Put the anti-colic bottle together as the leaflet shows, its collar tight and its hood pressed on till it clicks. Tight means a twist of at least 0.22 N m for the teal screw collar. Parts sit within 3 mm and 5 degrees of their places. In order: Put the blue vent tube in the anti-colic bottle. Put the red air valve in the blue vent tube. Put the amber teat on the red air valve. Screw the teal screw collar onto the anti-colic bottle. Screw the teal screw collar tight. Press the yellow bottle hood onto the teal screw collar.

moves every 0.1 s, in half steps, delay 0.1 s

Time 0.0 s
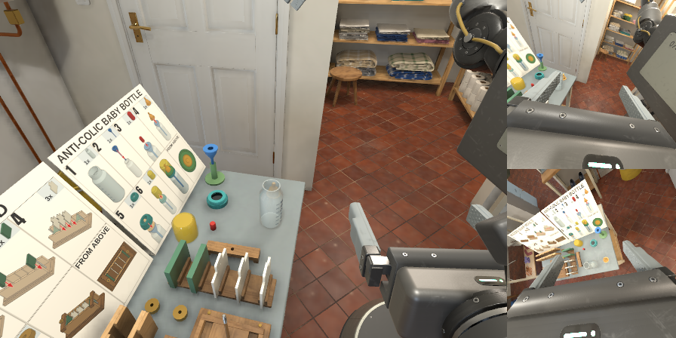C540 R518530423435576493526530592110e606485471 L541556305507525597600497493110e572578203

hold
R497508509498502501500
R493518525492504501494
R486536547485508499500
R480552567479512498495
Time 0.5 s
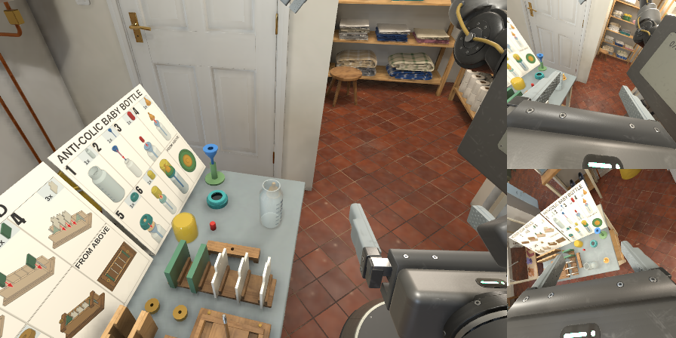C540 R517532426435575492527534590104e606488473 L541557305507525597600497493110e572578203

R472568576475516500500e493606557
R469576575473518500493e496614552
R467584561472516497500e488614542
R463592543472510492495e483602531
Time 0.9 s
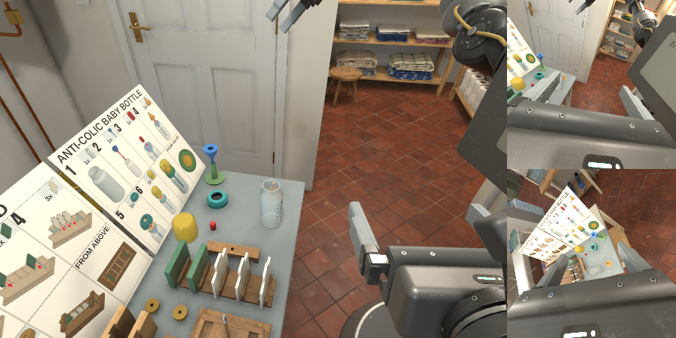C540 R511546441434574485537549579092e604508484 L541556305507525597600497493110e572578203

R459600524476504491500e481578519
R458604505478502490495
R458602486484498490500
R455600472491492490495
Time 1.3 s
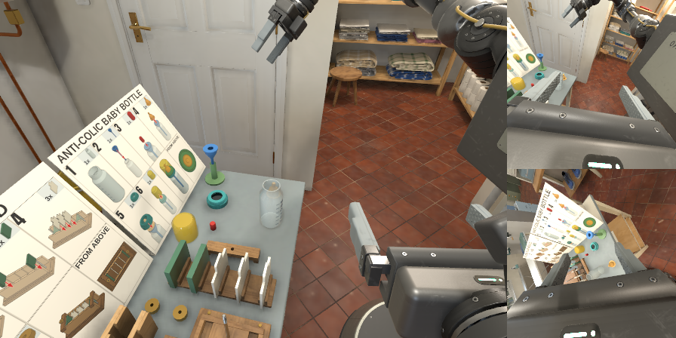C540 R503566444439575474542559569082e600526489 L541556305507525597600497493110e573578203

R454598460497488490500e406630488
R454592448499486490495e399630474
R453584437503484491500e400594463
R453576433508484491495e411558459
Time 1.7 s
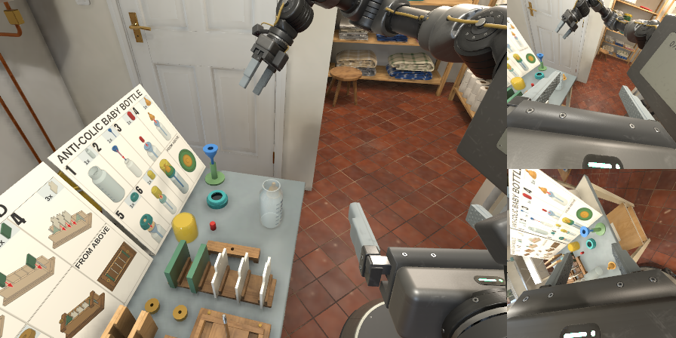C540 R493586436447578466540558571072e583549486 L541557305507525597600497493110e572578203

R455570431515482493500e412536455
R455562432521478493496e411516451
R451554438526474496500e409502445
R444544442528474497500e410488441
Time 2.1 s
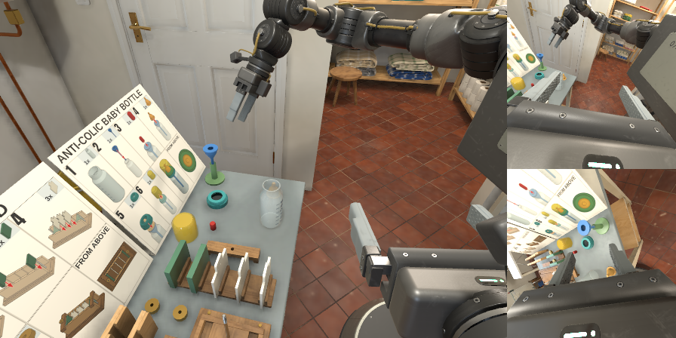C540 R484600422456584468532548582063e565557477 L541557305507525597600497493110e572578203

R449530458531478498500e421478443
R460514479534482502496e436472451
R462500493535484505500e445468454
R458494501535486505500e450464455
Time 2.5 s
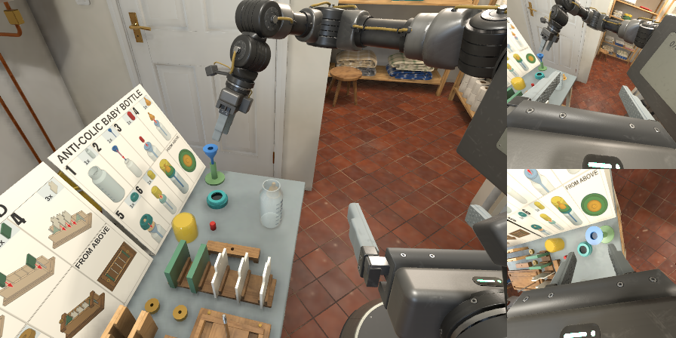C540 R474605415460590481519528594059e548553466 L541557305507525597600497493110e572578203

R459494503535486505500e454464456
R468498504533488506500e465470463
R482506504527490504500e477480474
R495512504518494503500e488486489
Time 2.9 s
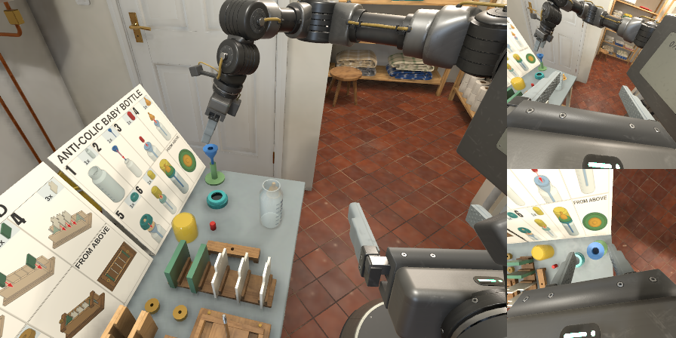C540 R467604415458591499509505599059e540547457 L541556305507525597600497493110e572578204

R501514502e496496493
Re500498500
R500500500500500500500
hold
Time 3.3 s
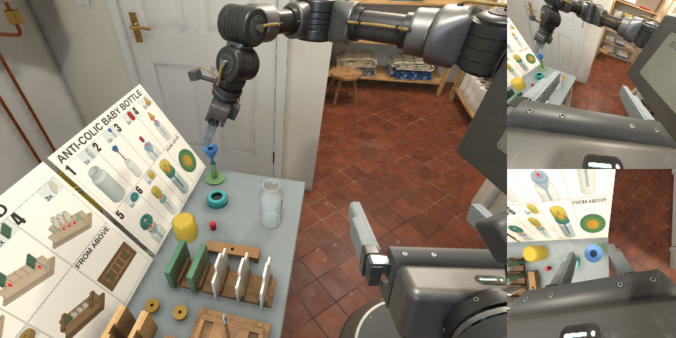C540 R466606416457590503507500600059e538545456 L541556305507525597600497493110e572578204

hold
R500500500
hold
R500504500
R500516500e501498504
R500530500e501496504
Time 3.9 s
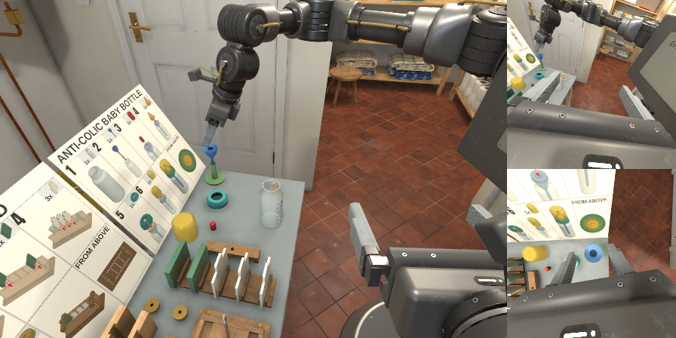C540 R466607416457590503507500600059e538545456 L541557305507525597600497493110e573578203

R500536500e501496504
R500534500
R500526500
R502518499
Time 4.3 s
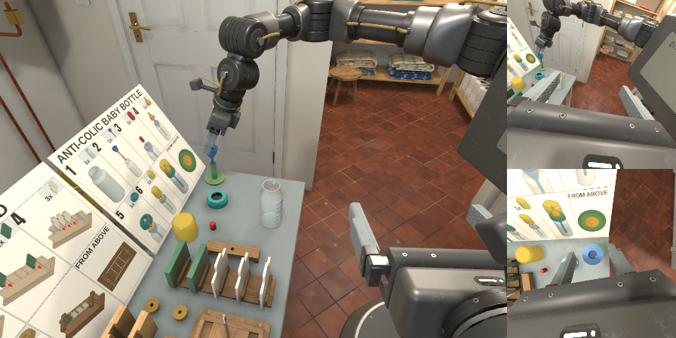C540 R466613416457590503507500600059e538545456 L541556305507525597600497493110e572578203

R502508499
R500502500
hold
R500500500500500500475
hold
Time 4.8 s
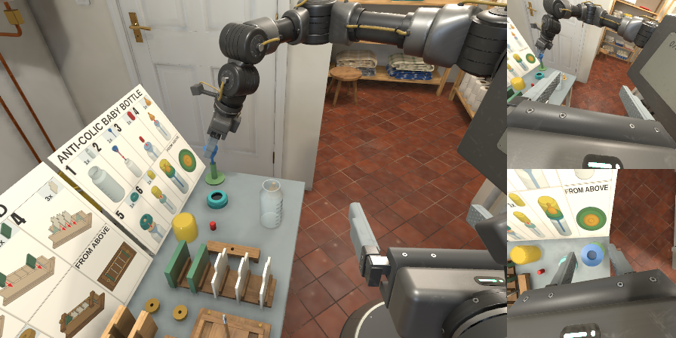C540 R466616416457590503507500600059e538546456 L541556305507525597600497493110e572578203

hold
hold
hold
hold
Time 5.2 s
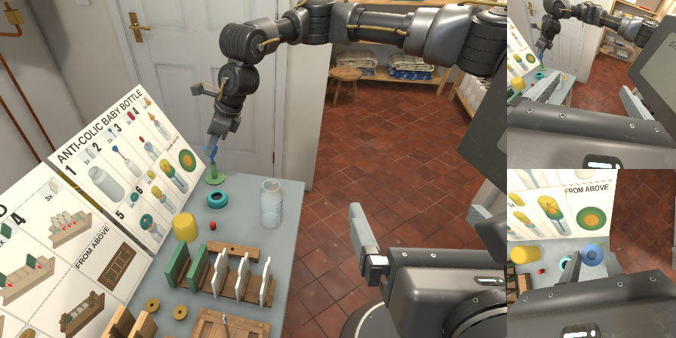C540 R466616416457590503507500600039e538546456 L541557305507525597600497493110e572578203

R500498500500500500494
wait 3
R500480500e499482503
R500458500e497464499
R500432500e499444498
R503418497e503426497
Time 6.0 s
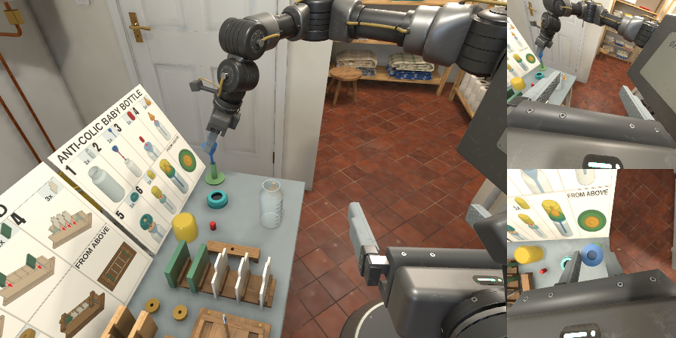C540 R466612416457590503507500600040e538543456 L541556305507525597600497493110e572578204

R504404494500496500500e507412496
R513404487500492500500e513410496
R533416464500490500500e514412491
R559440441500490500500e512420486
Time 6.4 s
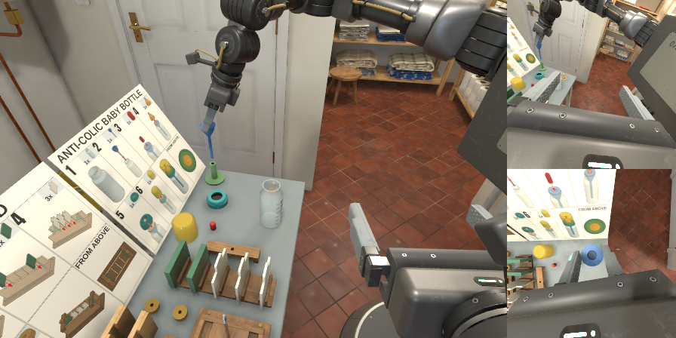C540 R467594415456590502504500600039e540527456 L541556305507525597600497493110e572578204

R572462424501490497500e508430480
R579474420501490497500e504440473
R579482418499492498500e499442465
R581486417499494498500e497442457
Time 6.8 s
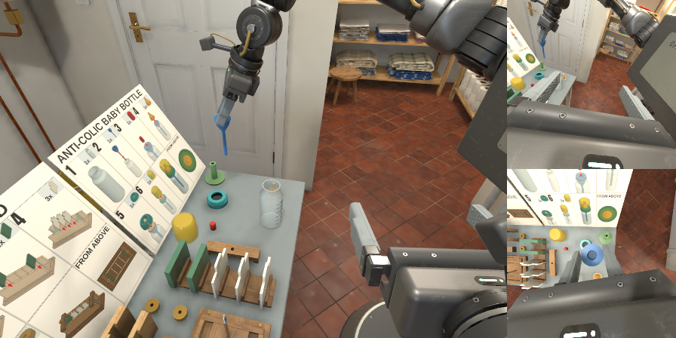C540 R480584401456590499497500600039e542512452 L541557305507525597600497493110e572578204

R581488417499494498500e490448451
R581488417499494498500e487458445
R574488422499492498500e488456443
R565492433500492500500e496450440
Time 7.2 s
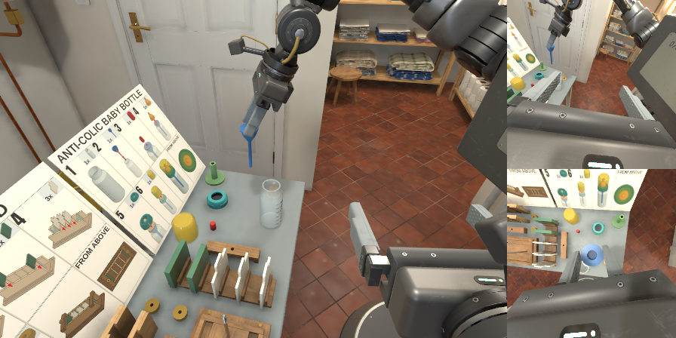C540 R497581385457590497493500600039e541501443 L541556305507525597600497493110e572578204

R544500454500492500500e499462456
R525508473
R509508489
hold
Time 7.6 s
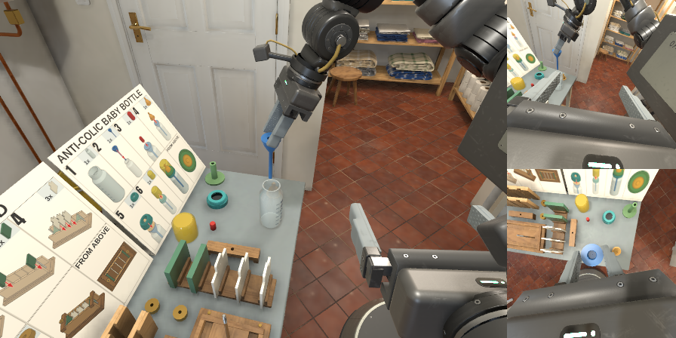C540 R506581375457590496488499599039e540494433 L541556305507525597600497493110e572578204

hold
hold
hold
hold
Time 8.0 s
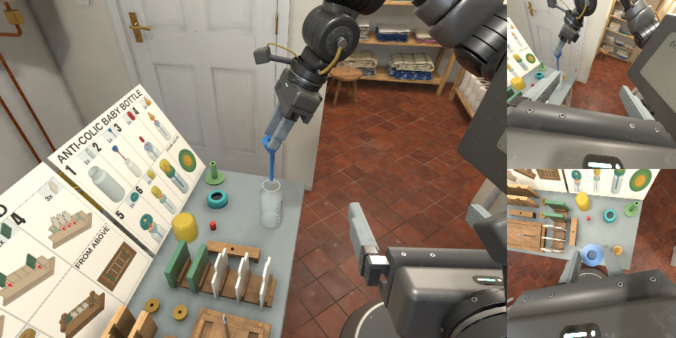C540 R506581375457590495488500599039e539494433 L541557305507525597600497493110e572578204

R500518500
R500538500
R500562500
R500580500
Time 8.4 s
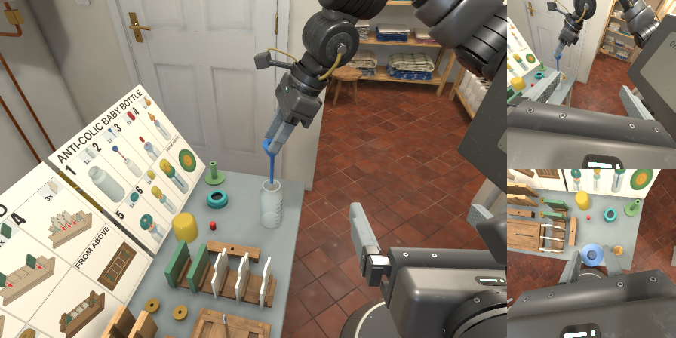C540 R507585375457590495488500599039e538496432 L541556305507525597600497493110e573578203

R502590499e463558489
R502588499e466558486
R502572499e472552492
R502554499e480542496
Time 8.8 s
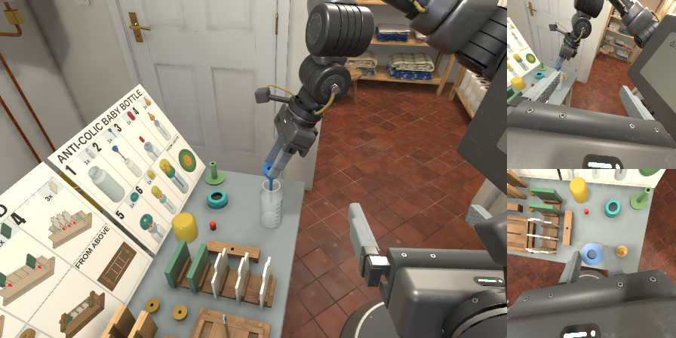C540 R506602374457590495488500599039e530508429 L541557305507525597600497493110e572578203

R501536502e489526497
R501524502
hold
hold
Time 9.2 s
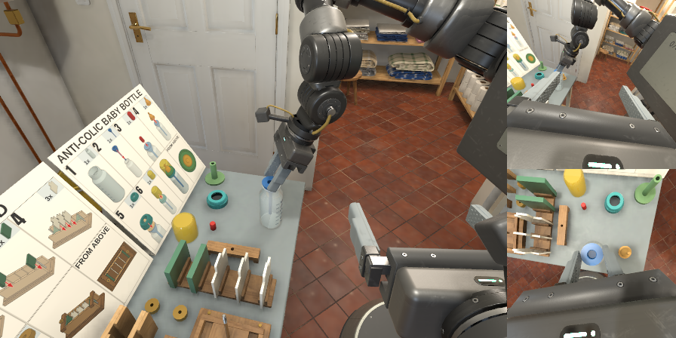C540 R506610375457590495488500599039e527514428 L541557305507525597600497493110e572578203

hold
R502500499
hold
R500500500499498498513
hold
R500500500500500500500
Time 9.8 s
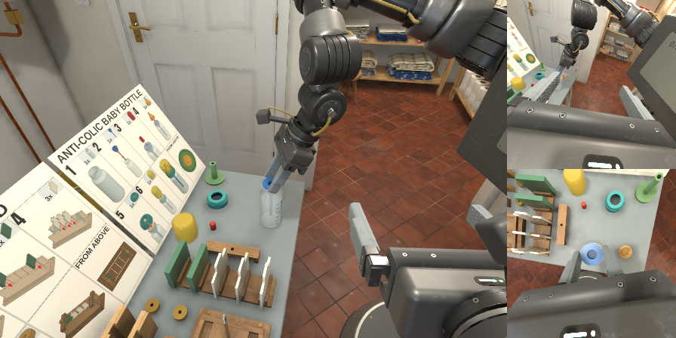C540 R507611375458590495488500599039e527515428 L541556305507525597600497493110e572578203

hold
hold
hold
R500480500
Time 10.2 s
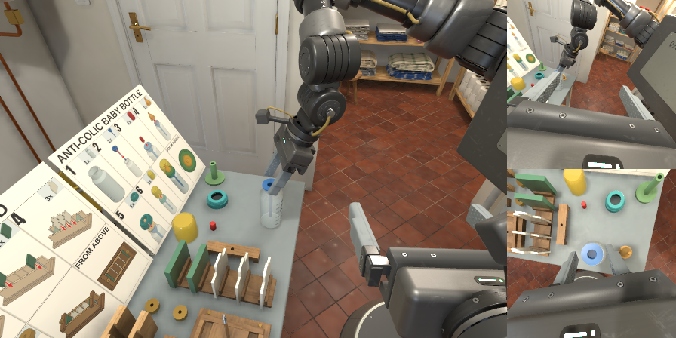C540 R507611374458590495488500599052e527515428 L541556305507525597600497493110e572578203

R494466500500500500492
R465480495500496500500
R434512490500494500489
R412542486
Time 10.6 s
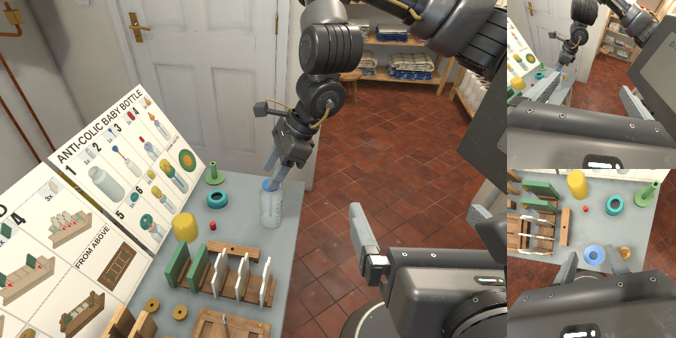C540 R504607374458590495487500599051e529512429 L541556305507525597600497493110e572578204

R405556486498496501497e480554492
R405562484e479552481
R409560485499496503495
R416558487501496502500
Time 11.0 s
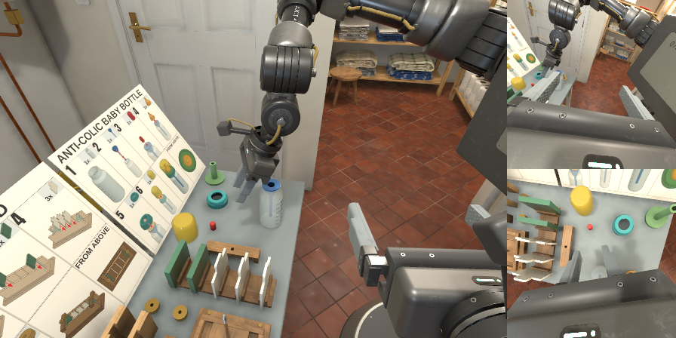C540 R486617371458591493484500599038e525522428 L541557305507525597600497493110e572578203

R429554489501494502500
R454544494
R478534497
R494518500
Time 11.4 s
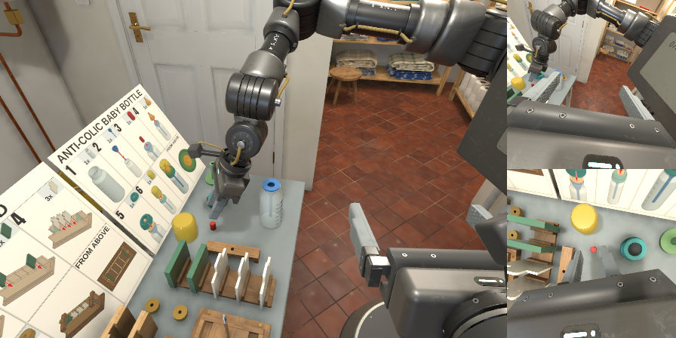C540 R472628369458591492481500598033e522532423 L541557305507525597600497493110e572578204

R500506500
R502500499
hold
hold
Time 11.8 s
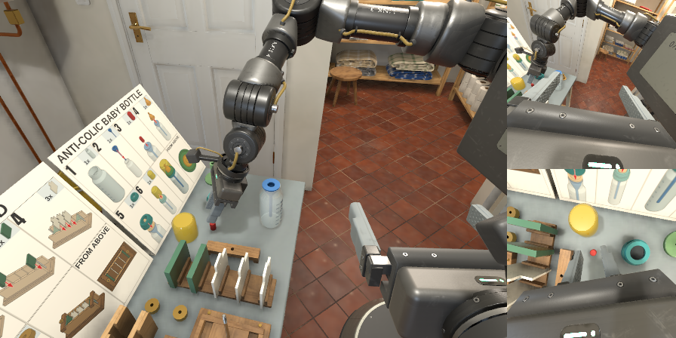C540 R471630369458590492481500598033e521534422 L541556305507525597600497493110e572578204

R500516500
R499530498
R501540497
R499538498
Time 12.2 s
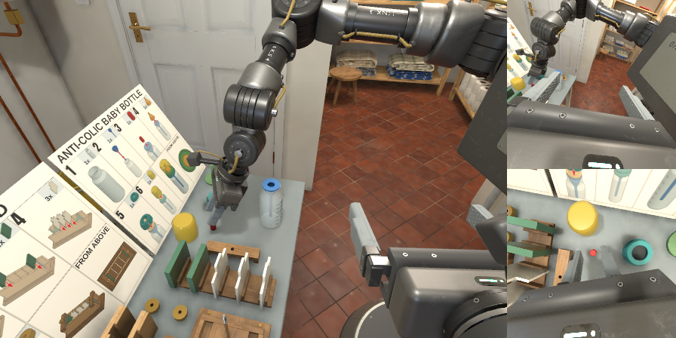C540 R471633369458590492481500598033e521536422 L541556305507525597600497493110e572578204

R501530502
R500518500
hold
hold
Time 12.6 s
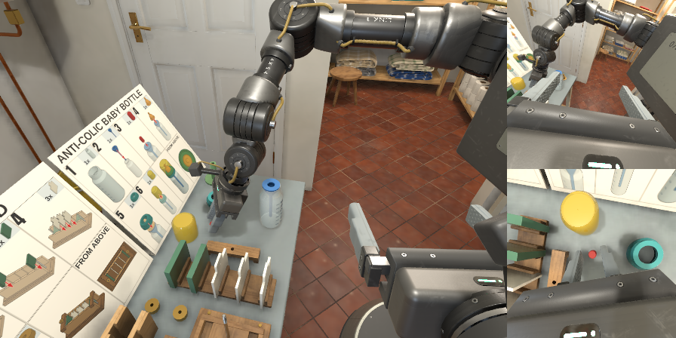C540 R471639369458590492481500598033e520540421 L541557305507525597600497493110e572578204

R500500500
R500500500500500500476
hold
hold
hold
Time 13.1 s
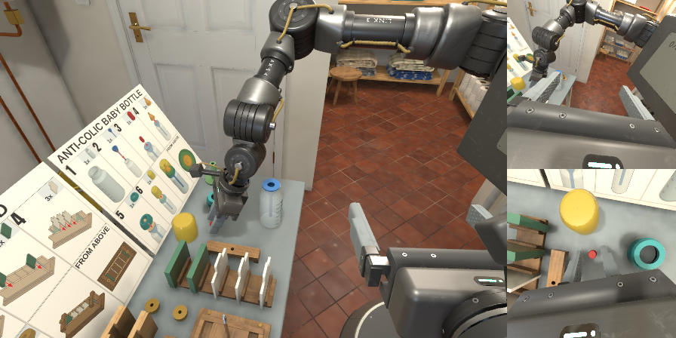C540 R471639368458590492481500598025e520541421 L541556305507525597600497493110e572578204

hold
hold
hold
R500500500500500500495
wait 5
R501480502
R503456501e504464507
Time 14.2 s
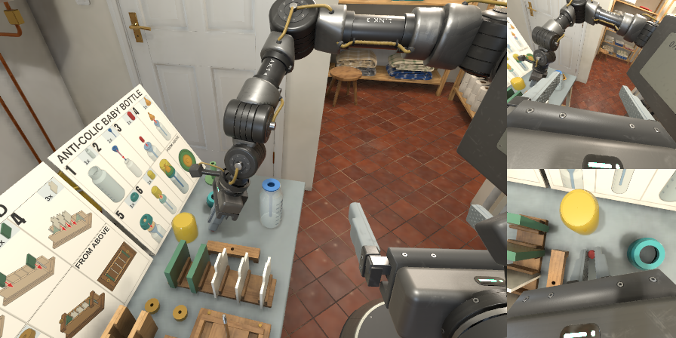C540 R471639368458590492481500598013e520541421 L541556305507525597600497493110e572578204

R513426502e509442514
R528412503e513434521
R549408508e521430531
R567412512e524432534
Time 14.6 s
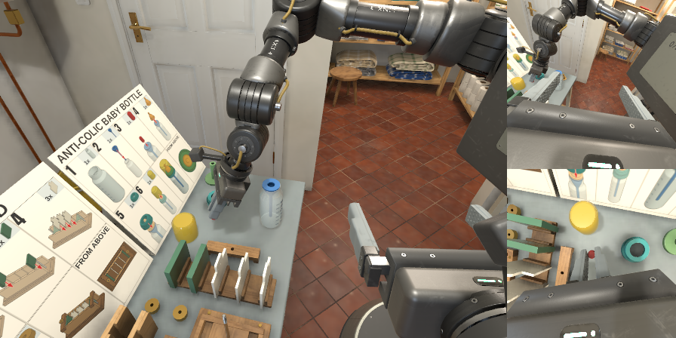C540 R473627369458590492481500598013e522531424 L541557305507525597600497493110e572578204

R580420514e527438538
R587424516e527440533
R591430515e529438526
R589436516499498498500e532438521
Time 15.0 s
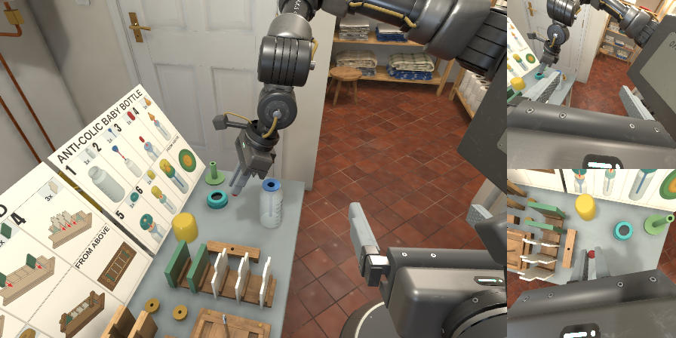C540 R488610372457590491481500598013e527518431 L541557305508525597600497493110e572578204

R582458514e525454511
R569484512e512476505
R542512507
R516524503
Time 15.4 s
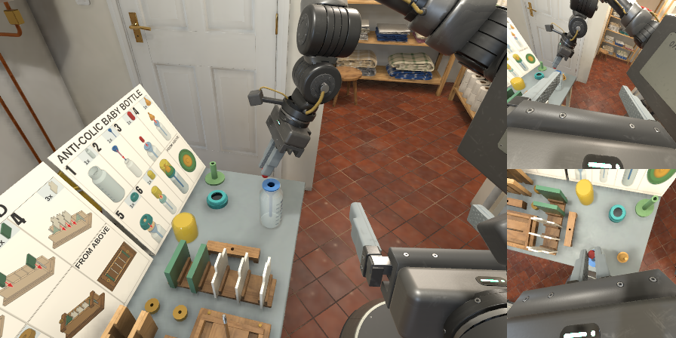C540 R505601374457590491480501598013e532509434 L542556305507525597600497493110e572578204

R503522501
hold
R500500500
hold
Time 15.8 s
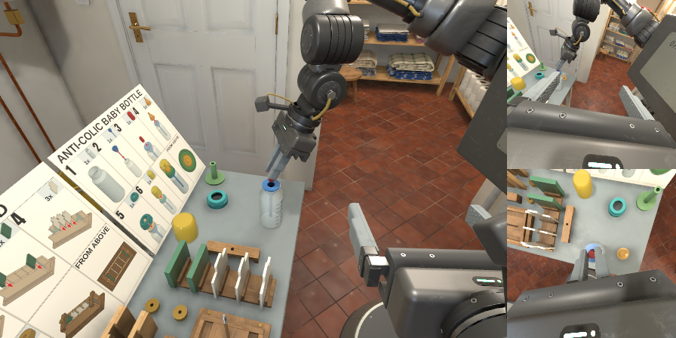C540 R507604375458590491480501598013e531511434 L541557305507525597600497493110e573578203

hold
hold
R499510498
R501518497
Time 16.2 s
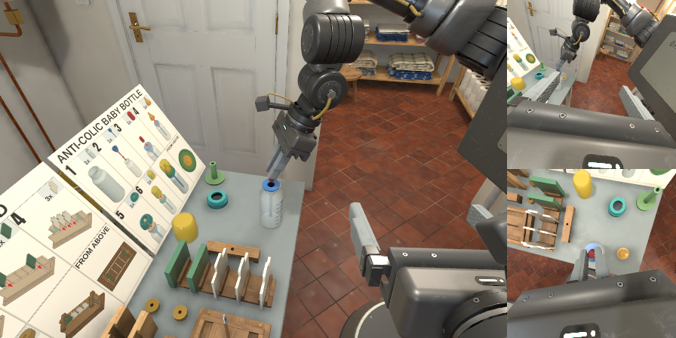C540 R507604375458590491480501598013e531511434 L541556305507525597600497493110e573578203

R502522499
R500518500
R500518500
R500516500
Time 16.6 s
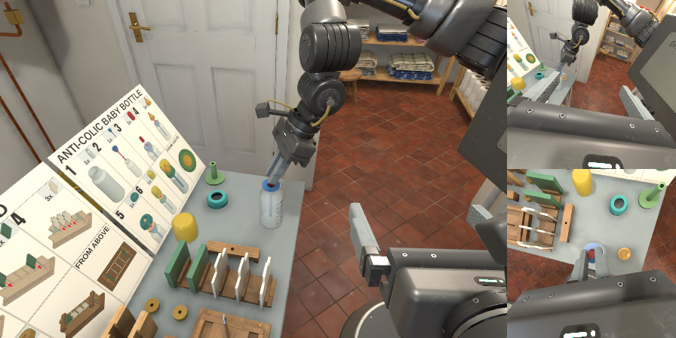C540 R507608374458590491480501598013e529514433 L541557305507525597600497493110e573578203

R503510501
hold
hold
R500500500
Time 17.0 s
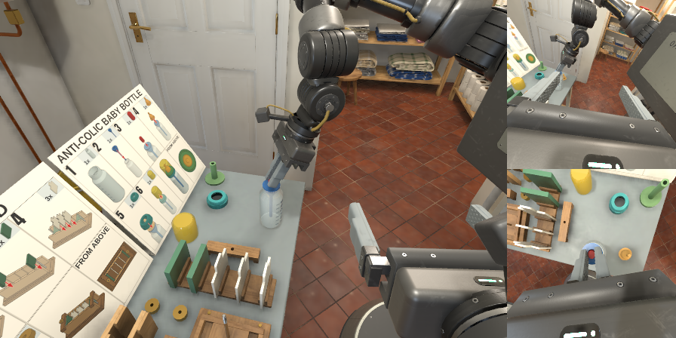C540 R507610375458590491480501598013e529516433 L541557305507525597600497493110e573578203

hold
R500500500502500499513
R500500500
hold
hold
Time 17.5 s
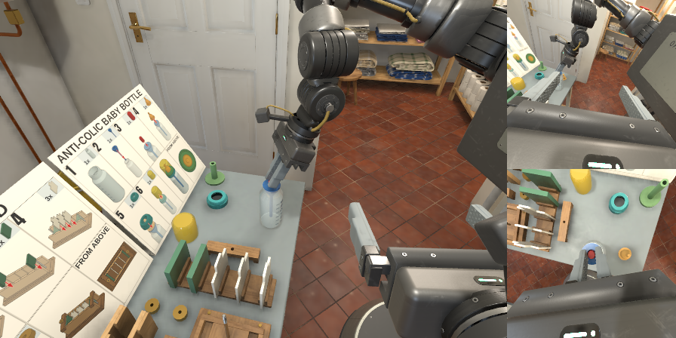C540 R507610375458590491480500598023e529516432 L541557305507525597600497493110e573578203

hold
hold
R500480500
R501464504500502500510
R505466530500506500500
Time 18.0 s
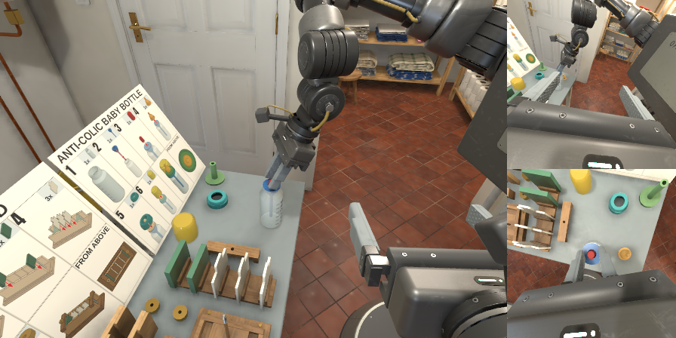C540 R507609375458591492480500598026e529515432 L541557305507525597600497493110e573578203

R509486560499512498516
R510514585499514498500e536514573
R511542593499512498504
R512568584501512497500
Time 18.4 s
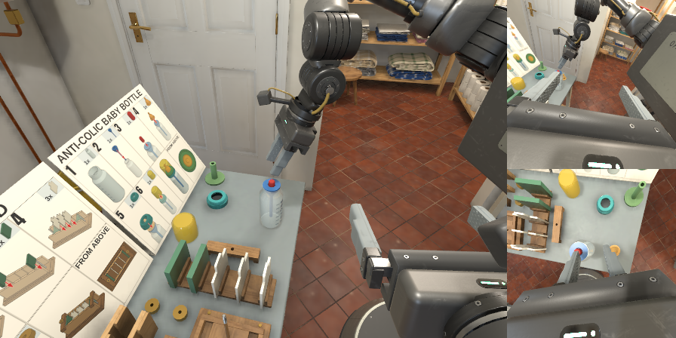C540 R508606385458591494486500599042e534513442 L541556305507525597600497493110e573578203

R511584566501512497500e513588555
R505588536501512497500
R502586514501512497500
R501566502
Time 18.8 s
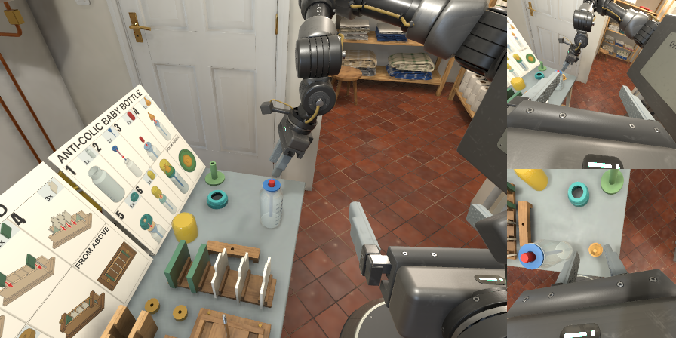C540 R510621398460592498495500600046e538528453 L541556305507525597600497493110e573577203

R502542499
R502518499
hold
hold
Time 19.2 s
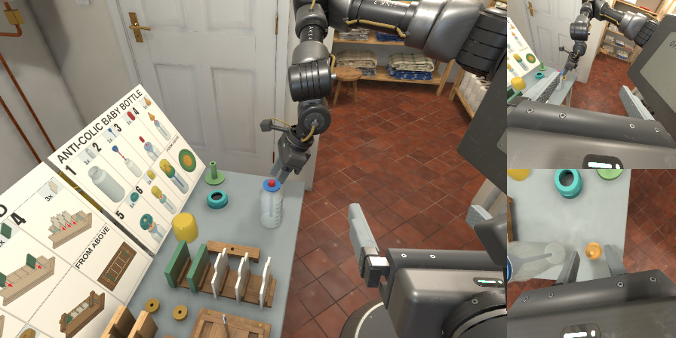C540 R510631398460592500498500600046e536536452 L541557305507525597600497493110e573578203

hold
hold
R498516501
R498532501
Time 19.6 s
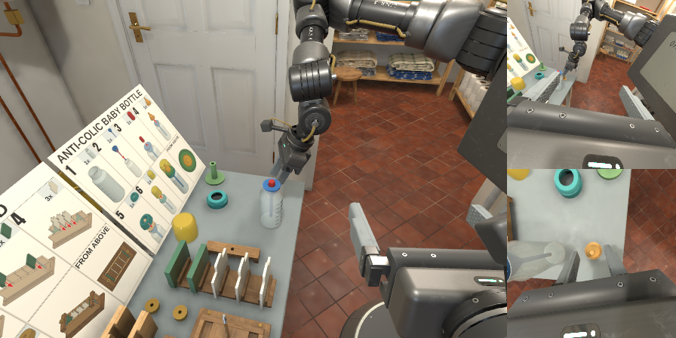C540 R510631398460592499498500600046e536536452 L541557305507525597600497493110e573578203

R501542502
R500540500
R500532500
R502520499
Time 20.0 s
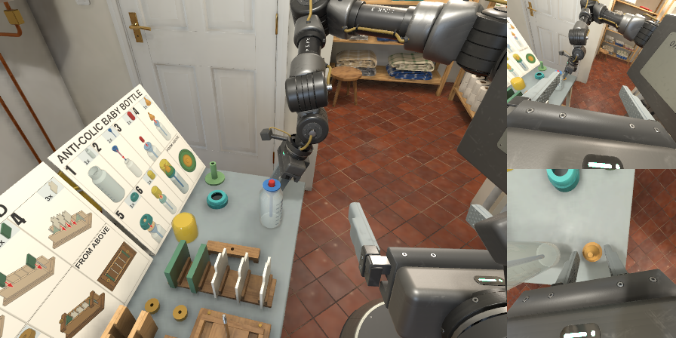C540 R510638399460592500498500600046e535541452 L541557305507525597600497493110e573578203

R502508499
hold
hold
R500500500498500501476
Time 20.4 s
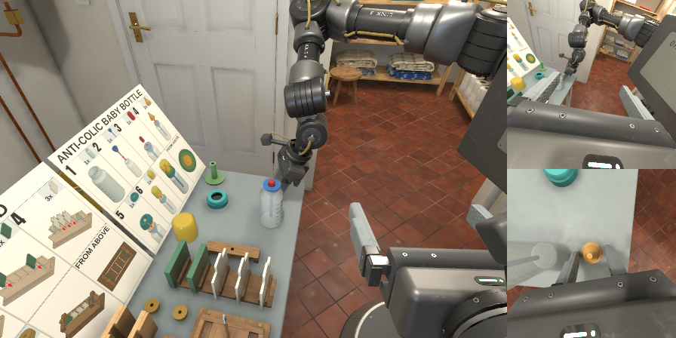C540 R510641398460592499498500600046e535544452 L541556305507525597600497493110e573578203

hold
hold
hold
hold
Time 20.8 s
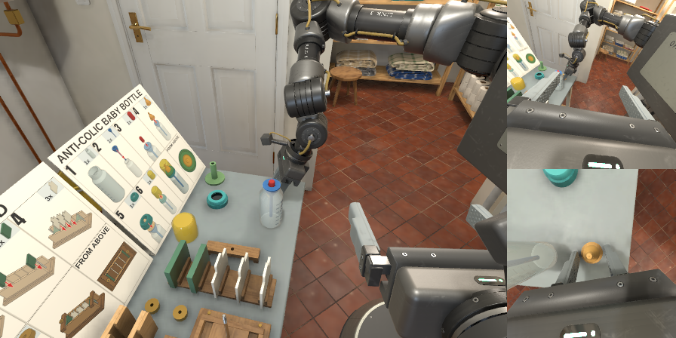C540 R510641399460592499498500600046e536544453 L541556305507525597600497493110e573578203

hold
hold
hold
hold
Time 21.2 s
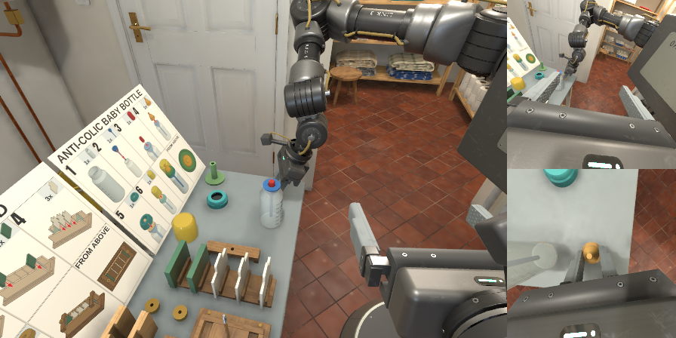C540 R510641398460592499498500600027e536544453 L541557305507525597600497493110e573578203

hold
hold
R500480500
R500456500
R500426500500498500500e503444501
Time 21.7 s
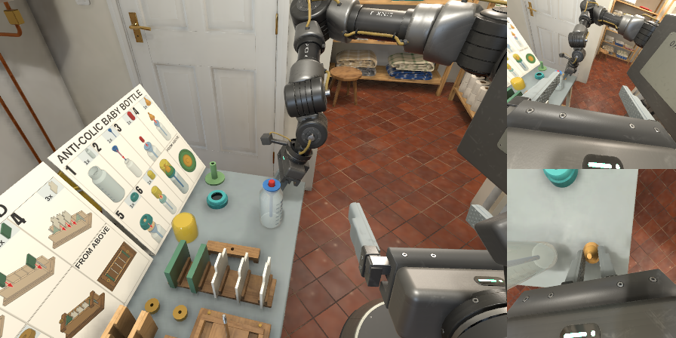C540 R510640398460592499498501600024e536543453 L541557305507525597600497493110e573578203

R502406499502496499500e510428505
R501392497502494499500e518416509
R501388496500494500500e523416507
R498388488500492500500
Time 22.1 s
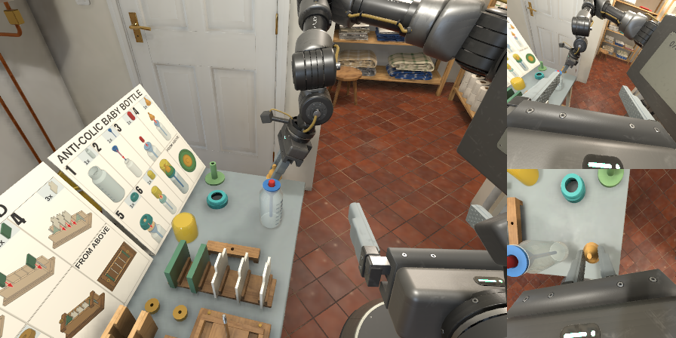C540 R510622398460592498495500600024e538530454 L541557305507525597600497493110e572578203

R496394474502492499500
R492420444502492499500
R490452415502492499500
R488484403500492500500
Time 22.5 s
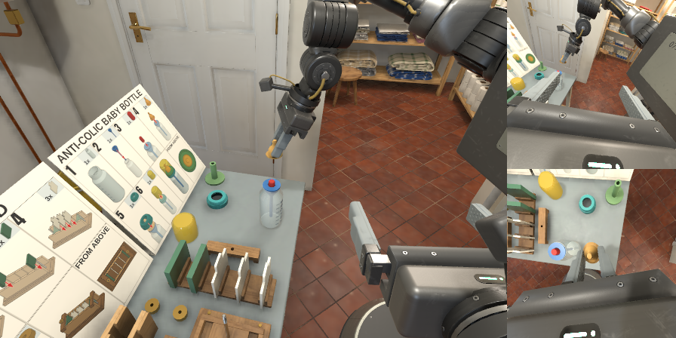C540 R510602393460591496490500599024e540515451 L541556305507525597600497493110e572578204

R488506411499494498500e454484410
R493516439e467496435
R497516470500498500500
R499510490
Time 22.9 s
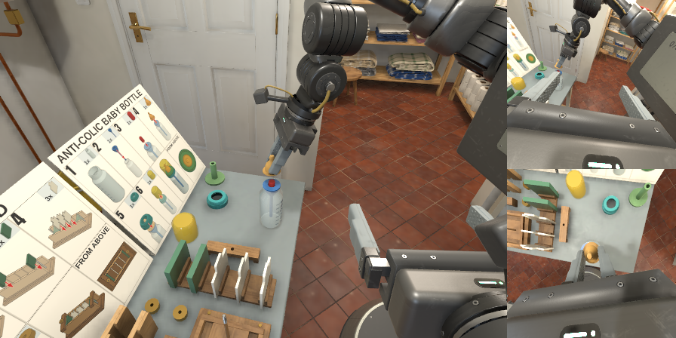C540 R507601376461592495486500599024e531511434 L541557305507525597600497493110e572578204

hold
hold
hold
R502510499
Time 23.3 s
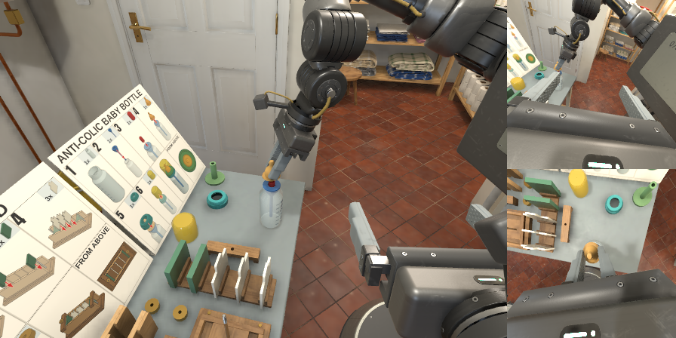C540 R507603375461592494485500599024e530512432 L541557305507525597600497493110e572578204

R503520501
R503520501
R500512500
R500508500
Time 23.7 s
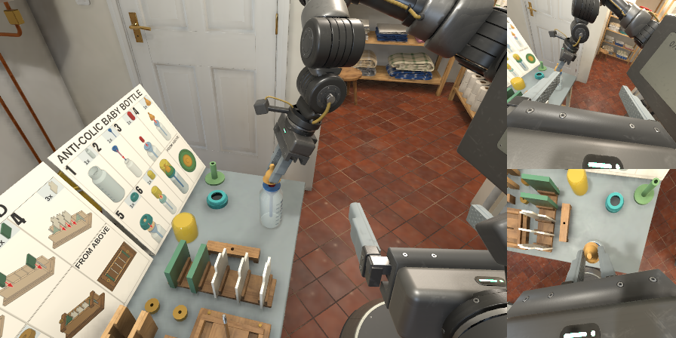C540 R507606375461592494485500599024e529514432 L541556305507525597600497493110e572578203

R502508499
R502510499
R500514500
hold
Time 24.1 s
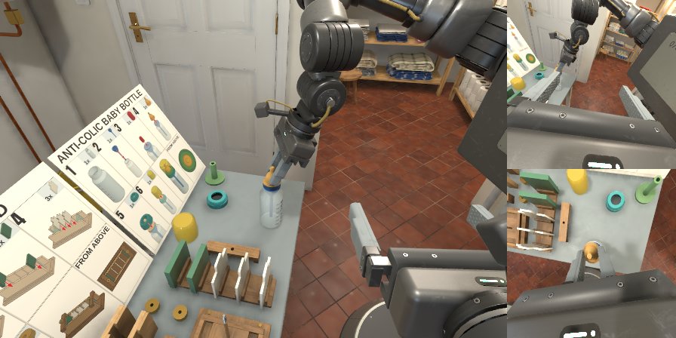C540 R508607374460592494485500599024e528515431 L541556305507525597600497493110e572578203

R498510501
hold
hold
hold
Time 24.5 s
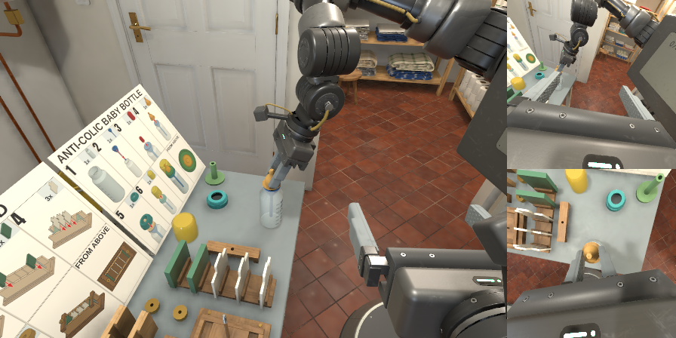C540 R507609375461592494485500599026e528517431 L541557305507525597600497493110e572578203

hold
R500500500500500500515
hold
hold
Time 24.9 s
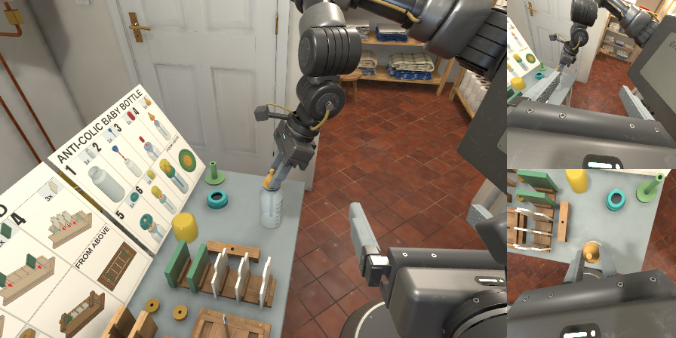C540 R507609374461592494485500599028e528516431 L541556305507525597600497493110e572578203

hold
hold
hold
R500478500 L496514514500498500500
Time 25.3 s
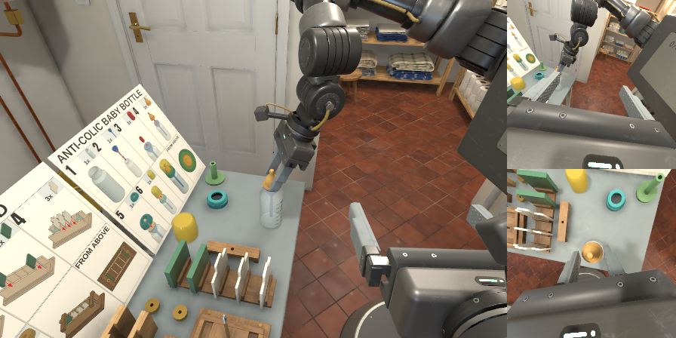C540 R507609374461592494485500599042e528516431 L541556305507525597600497493110e572578204

R500454500500500500505 L489532531500494500495
R498430501501496497500 L481556552500486500500
R494426506502490493513 L473572567500478500495
R468450517505480488500e529476537 L468582576498472501500
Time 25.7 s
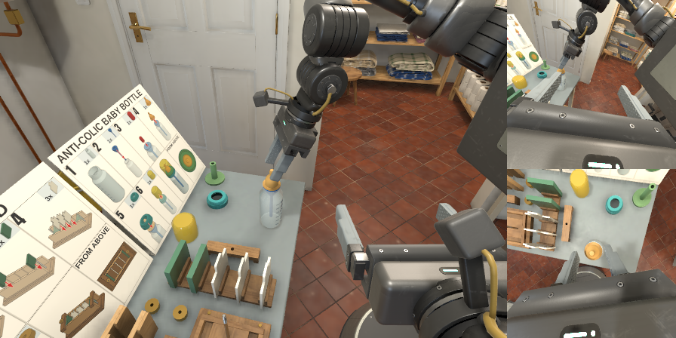C540 R507599374462592494483499599054e531511433 L538564312501525597600497499101e572582207

R438486530508472485505e516504537 L466584578499468503496
R413514543508470485500e504524526 L464584579499468503500
R401524546508474487507 L464588577500468500497
R401532546508474487500 L466588576500468500500
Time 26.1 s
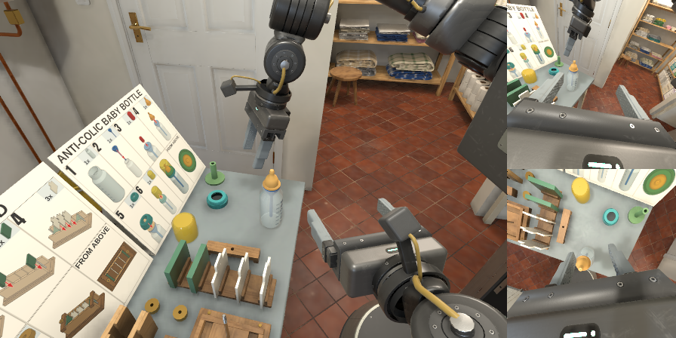C540 R494596381472596493466497594066e534510439 L532581328481526595598498520094e572596218

R405540545508470485507 L468586576499468503496
R419552541510466484500 L468586576499468503500
R431566535510466484500 L466586576498468501496
R455580523512466484500 L466586576500468500500
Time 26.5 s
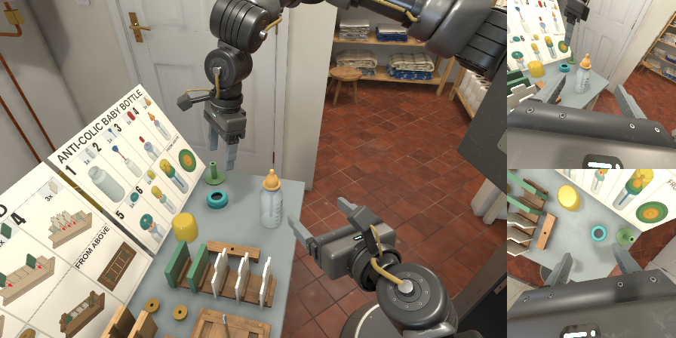C540 R476605390485599494446497584074e530517435 L525599343461526589592499540086e577612234

R475588514512466484500e465556442 L467584574501468502497
R494596506510468484500e469566449 L470584571498468501500
R501596504508474487500 L473580565498470501500
R503574501504484492500 L479562551498480501500
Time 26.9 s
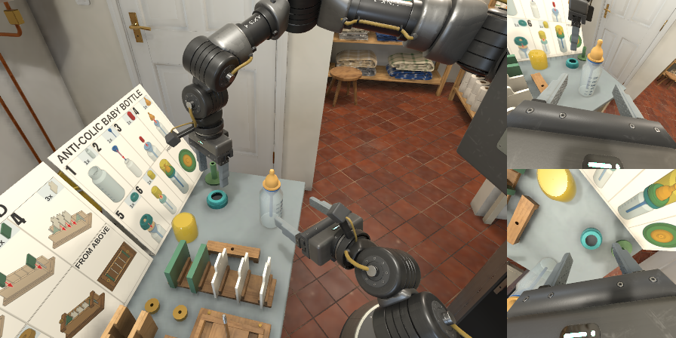C540 R472624392498600498428500570074e523528424 L518615358444526579581499558083e590627255

R502548499 L486544536
R502520499 L492520515501494502500
R501506497
hold
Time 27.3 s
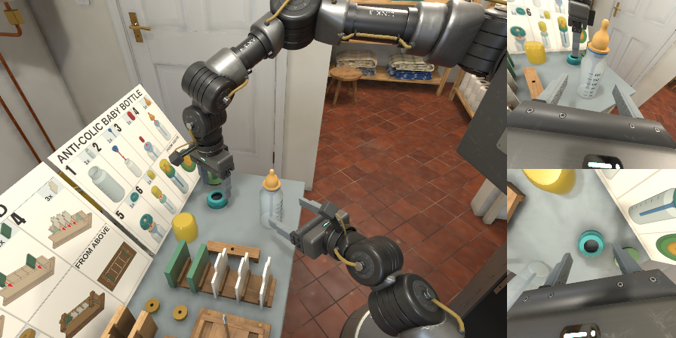C540 R472632393500600499425501566074e520535420 L516623365438526574577500564083e596631266

hold
R500500500
hold
hold
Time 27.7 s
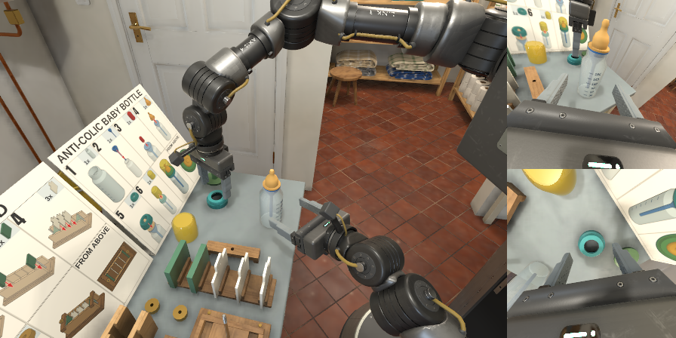C540 R472632392500600499425500566074e520535420 L516623365438526574577500564083e597631267

L491504511
R500502500 L479508526
R500518500 L469512539e462482525
R498534501e496534495 L462514546e445472518
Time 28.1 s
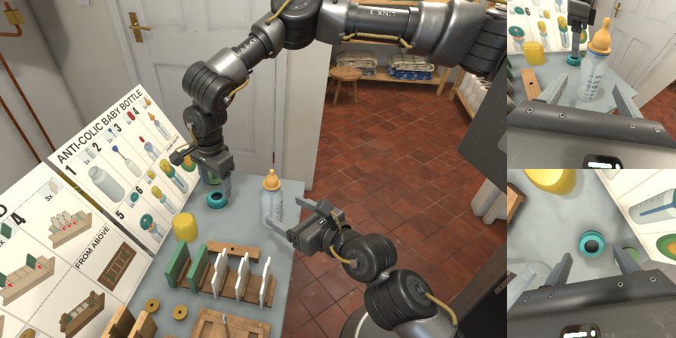C540 R472633392500600499425500566074e520535420 L513624368438526574577500564083e595630269

R497544499e496542493 L463514543e442470515
R499544498e498538494 L470512537
R502534499 L479510528
R502520499 L487504519e478486511
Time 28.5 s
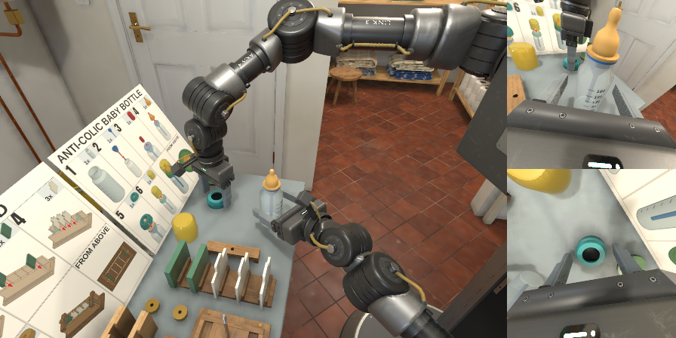C540 R471641392500600500425500566074e520542419 L506627376438526574577500564083e585625273

L494502508
hold
hold
R500500500502500499470 L500500500499502498460
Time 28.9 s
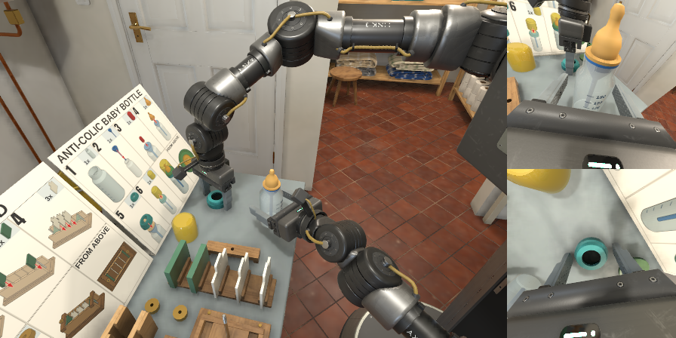C540 R472643392500600499425500566074e520544418 L505627378438526574577500564083e583623274

L500500500499502498460
L500500500500500500460
hold
hold
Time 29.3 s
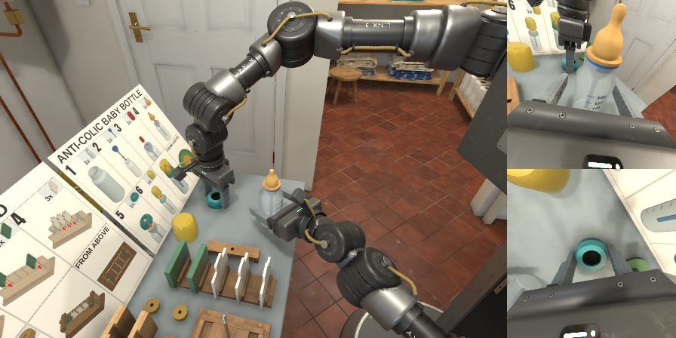C540 R471643392500600500425500566056e520544418 L505628378439526575577500564083e582623274

L500498500
hold
L499500498500500500474
hold
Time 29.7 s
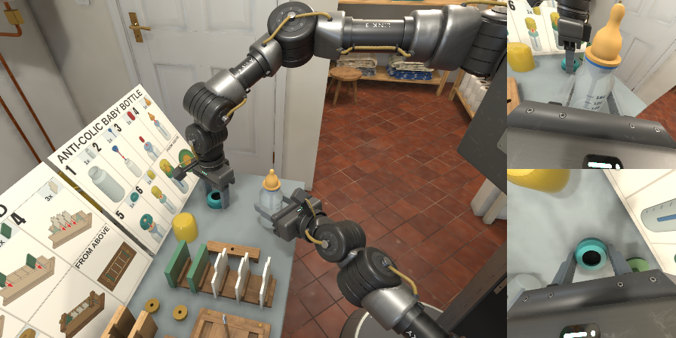C540 R471643392500600500425500566056e520544418 L505627378439526575577500564055e582623274

hold
L500500500
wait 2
R502480499500498500500
R502458499500494500500
R500432500498484501500
R502422499500472500500
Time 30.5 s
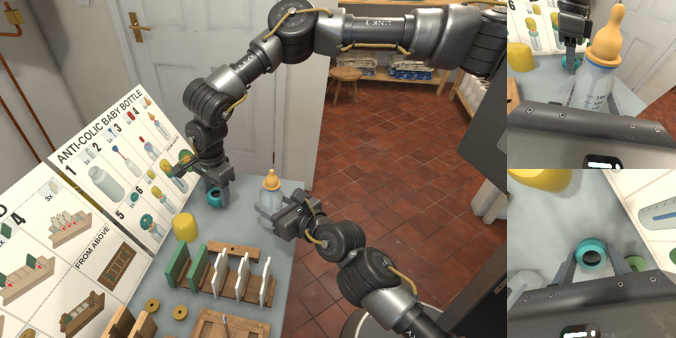C540 R472639392500600500424500565056e520541419 L505627378439526575577500564055e582623274

R507420496500464500500
R516430491500462500500
R527434487500462500500
R538432481502462499500
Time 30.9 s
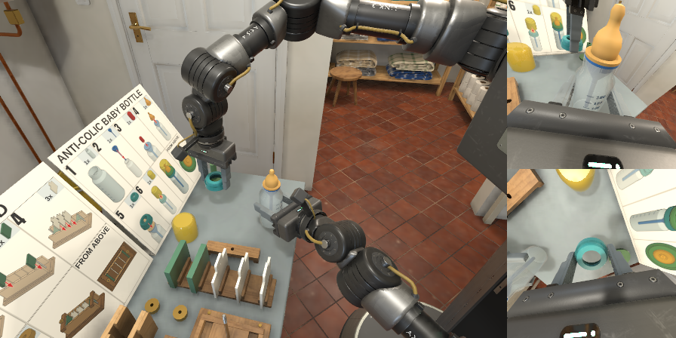C540 R473624391499600500411500546056e522530422 L505627378439526575577500564055e582623274

R553428475501462497500
R566428468499462498500
R574428464499462498500
R578430462499464498500
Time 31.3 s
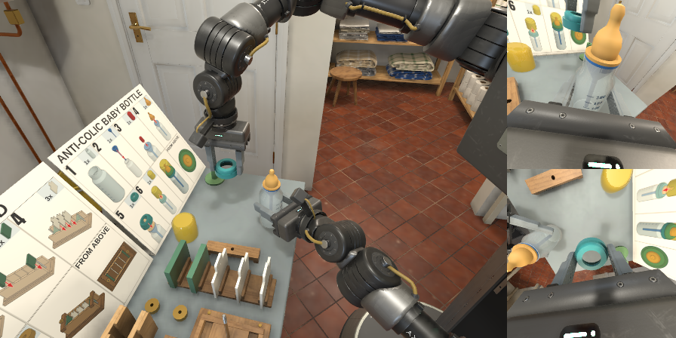C540 R483610387499600500402499521056e525518426 L505627378439526575577500564055e582623274

R578438460501464497500
R576446461499462498500e519452500
R567464466499462498500
R554480472499462498500
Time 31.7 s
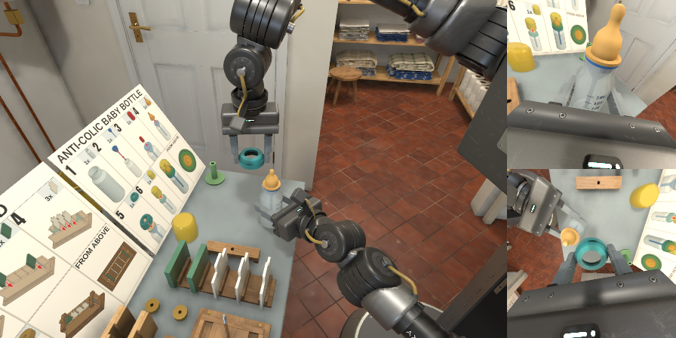C540 R498597379499600500400499495056e530508428 L505627378439526575577500564055e582623274

R538502480499460498500
R525520486500460500500
R513546494500466500500
R506562498500472500500
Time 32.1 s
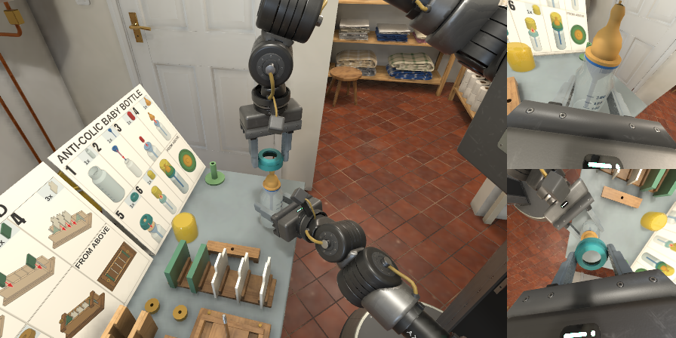C540 R507596375500600500405500468056e531506428 L505627378439526575577500564055e582623274

R500558500500482500500
R500540500
R500520500
hold
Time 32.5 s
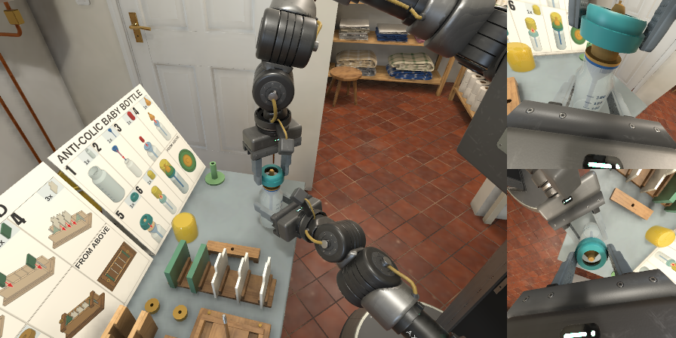C540 R507607375500600500411500455056e527512427 L505627378439526575577500564055e582623274

hold
hold
hold
R501508497
R501516497
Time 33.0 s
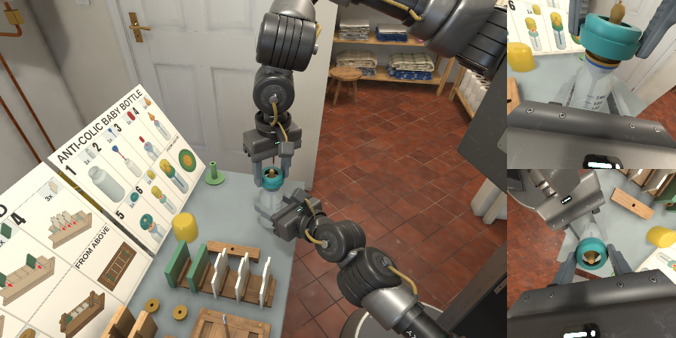C540 R507608375499600500411500455056e527513427 L505627378439526575577500564055e582623274

R500520500
R500518500
R500516500
R500516500
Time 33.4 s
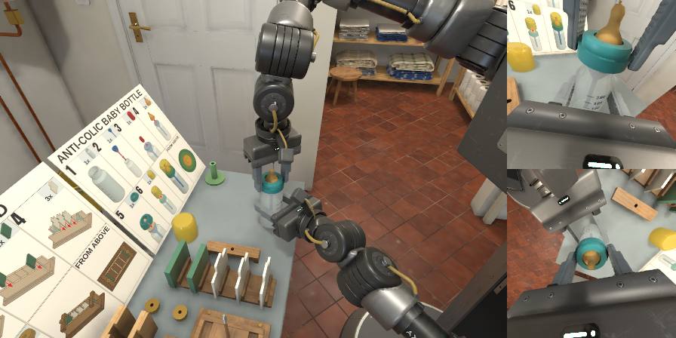C540 R508612374500600500411500455056e526515426 L505627378439526575577500564055e582623274

R500510500
hold
hold
R500504500500530500500e499502498
R500504500500562500500
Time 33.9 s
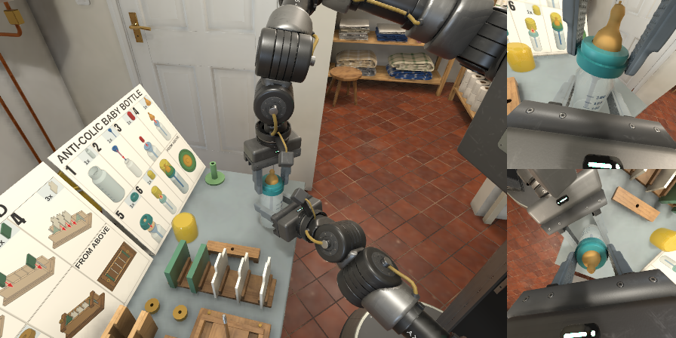C540 R508613374500600500411500455056e526516426 L505627378439526575577500564055e582623274

R500504500500590500500
R500504500500604500500e497512505
R500504500500612500500
R500504500500614500500
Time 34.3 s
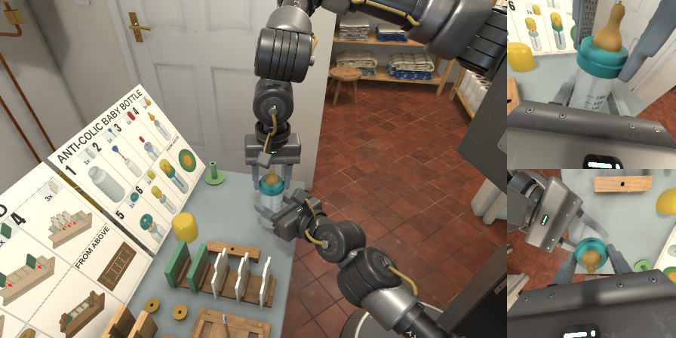C540 R508613374500600500400500508056e526518426 L505627378439526575577500564055e582623274

R500504500500612500500
R500504500500614500500e499510503
R500504500500614500500
R502504499501612502500
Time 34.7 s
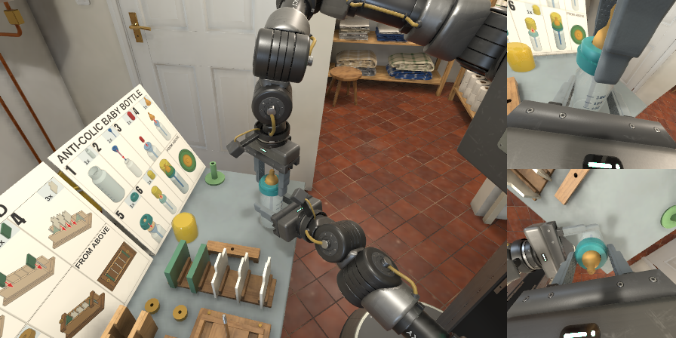C540 R507613374500600500436500576056e525520427 L505627378439526575577500564055e582623274

R502504499501612502500e499500498
R502504499500614500500e501490496
R500504500500612500500
R502504499500612500500
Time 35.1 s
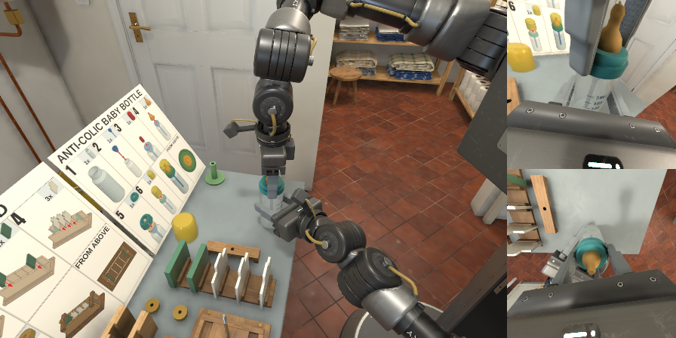C540 R507613375500600500508500600056e525520428 L505627378439526575577500564055e582623274

R502504499500614500500
R502504499500612500500e499498498
R500504500500614500500e501490496
R502504499500614500500
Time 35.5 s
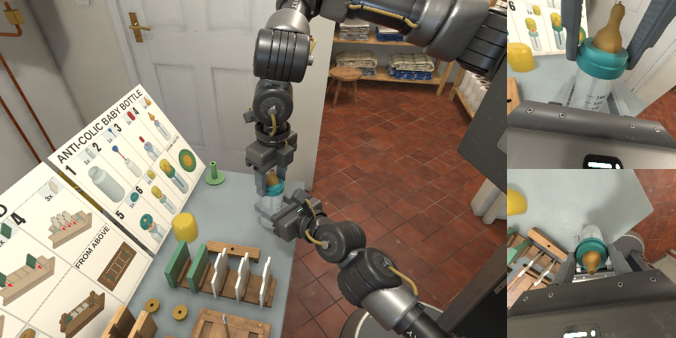C540 R507613375500600500576500565056e525522428 L505627378439526575577500564055e583623274

R501502497500612500500e499508503
R500504500500612500500
R500504500500614500500e501492496
R500502500500614500500 L500500500
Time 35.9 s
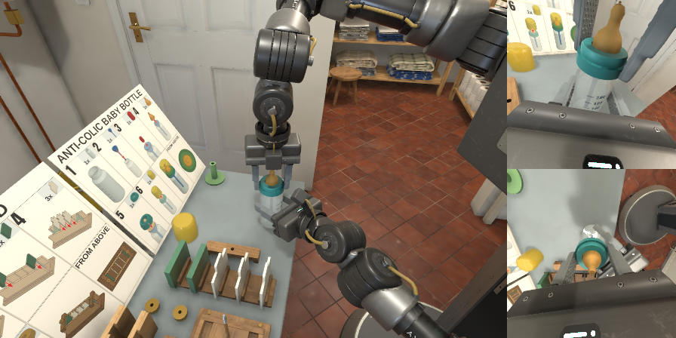C540 R508613375500600500600500493056e525522428 L505627378439526575577500564055e582623274

R501502497500612500500e500498500
R499502498500610500500
R499502498500600500500
R500502500501584502511e499508503
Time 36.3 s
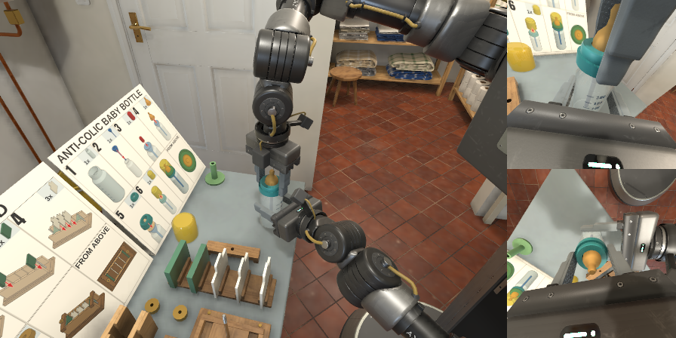C540 R508614375500600500566500425056e525522428 L505627378439526575577500564055e582623274

R500502500501550502500
R500502500500520500500
R500502500500504500500
R500500500500496500500
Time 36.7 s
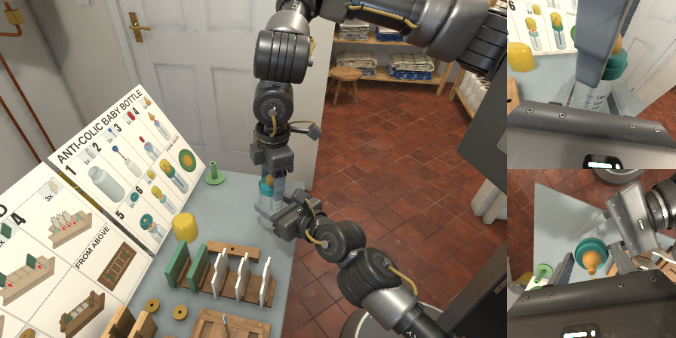C540 R508614375500600500533500405067e525523428 L505627378439526575577500564055e582623274

R500500500500468500500
R500498500500436500500
R500498500500406500500e503484495
R500500500500390500500
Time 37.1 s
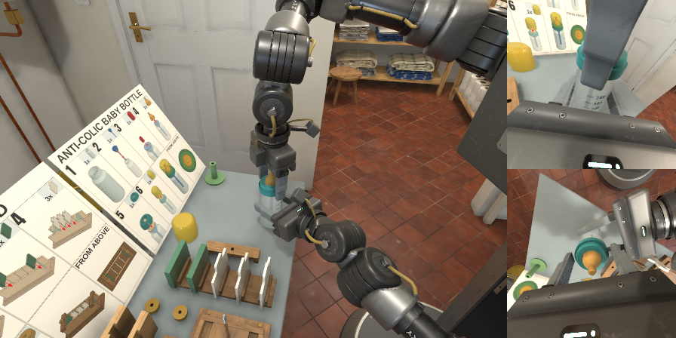C540 R508614375500600500552500414067e525523428 L505627378439526575577500564055e582623274

R500500500500384500500
R499500498500382500500
R500500500500380500500e501484491
R500500500500382500500
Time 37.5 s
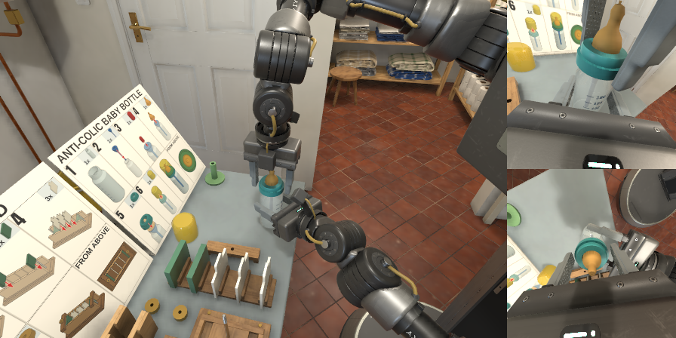C540 R508614375500600500597500477067e525520427 L505627378439526575577500564055e582623274

R500498500500380500500
R500498500500382500500
R500500500500380500500e501486491
R500500500502382499500
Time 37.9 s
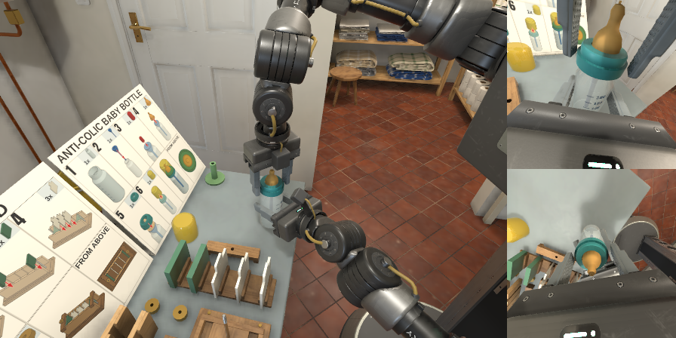C540 R507614375500600500582500557067e526517426 L505627378439526575577500564055e582623274

R499498498500382500500
R499500498500382500500e503482489
R500500500500380500500
R500500500500382500500e501496497
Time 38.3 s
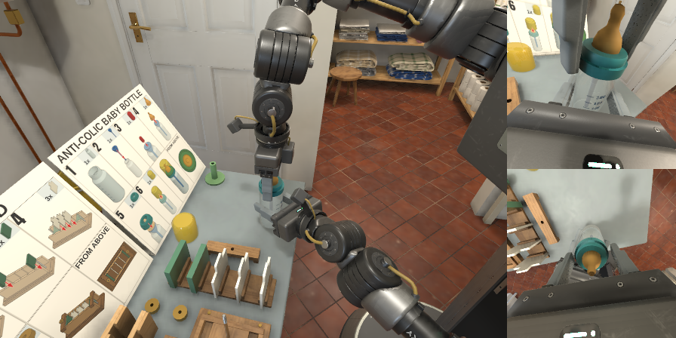C540 R507614374500600500514500599067e526514425 L505627378439526575577500564055e582623274

R502500499500380500500
R502500499500380500500
R500498500500382500500
R500500500500382500500e499504503
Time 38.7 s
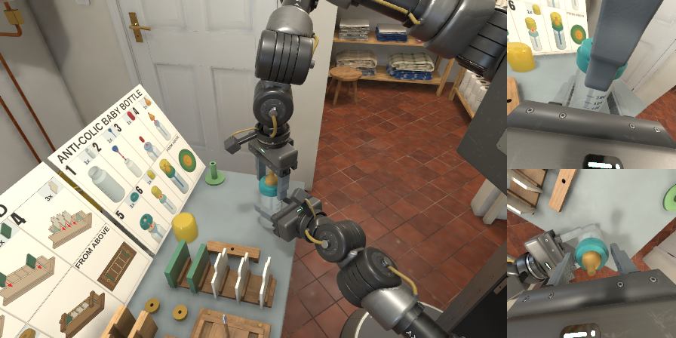C540 R507614374500600500436500577067e526513424 L505627378439526575577500564055e582623274

R500500500500382500500e497512505
R502500499500380500500
R502500499500382500500
R501498497500380500500e499502498
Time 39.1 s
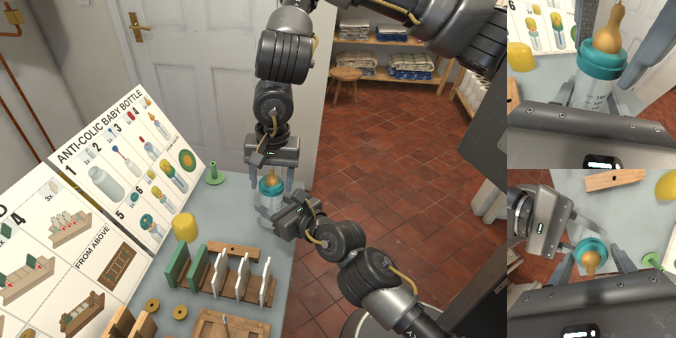C540 R507614375500600500400500504067e526514424 L505627378439526575577500564055e582623274

R500500500502382499500
R501500502502384499500
R500500500500394500500
R502500499499412498500
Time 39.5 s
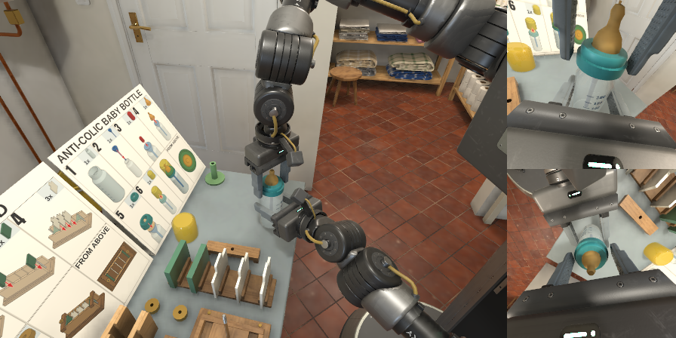C540 R507614374499600500429500430067e526513424 L505627378439526575577500564055e582623274

R500500500500448500500
R500498500500480500500
hold
R500500500500500500477
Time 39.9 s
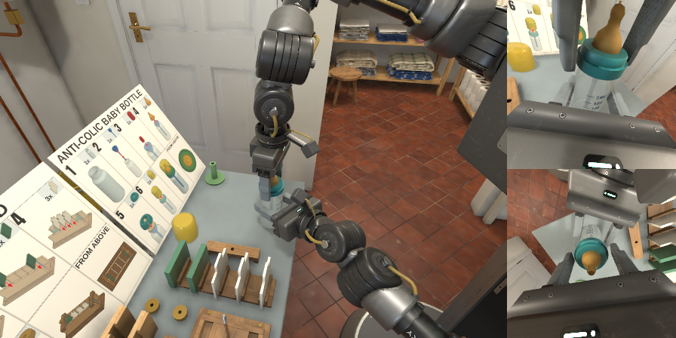C540 R508614374500600500464500407067e527512424 L505627378439526575577500564055e582623274

hold
hold
hold
hold
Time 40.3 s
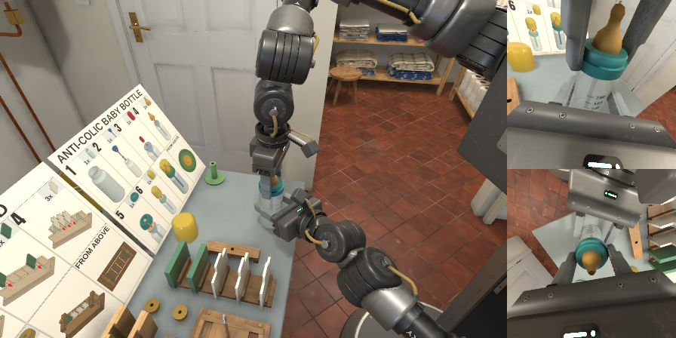C540 R508614375500600500464500407056e527512424 L505627378439526575577500564055e582623274

hold
R500500500500532500500
R500500500500566500500
R500500500500594500500
R500500500500606500500
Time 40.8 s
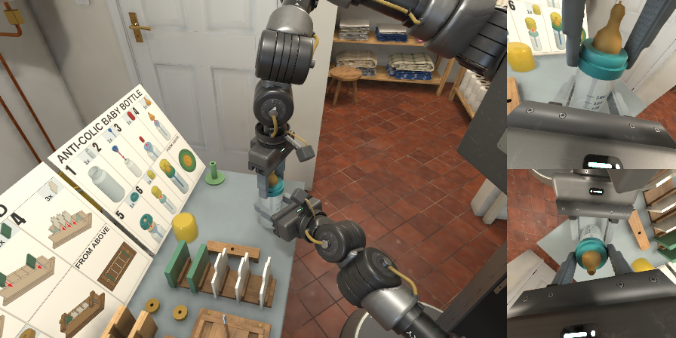C540 R508614374500600500438500421056e526513424 L505627378439526575577500564055e582623274

R500500500500612500500
R499500498500616500500e497512505
R499500498500616500500
R499500498500616500500
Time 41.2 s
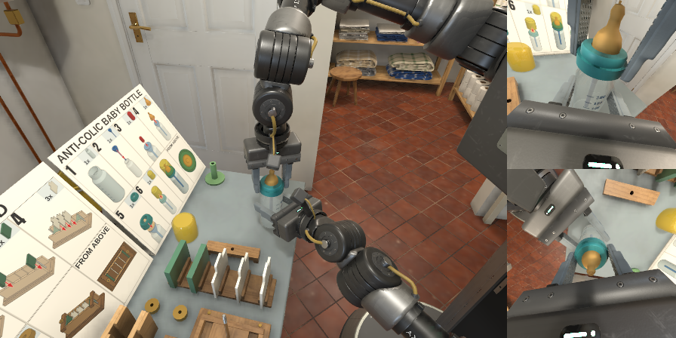C540 R507614374500600500401500489056e526516425 L505627378439526575577500564055e582623274

R500500500501616502500e499508503
R500500500501616502500
R500500500501614502500
R500500500500614500500
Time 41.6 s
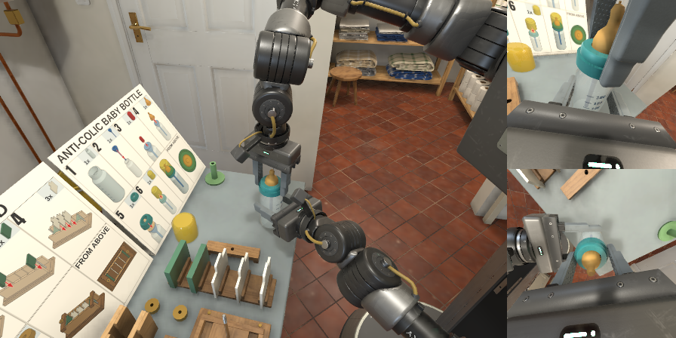C540 R507614374500600501423500564056e525518426 L505627378439526575577500564055e582623274

R500500500498616501500
R500500500501616502500e499508503
R500500500501616502500
R500500500501616502500e499502498
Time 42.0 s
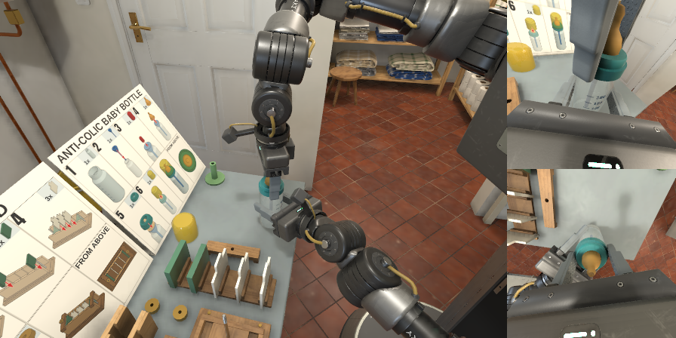C540 R507614375500600500493500600056e525522428 L505627378439526575577500564055e582623274

R500500500500616500500e501492497
R500500500500616500500
R500500500500614500500
R500500500500614500500e499510503
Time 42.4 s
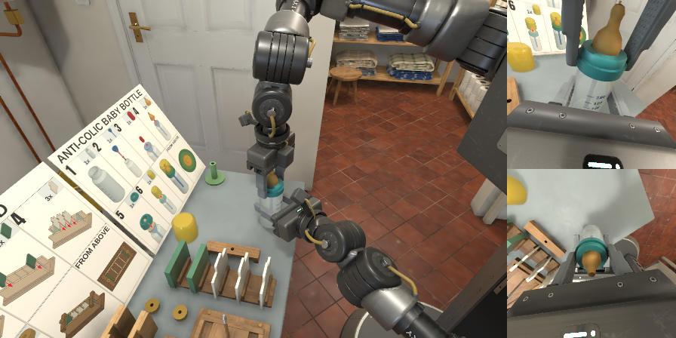C540 R507614375500600500568500573056e525521428 L505627378439526575577500564055e582623274

R500500500500616500500e501494496
R500500500501618502500e501488496
R502500499501616502500
R500500500500614500500e500502500
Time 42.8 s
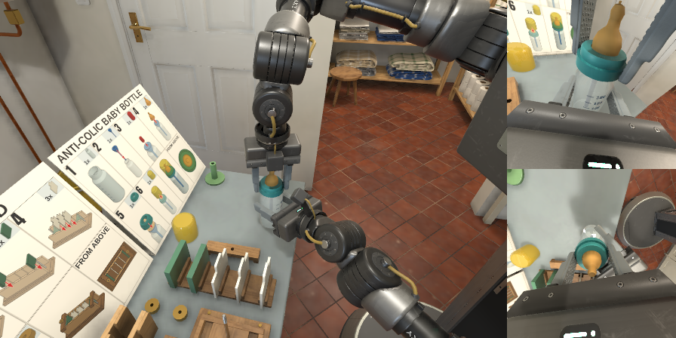C540 R508614375500600500600500501056e525522428 L505627378439526575577500564055e582623274

R500502500500600500500
R500500500500586500500
R500500500500570500500e501492496
R500500500500556500500
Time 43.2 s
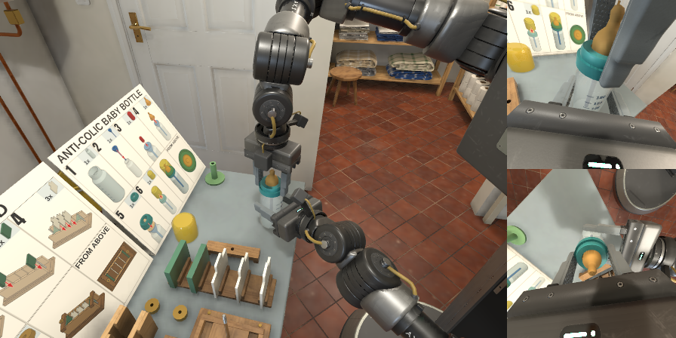C540 R508614375500600500580500439055e525523428 L505627378439526575578500563055e582623274

R500500500500548500500
R500500500500544500500e500500500
R500500500500530500500
R500500500501516502500
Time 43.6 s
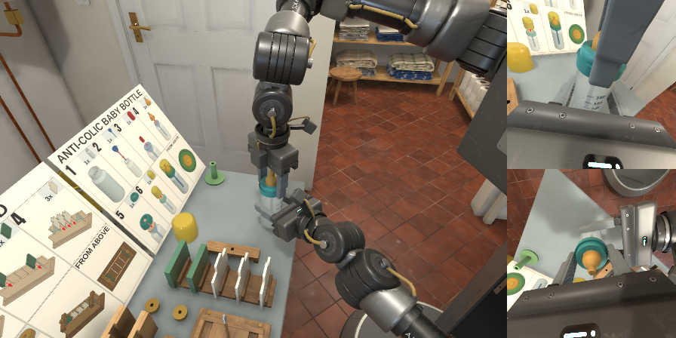C540 R508615375500600500558500418055e525521428 L505627378440526576579500562055e582623273

hold
hold
hold
R498500501500504500512
hold
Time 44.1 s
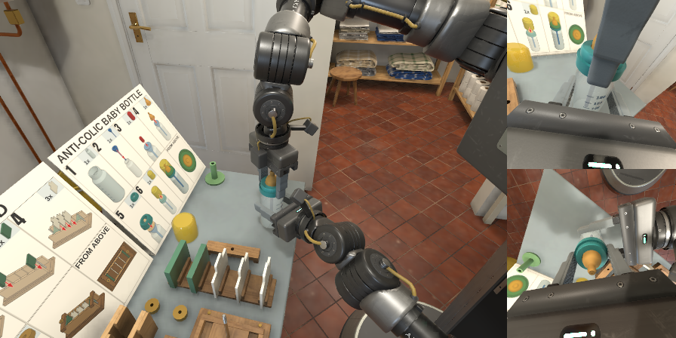C540 R508615375500600500556500417055e525521428 L505627378440526576579500562055e582623273

R500500500
hold
R502500499500486500500
R500500500500456500500
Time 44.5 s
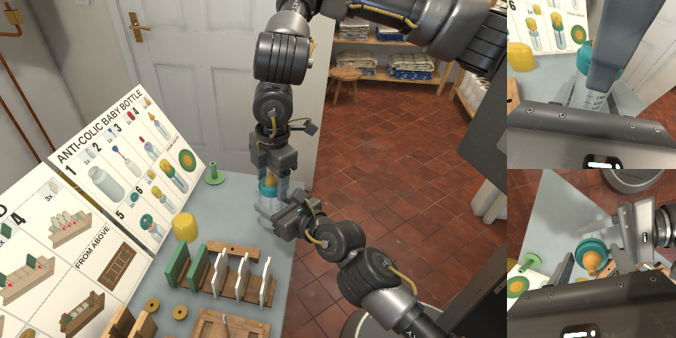C540 R508615375500600500555500417067e525521428 L505627378438526574577500564055e582623274

R500500500500426500500
R500500500500406500500e502484493
R500500500500394500500
R499498498500390500500
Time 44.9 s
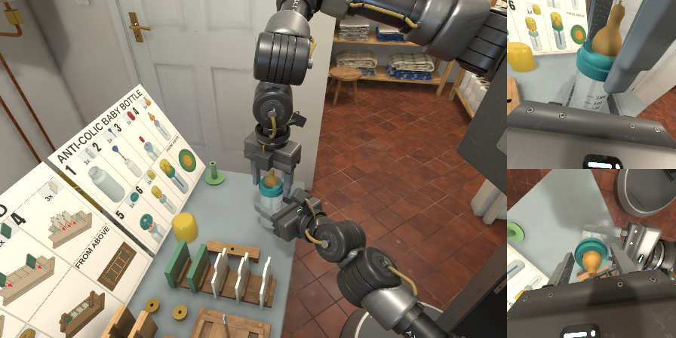C540 R508615375500600500590500457067e525520427 L505627378439526574577500564055e582623274

R500498500500390500500
R500500500500390500500
R500500500500390500500e501484491
R500500500500390500500
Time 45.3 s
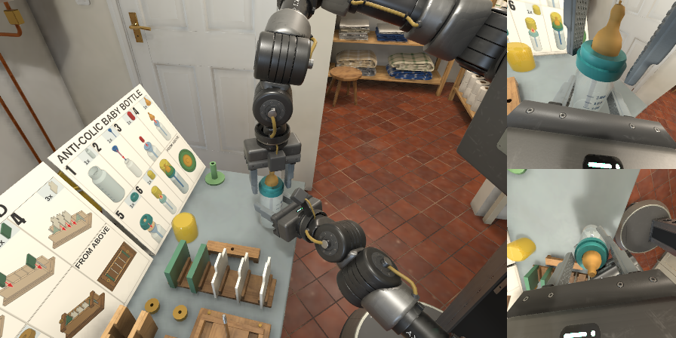C540 R508615375500600500595500532067e526518426 L505627378439526575577500564055e582623274

R500498500500396500500
R500500500500410500500
R499500498500436500500
R500500500500466500500
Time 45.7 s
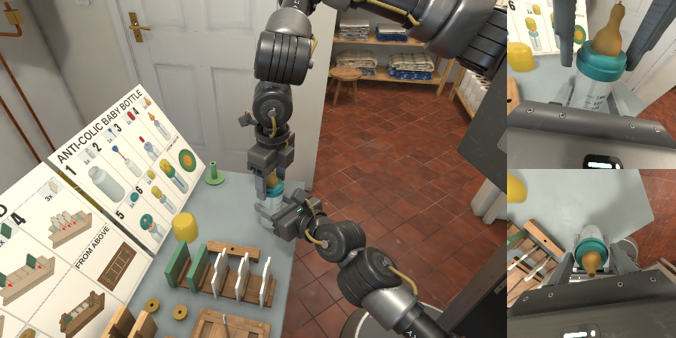C540 R507615375500600500554500584067e526515425 L505627378439526575577500564055e582623274

hold
hold
hold
R500480500e506482500
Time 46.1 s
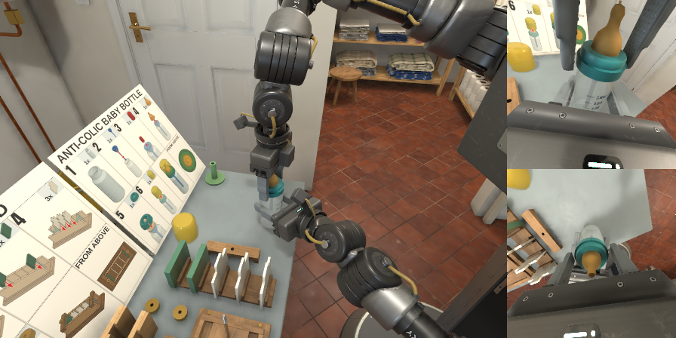C540 R507615375500600500546500589067e526515425 L505627378439526575577500564055e582623274

R500460500501500502500e513466500
R497442499502494506500
R491442499503486510503
R473464494502478514500
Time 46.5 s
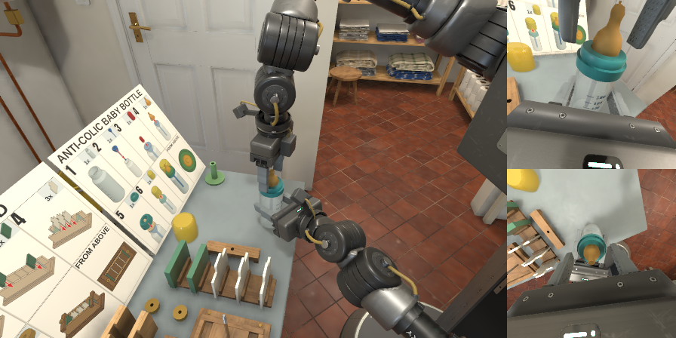C540 R507606375497600501543501590067e528510425 L505627378439526575577500564055e582623274

R453492492502472518500
R427516488503468522500
R409526485503468522500
R395534481502472520500
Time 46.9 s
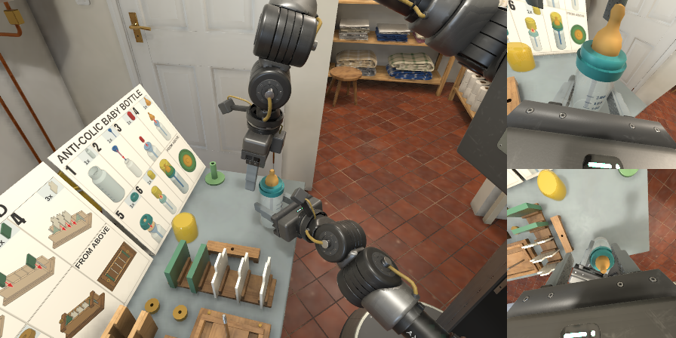C540 R496605373484599501524503597070e528508423 L505627378439526574577500564055e582623274

R390538479502476518500e473550469
R390542479502476518500e473556467
R393544480502476518503e476554466
R397542480502474520500e479562473
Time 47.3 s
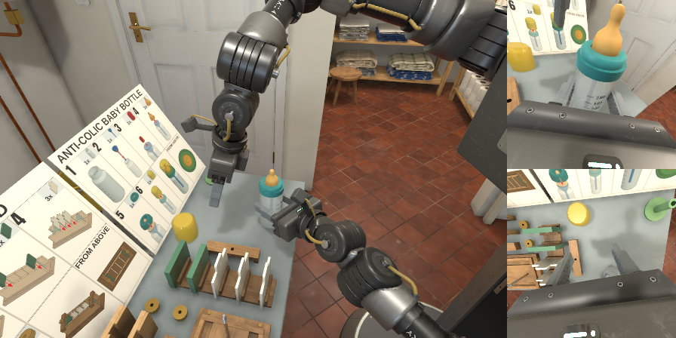C540 R474613369473596498506504600070e523517417 L505627378439526574577500564055e582623274

R406538482503472522500e484560482
R426530486503470522500e488554495
R450522489502474520500e495544510
R473518494500482515500e498530513
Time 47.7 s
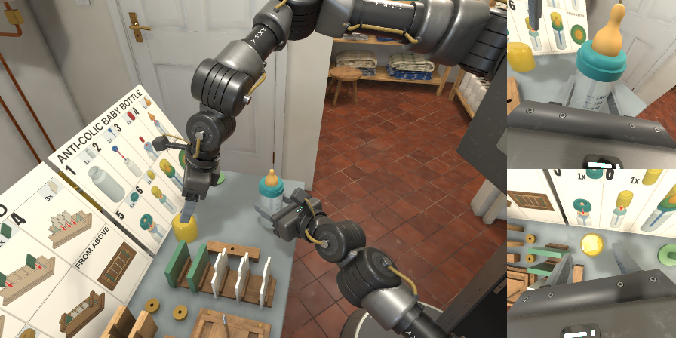C540 R457620365461592494486501599073e520528412 L505627378439526575577500564055e582623274

R491518499
R497512499499496503500
hold
hold
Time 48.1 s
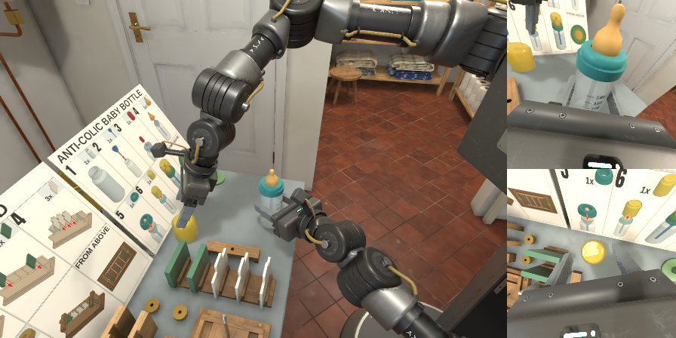C540 R455623365457590491480500598073e519532413 L505627378439526575577500564055e582623274

hold
R500514500
R499530498
R499546498
R499552498
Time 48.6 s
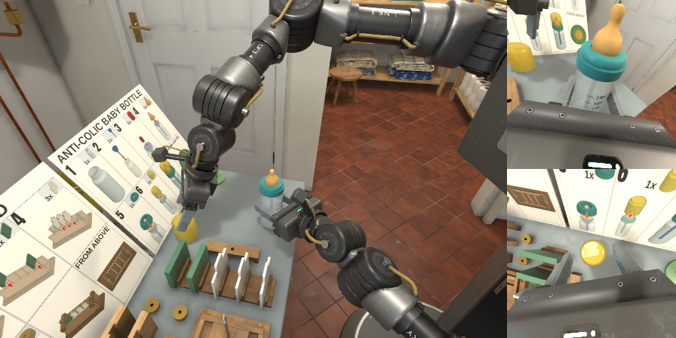C540 R455627365457590491480500598073e519534413 L505627378439526575577500564055e582623274

R500554500
R500546500
R500534500
R500520500
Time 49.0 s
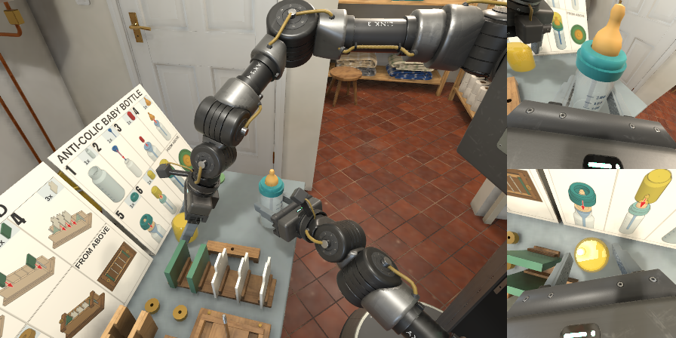C540 R455637364457590491480500598073e518541412 L505627378439526574577500564055e582623274

hold
hold
hold
R500500500500500500475
hold
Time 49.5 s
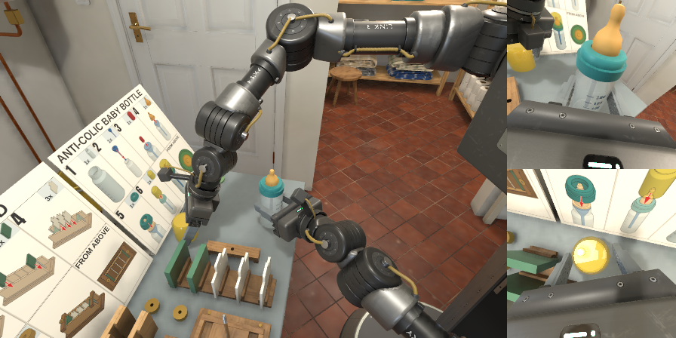C540 R455639365457590491480500598073e518543411 L505627378439526575577500564055e582623274

hold
hold
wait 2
R500500500500500500493
R500500500500500500504
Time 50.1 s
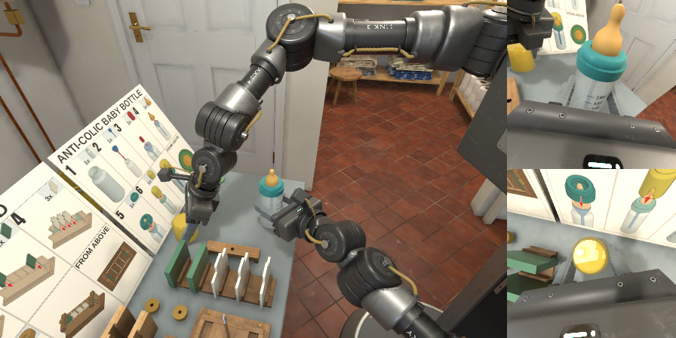C540 R455639365457590491480500598054e518543411 L505627378439526575577500564055e582623274

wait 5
R500478500
R502452499
R504420499500494500500
R511402501500488500500
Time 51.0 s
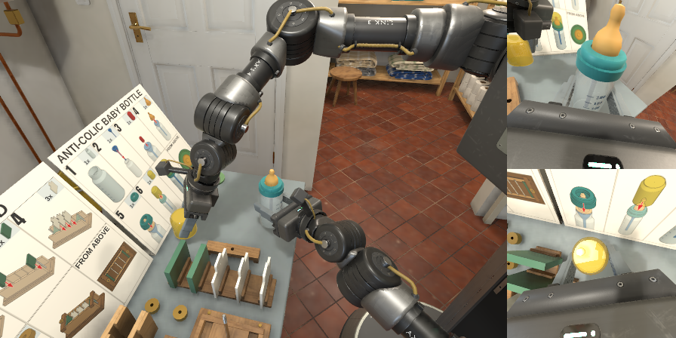C540 R455633365457590491480500598054e518541412 L505627378439526575577500564055e582623274

R531394505500484500500e517420539
R557400509500484500500e525418553
R578416515500486500500
R590424517499488498500
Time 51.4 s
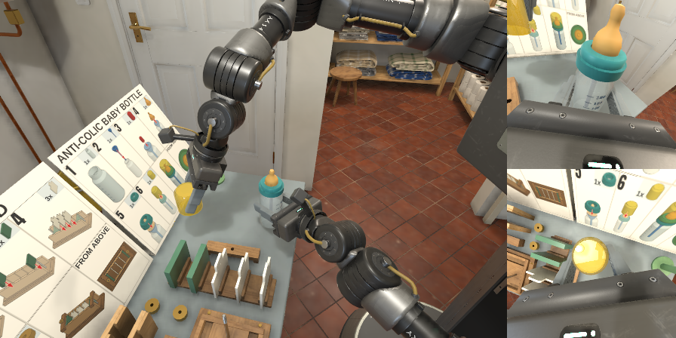C540 R463612366457589486470500595054e522526420 L505627378439526575577500564055e582623274

R597432519501488497500
R601438520501488497500
R603442520501488497500e542452552
R605446519499490498500e544450547
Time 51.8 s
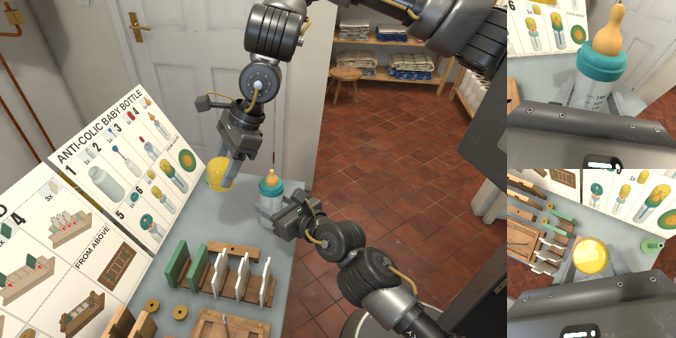C540 R482599370459590483462500592054e529515433 L505627378439526575577500564055e582623274

R607454520499488498500
R607470518502484499500
R581512516502482499500
R549552508501484497500
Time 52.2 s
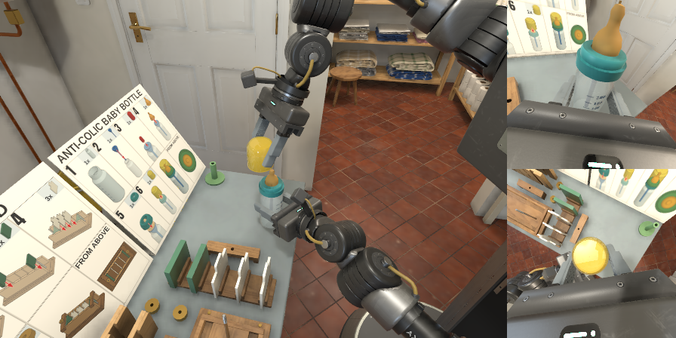C540 R503591373460589479453499588054e538507443 L505627378439526575577500564055e582623274

R520564504499490498500
R506548500499496498500
R502524499
hold
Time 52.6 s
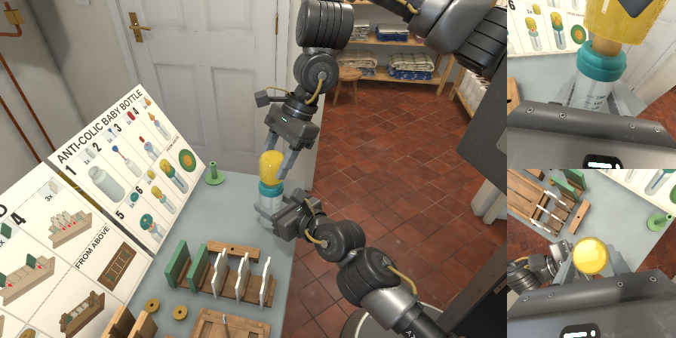C540 R507601374463590477448500585054e537514446 L505627378439526574577500564055e582623274

hold
hold
hold
R498510501
R497518499
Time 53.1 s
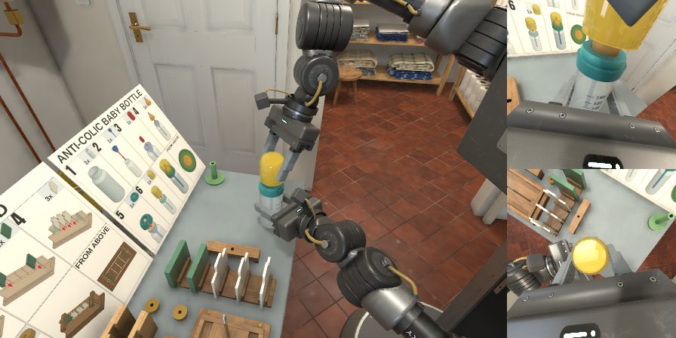C540 R507602374463590477448500585055e537514446 L505627378439526575577500564055e582623274

R499522498
R499520498500500500490
R500518500
R500518500e495508497
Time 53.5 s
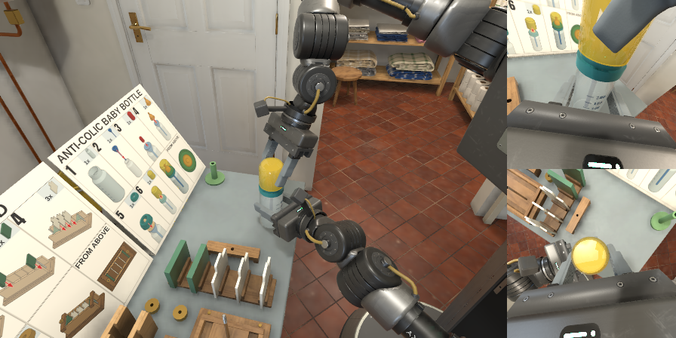C540 R507606374463590477448500585055e535517445 L505627378439526575577500564055e582623274

R500518500e495510497
R500520500e495510497
R500520500
R500520500
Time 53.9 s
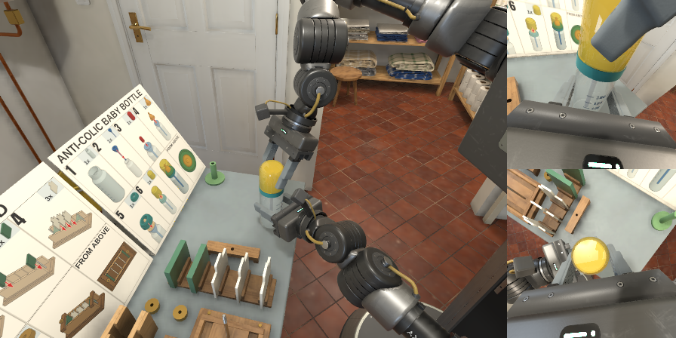C540 R507607374462590477448500585055e535518445 L505627378438526575577500564055e582623274

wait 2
R500514500
R500508500
R500502500
R500496500
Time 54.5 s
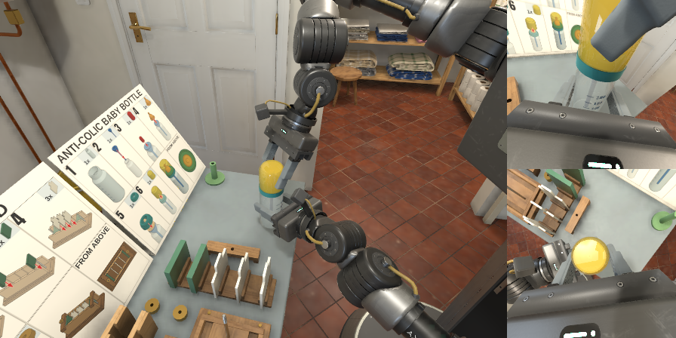C540 R507607374462590477448500585055e535518445 L505627378439526575577500564055e582623274

hold
hold
R502496499
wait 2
R502500499
R502502499500500500515 L500502500498500501526
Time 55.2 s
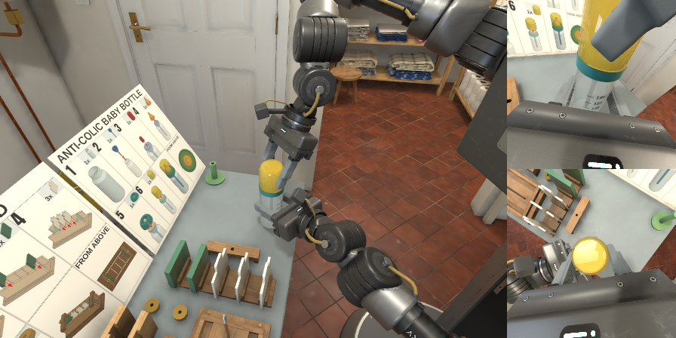C540 R507607374462590477448500585055e535518445 L505627378439526575577499564055e582623274

hold
L500500500
hold
hold
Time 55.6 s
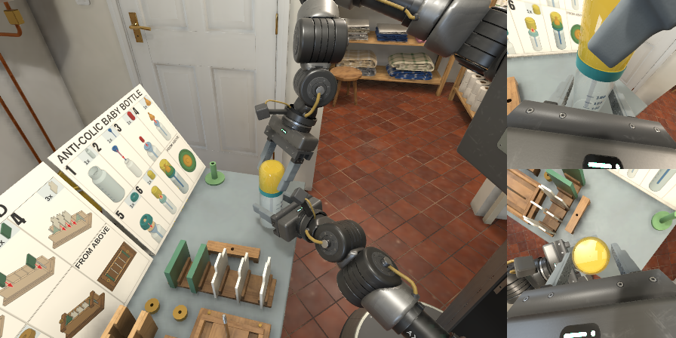C540 R507607374462590477448500585070e535518445 L505627378439526574577500564070e582623274

hold
R500498500 L501498497
R500480500 L512494486
R498456501 L524490471
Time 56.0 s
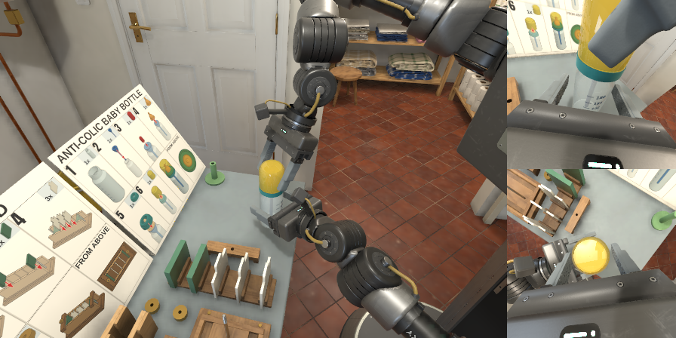C540 R507607374462590477448500585070e535518445 L505627378439526574577500564081e582623274

R490430507 L540484454
R476418518 L547480443
R453434538e539474538 L542482449
R436464554e534494540 L529488466
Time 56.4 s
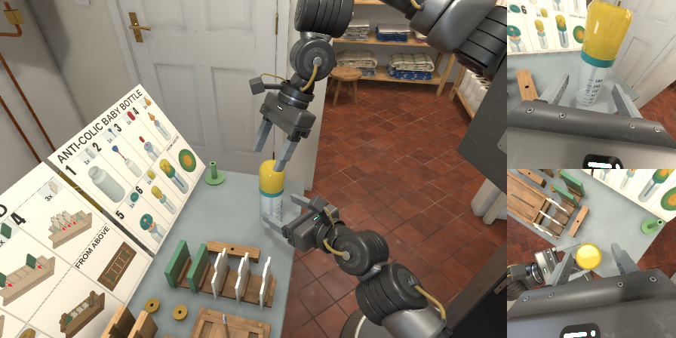C540 R504593377462590477448500585070e539511448 L513624368439526574577500564081e586626265

R439486551 L512494486
R453494538 L503498497
R476498518500500500500
hold
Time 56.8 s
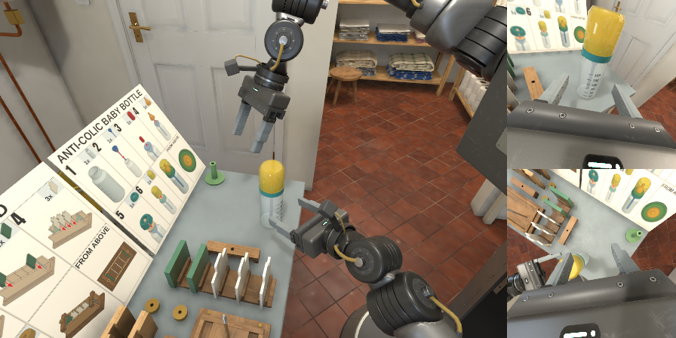C540 R493590386463590477448500585070e544511454 L515623365439526574577500564081e589627260

hold
hold
hold
hold
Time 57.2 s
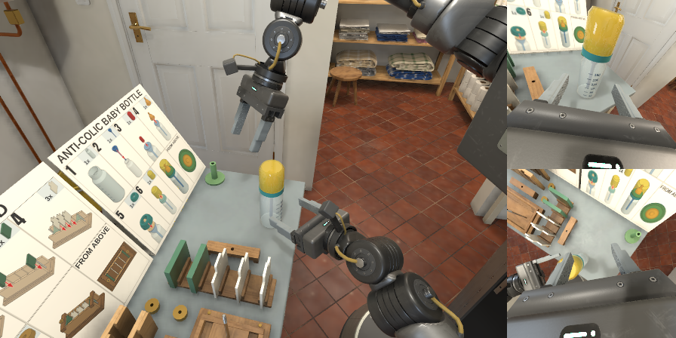C540 R493590386463590477448500585070e544512455 L516623365439526574577500564081e589627260

hold
hold
hold
hold
hold
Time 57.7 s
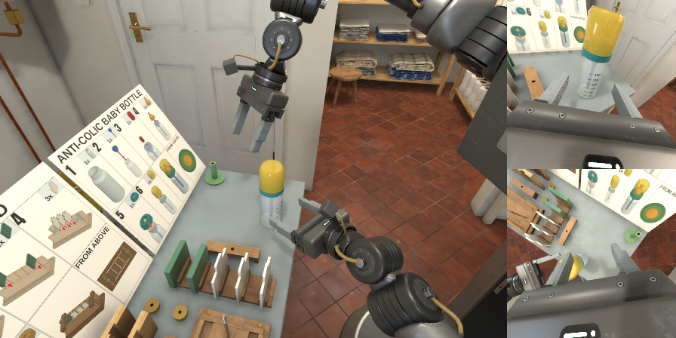C540 R493590386463590477448500585070e544512455 L516623365439526574577500564081e589627260

hold
hold
hold
hold
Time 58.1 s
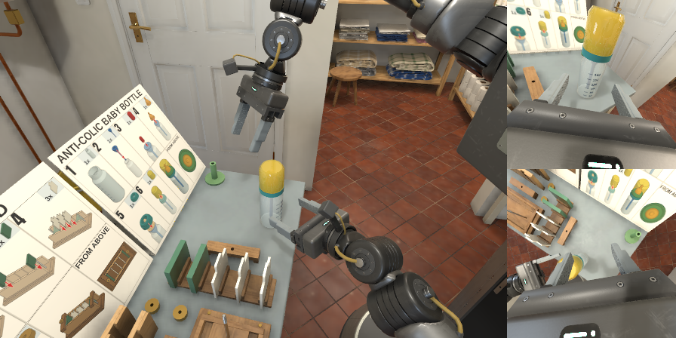C540 R492590386463590477448500585070e544512455 L516623365439526574577500564081e589627260

hold
hold
hold
hold
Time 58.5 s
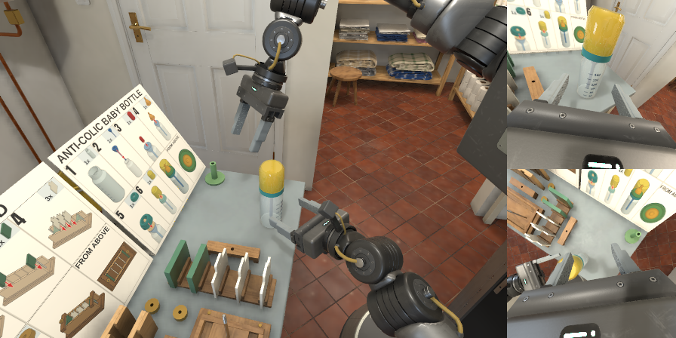C540 R492590386463590477448500585070e544512455 L516623365439526574577500564081e589627260

done
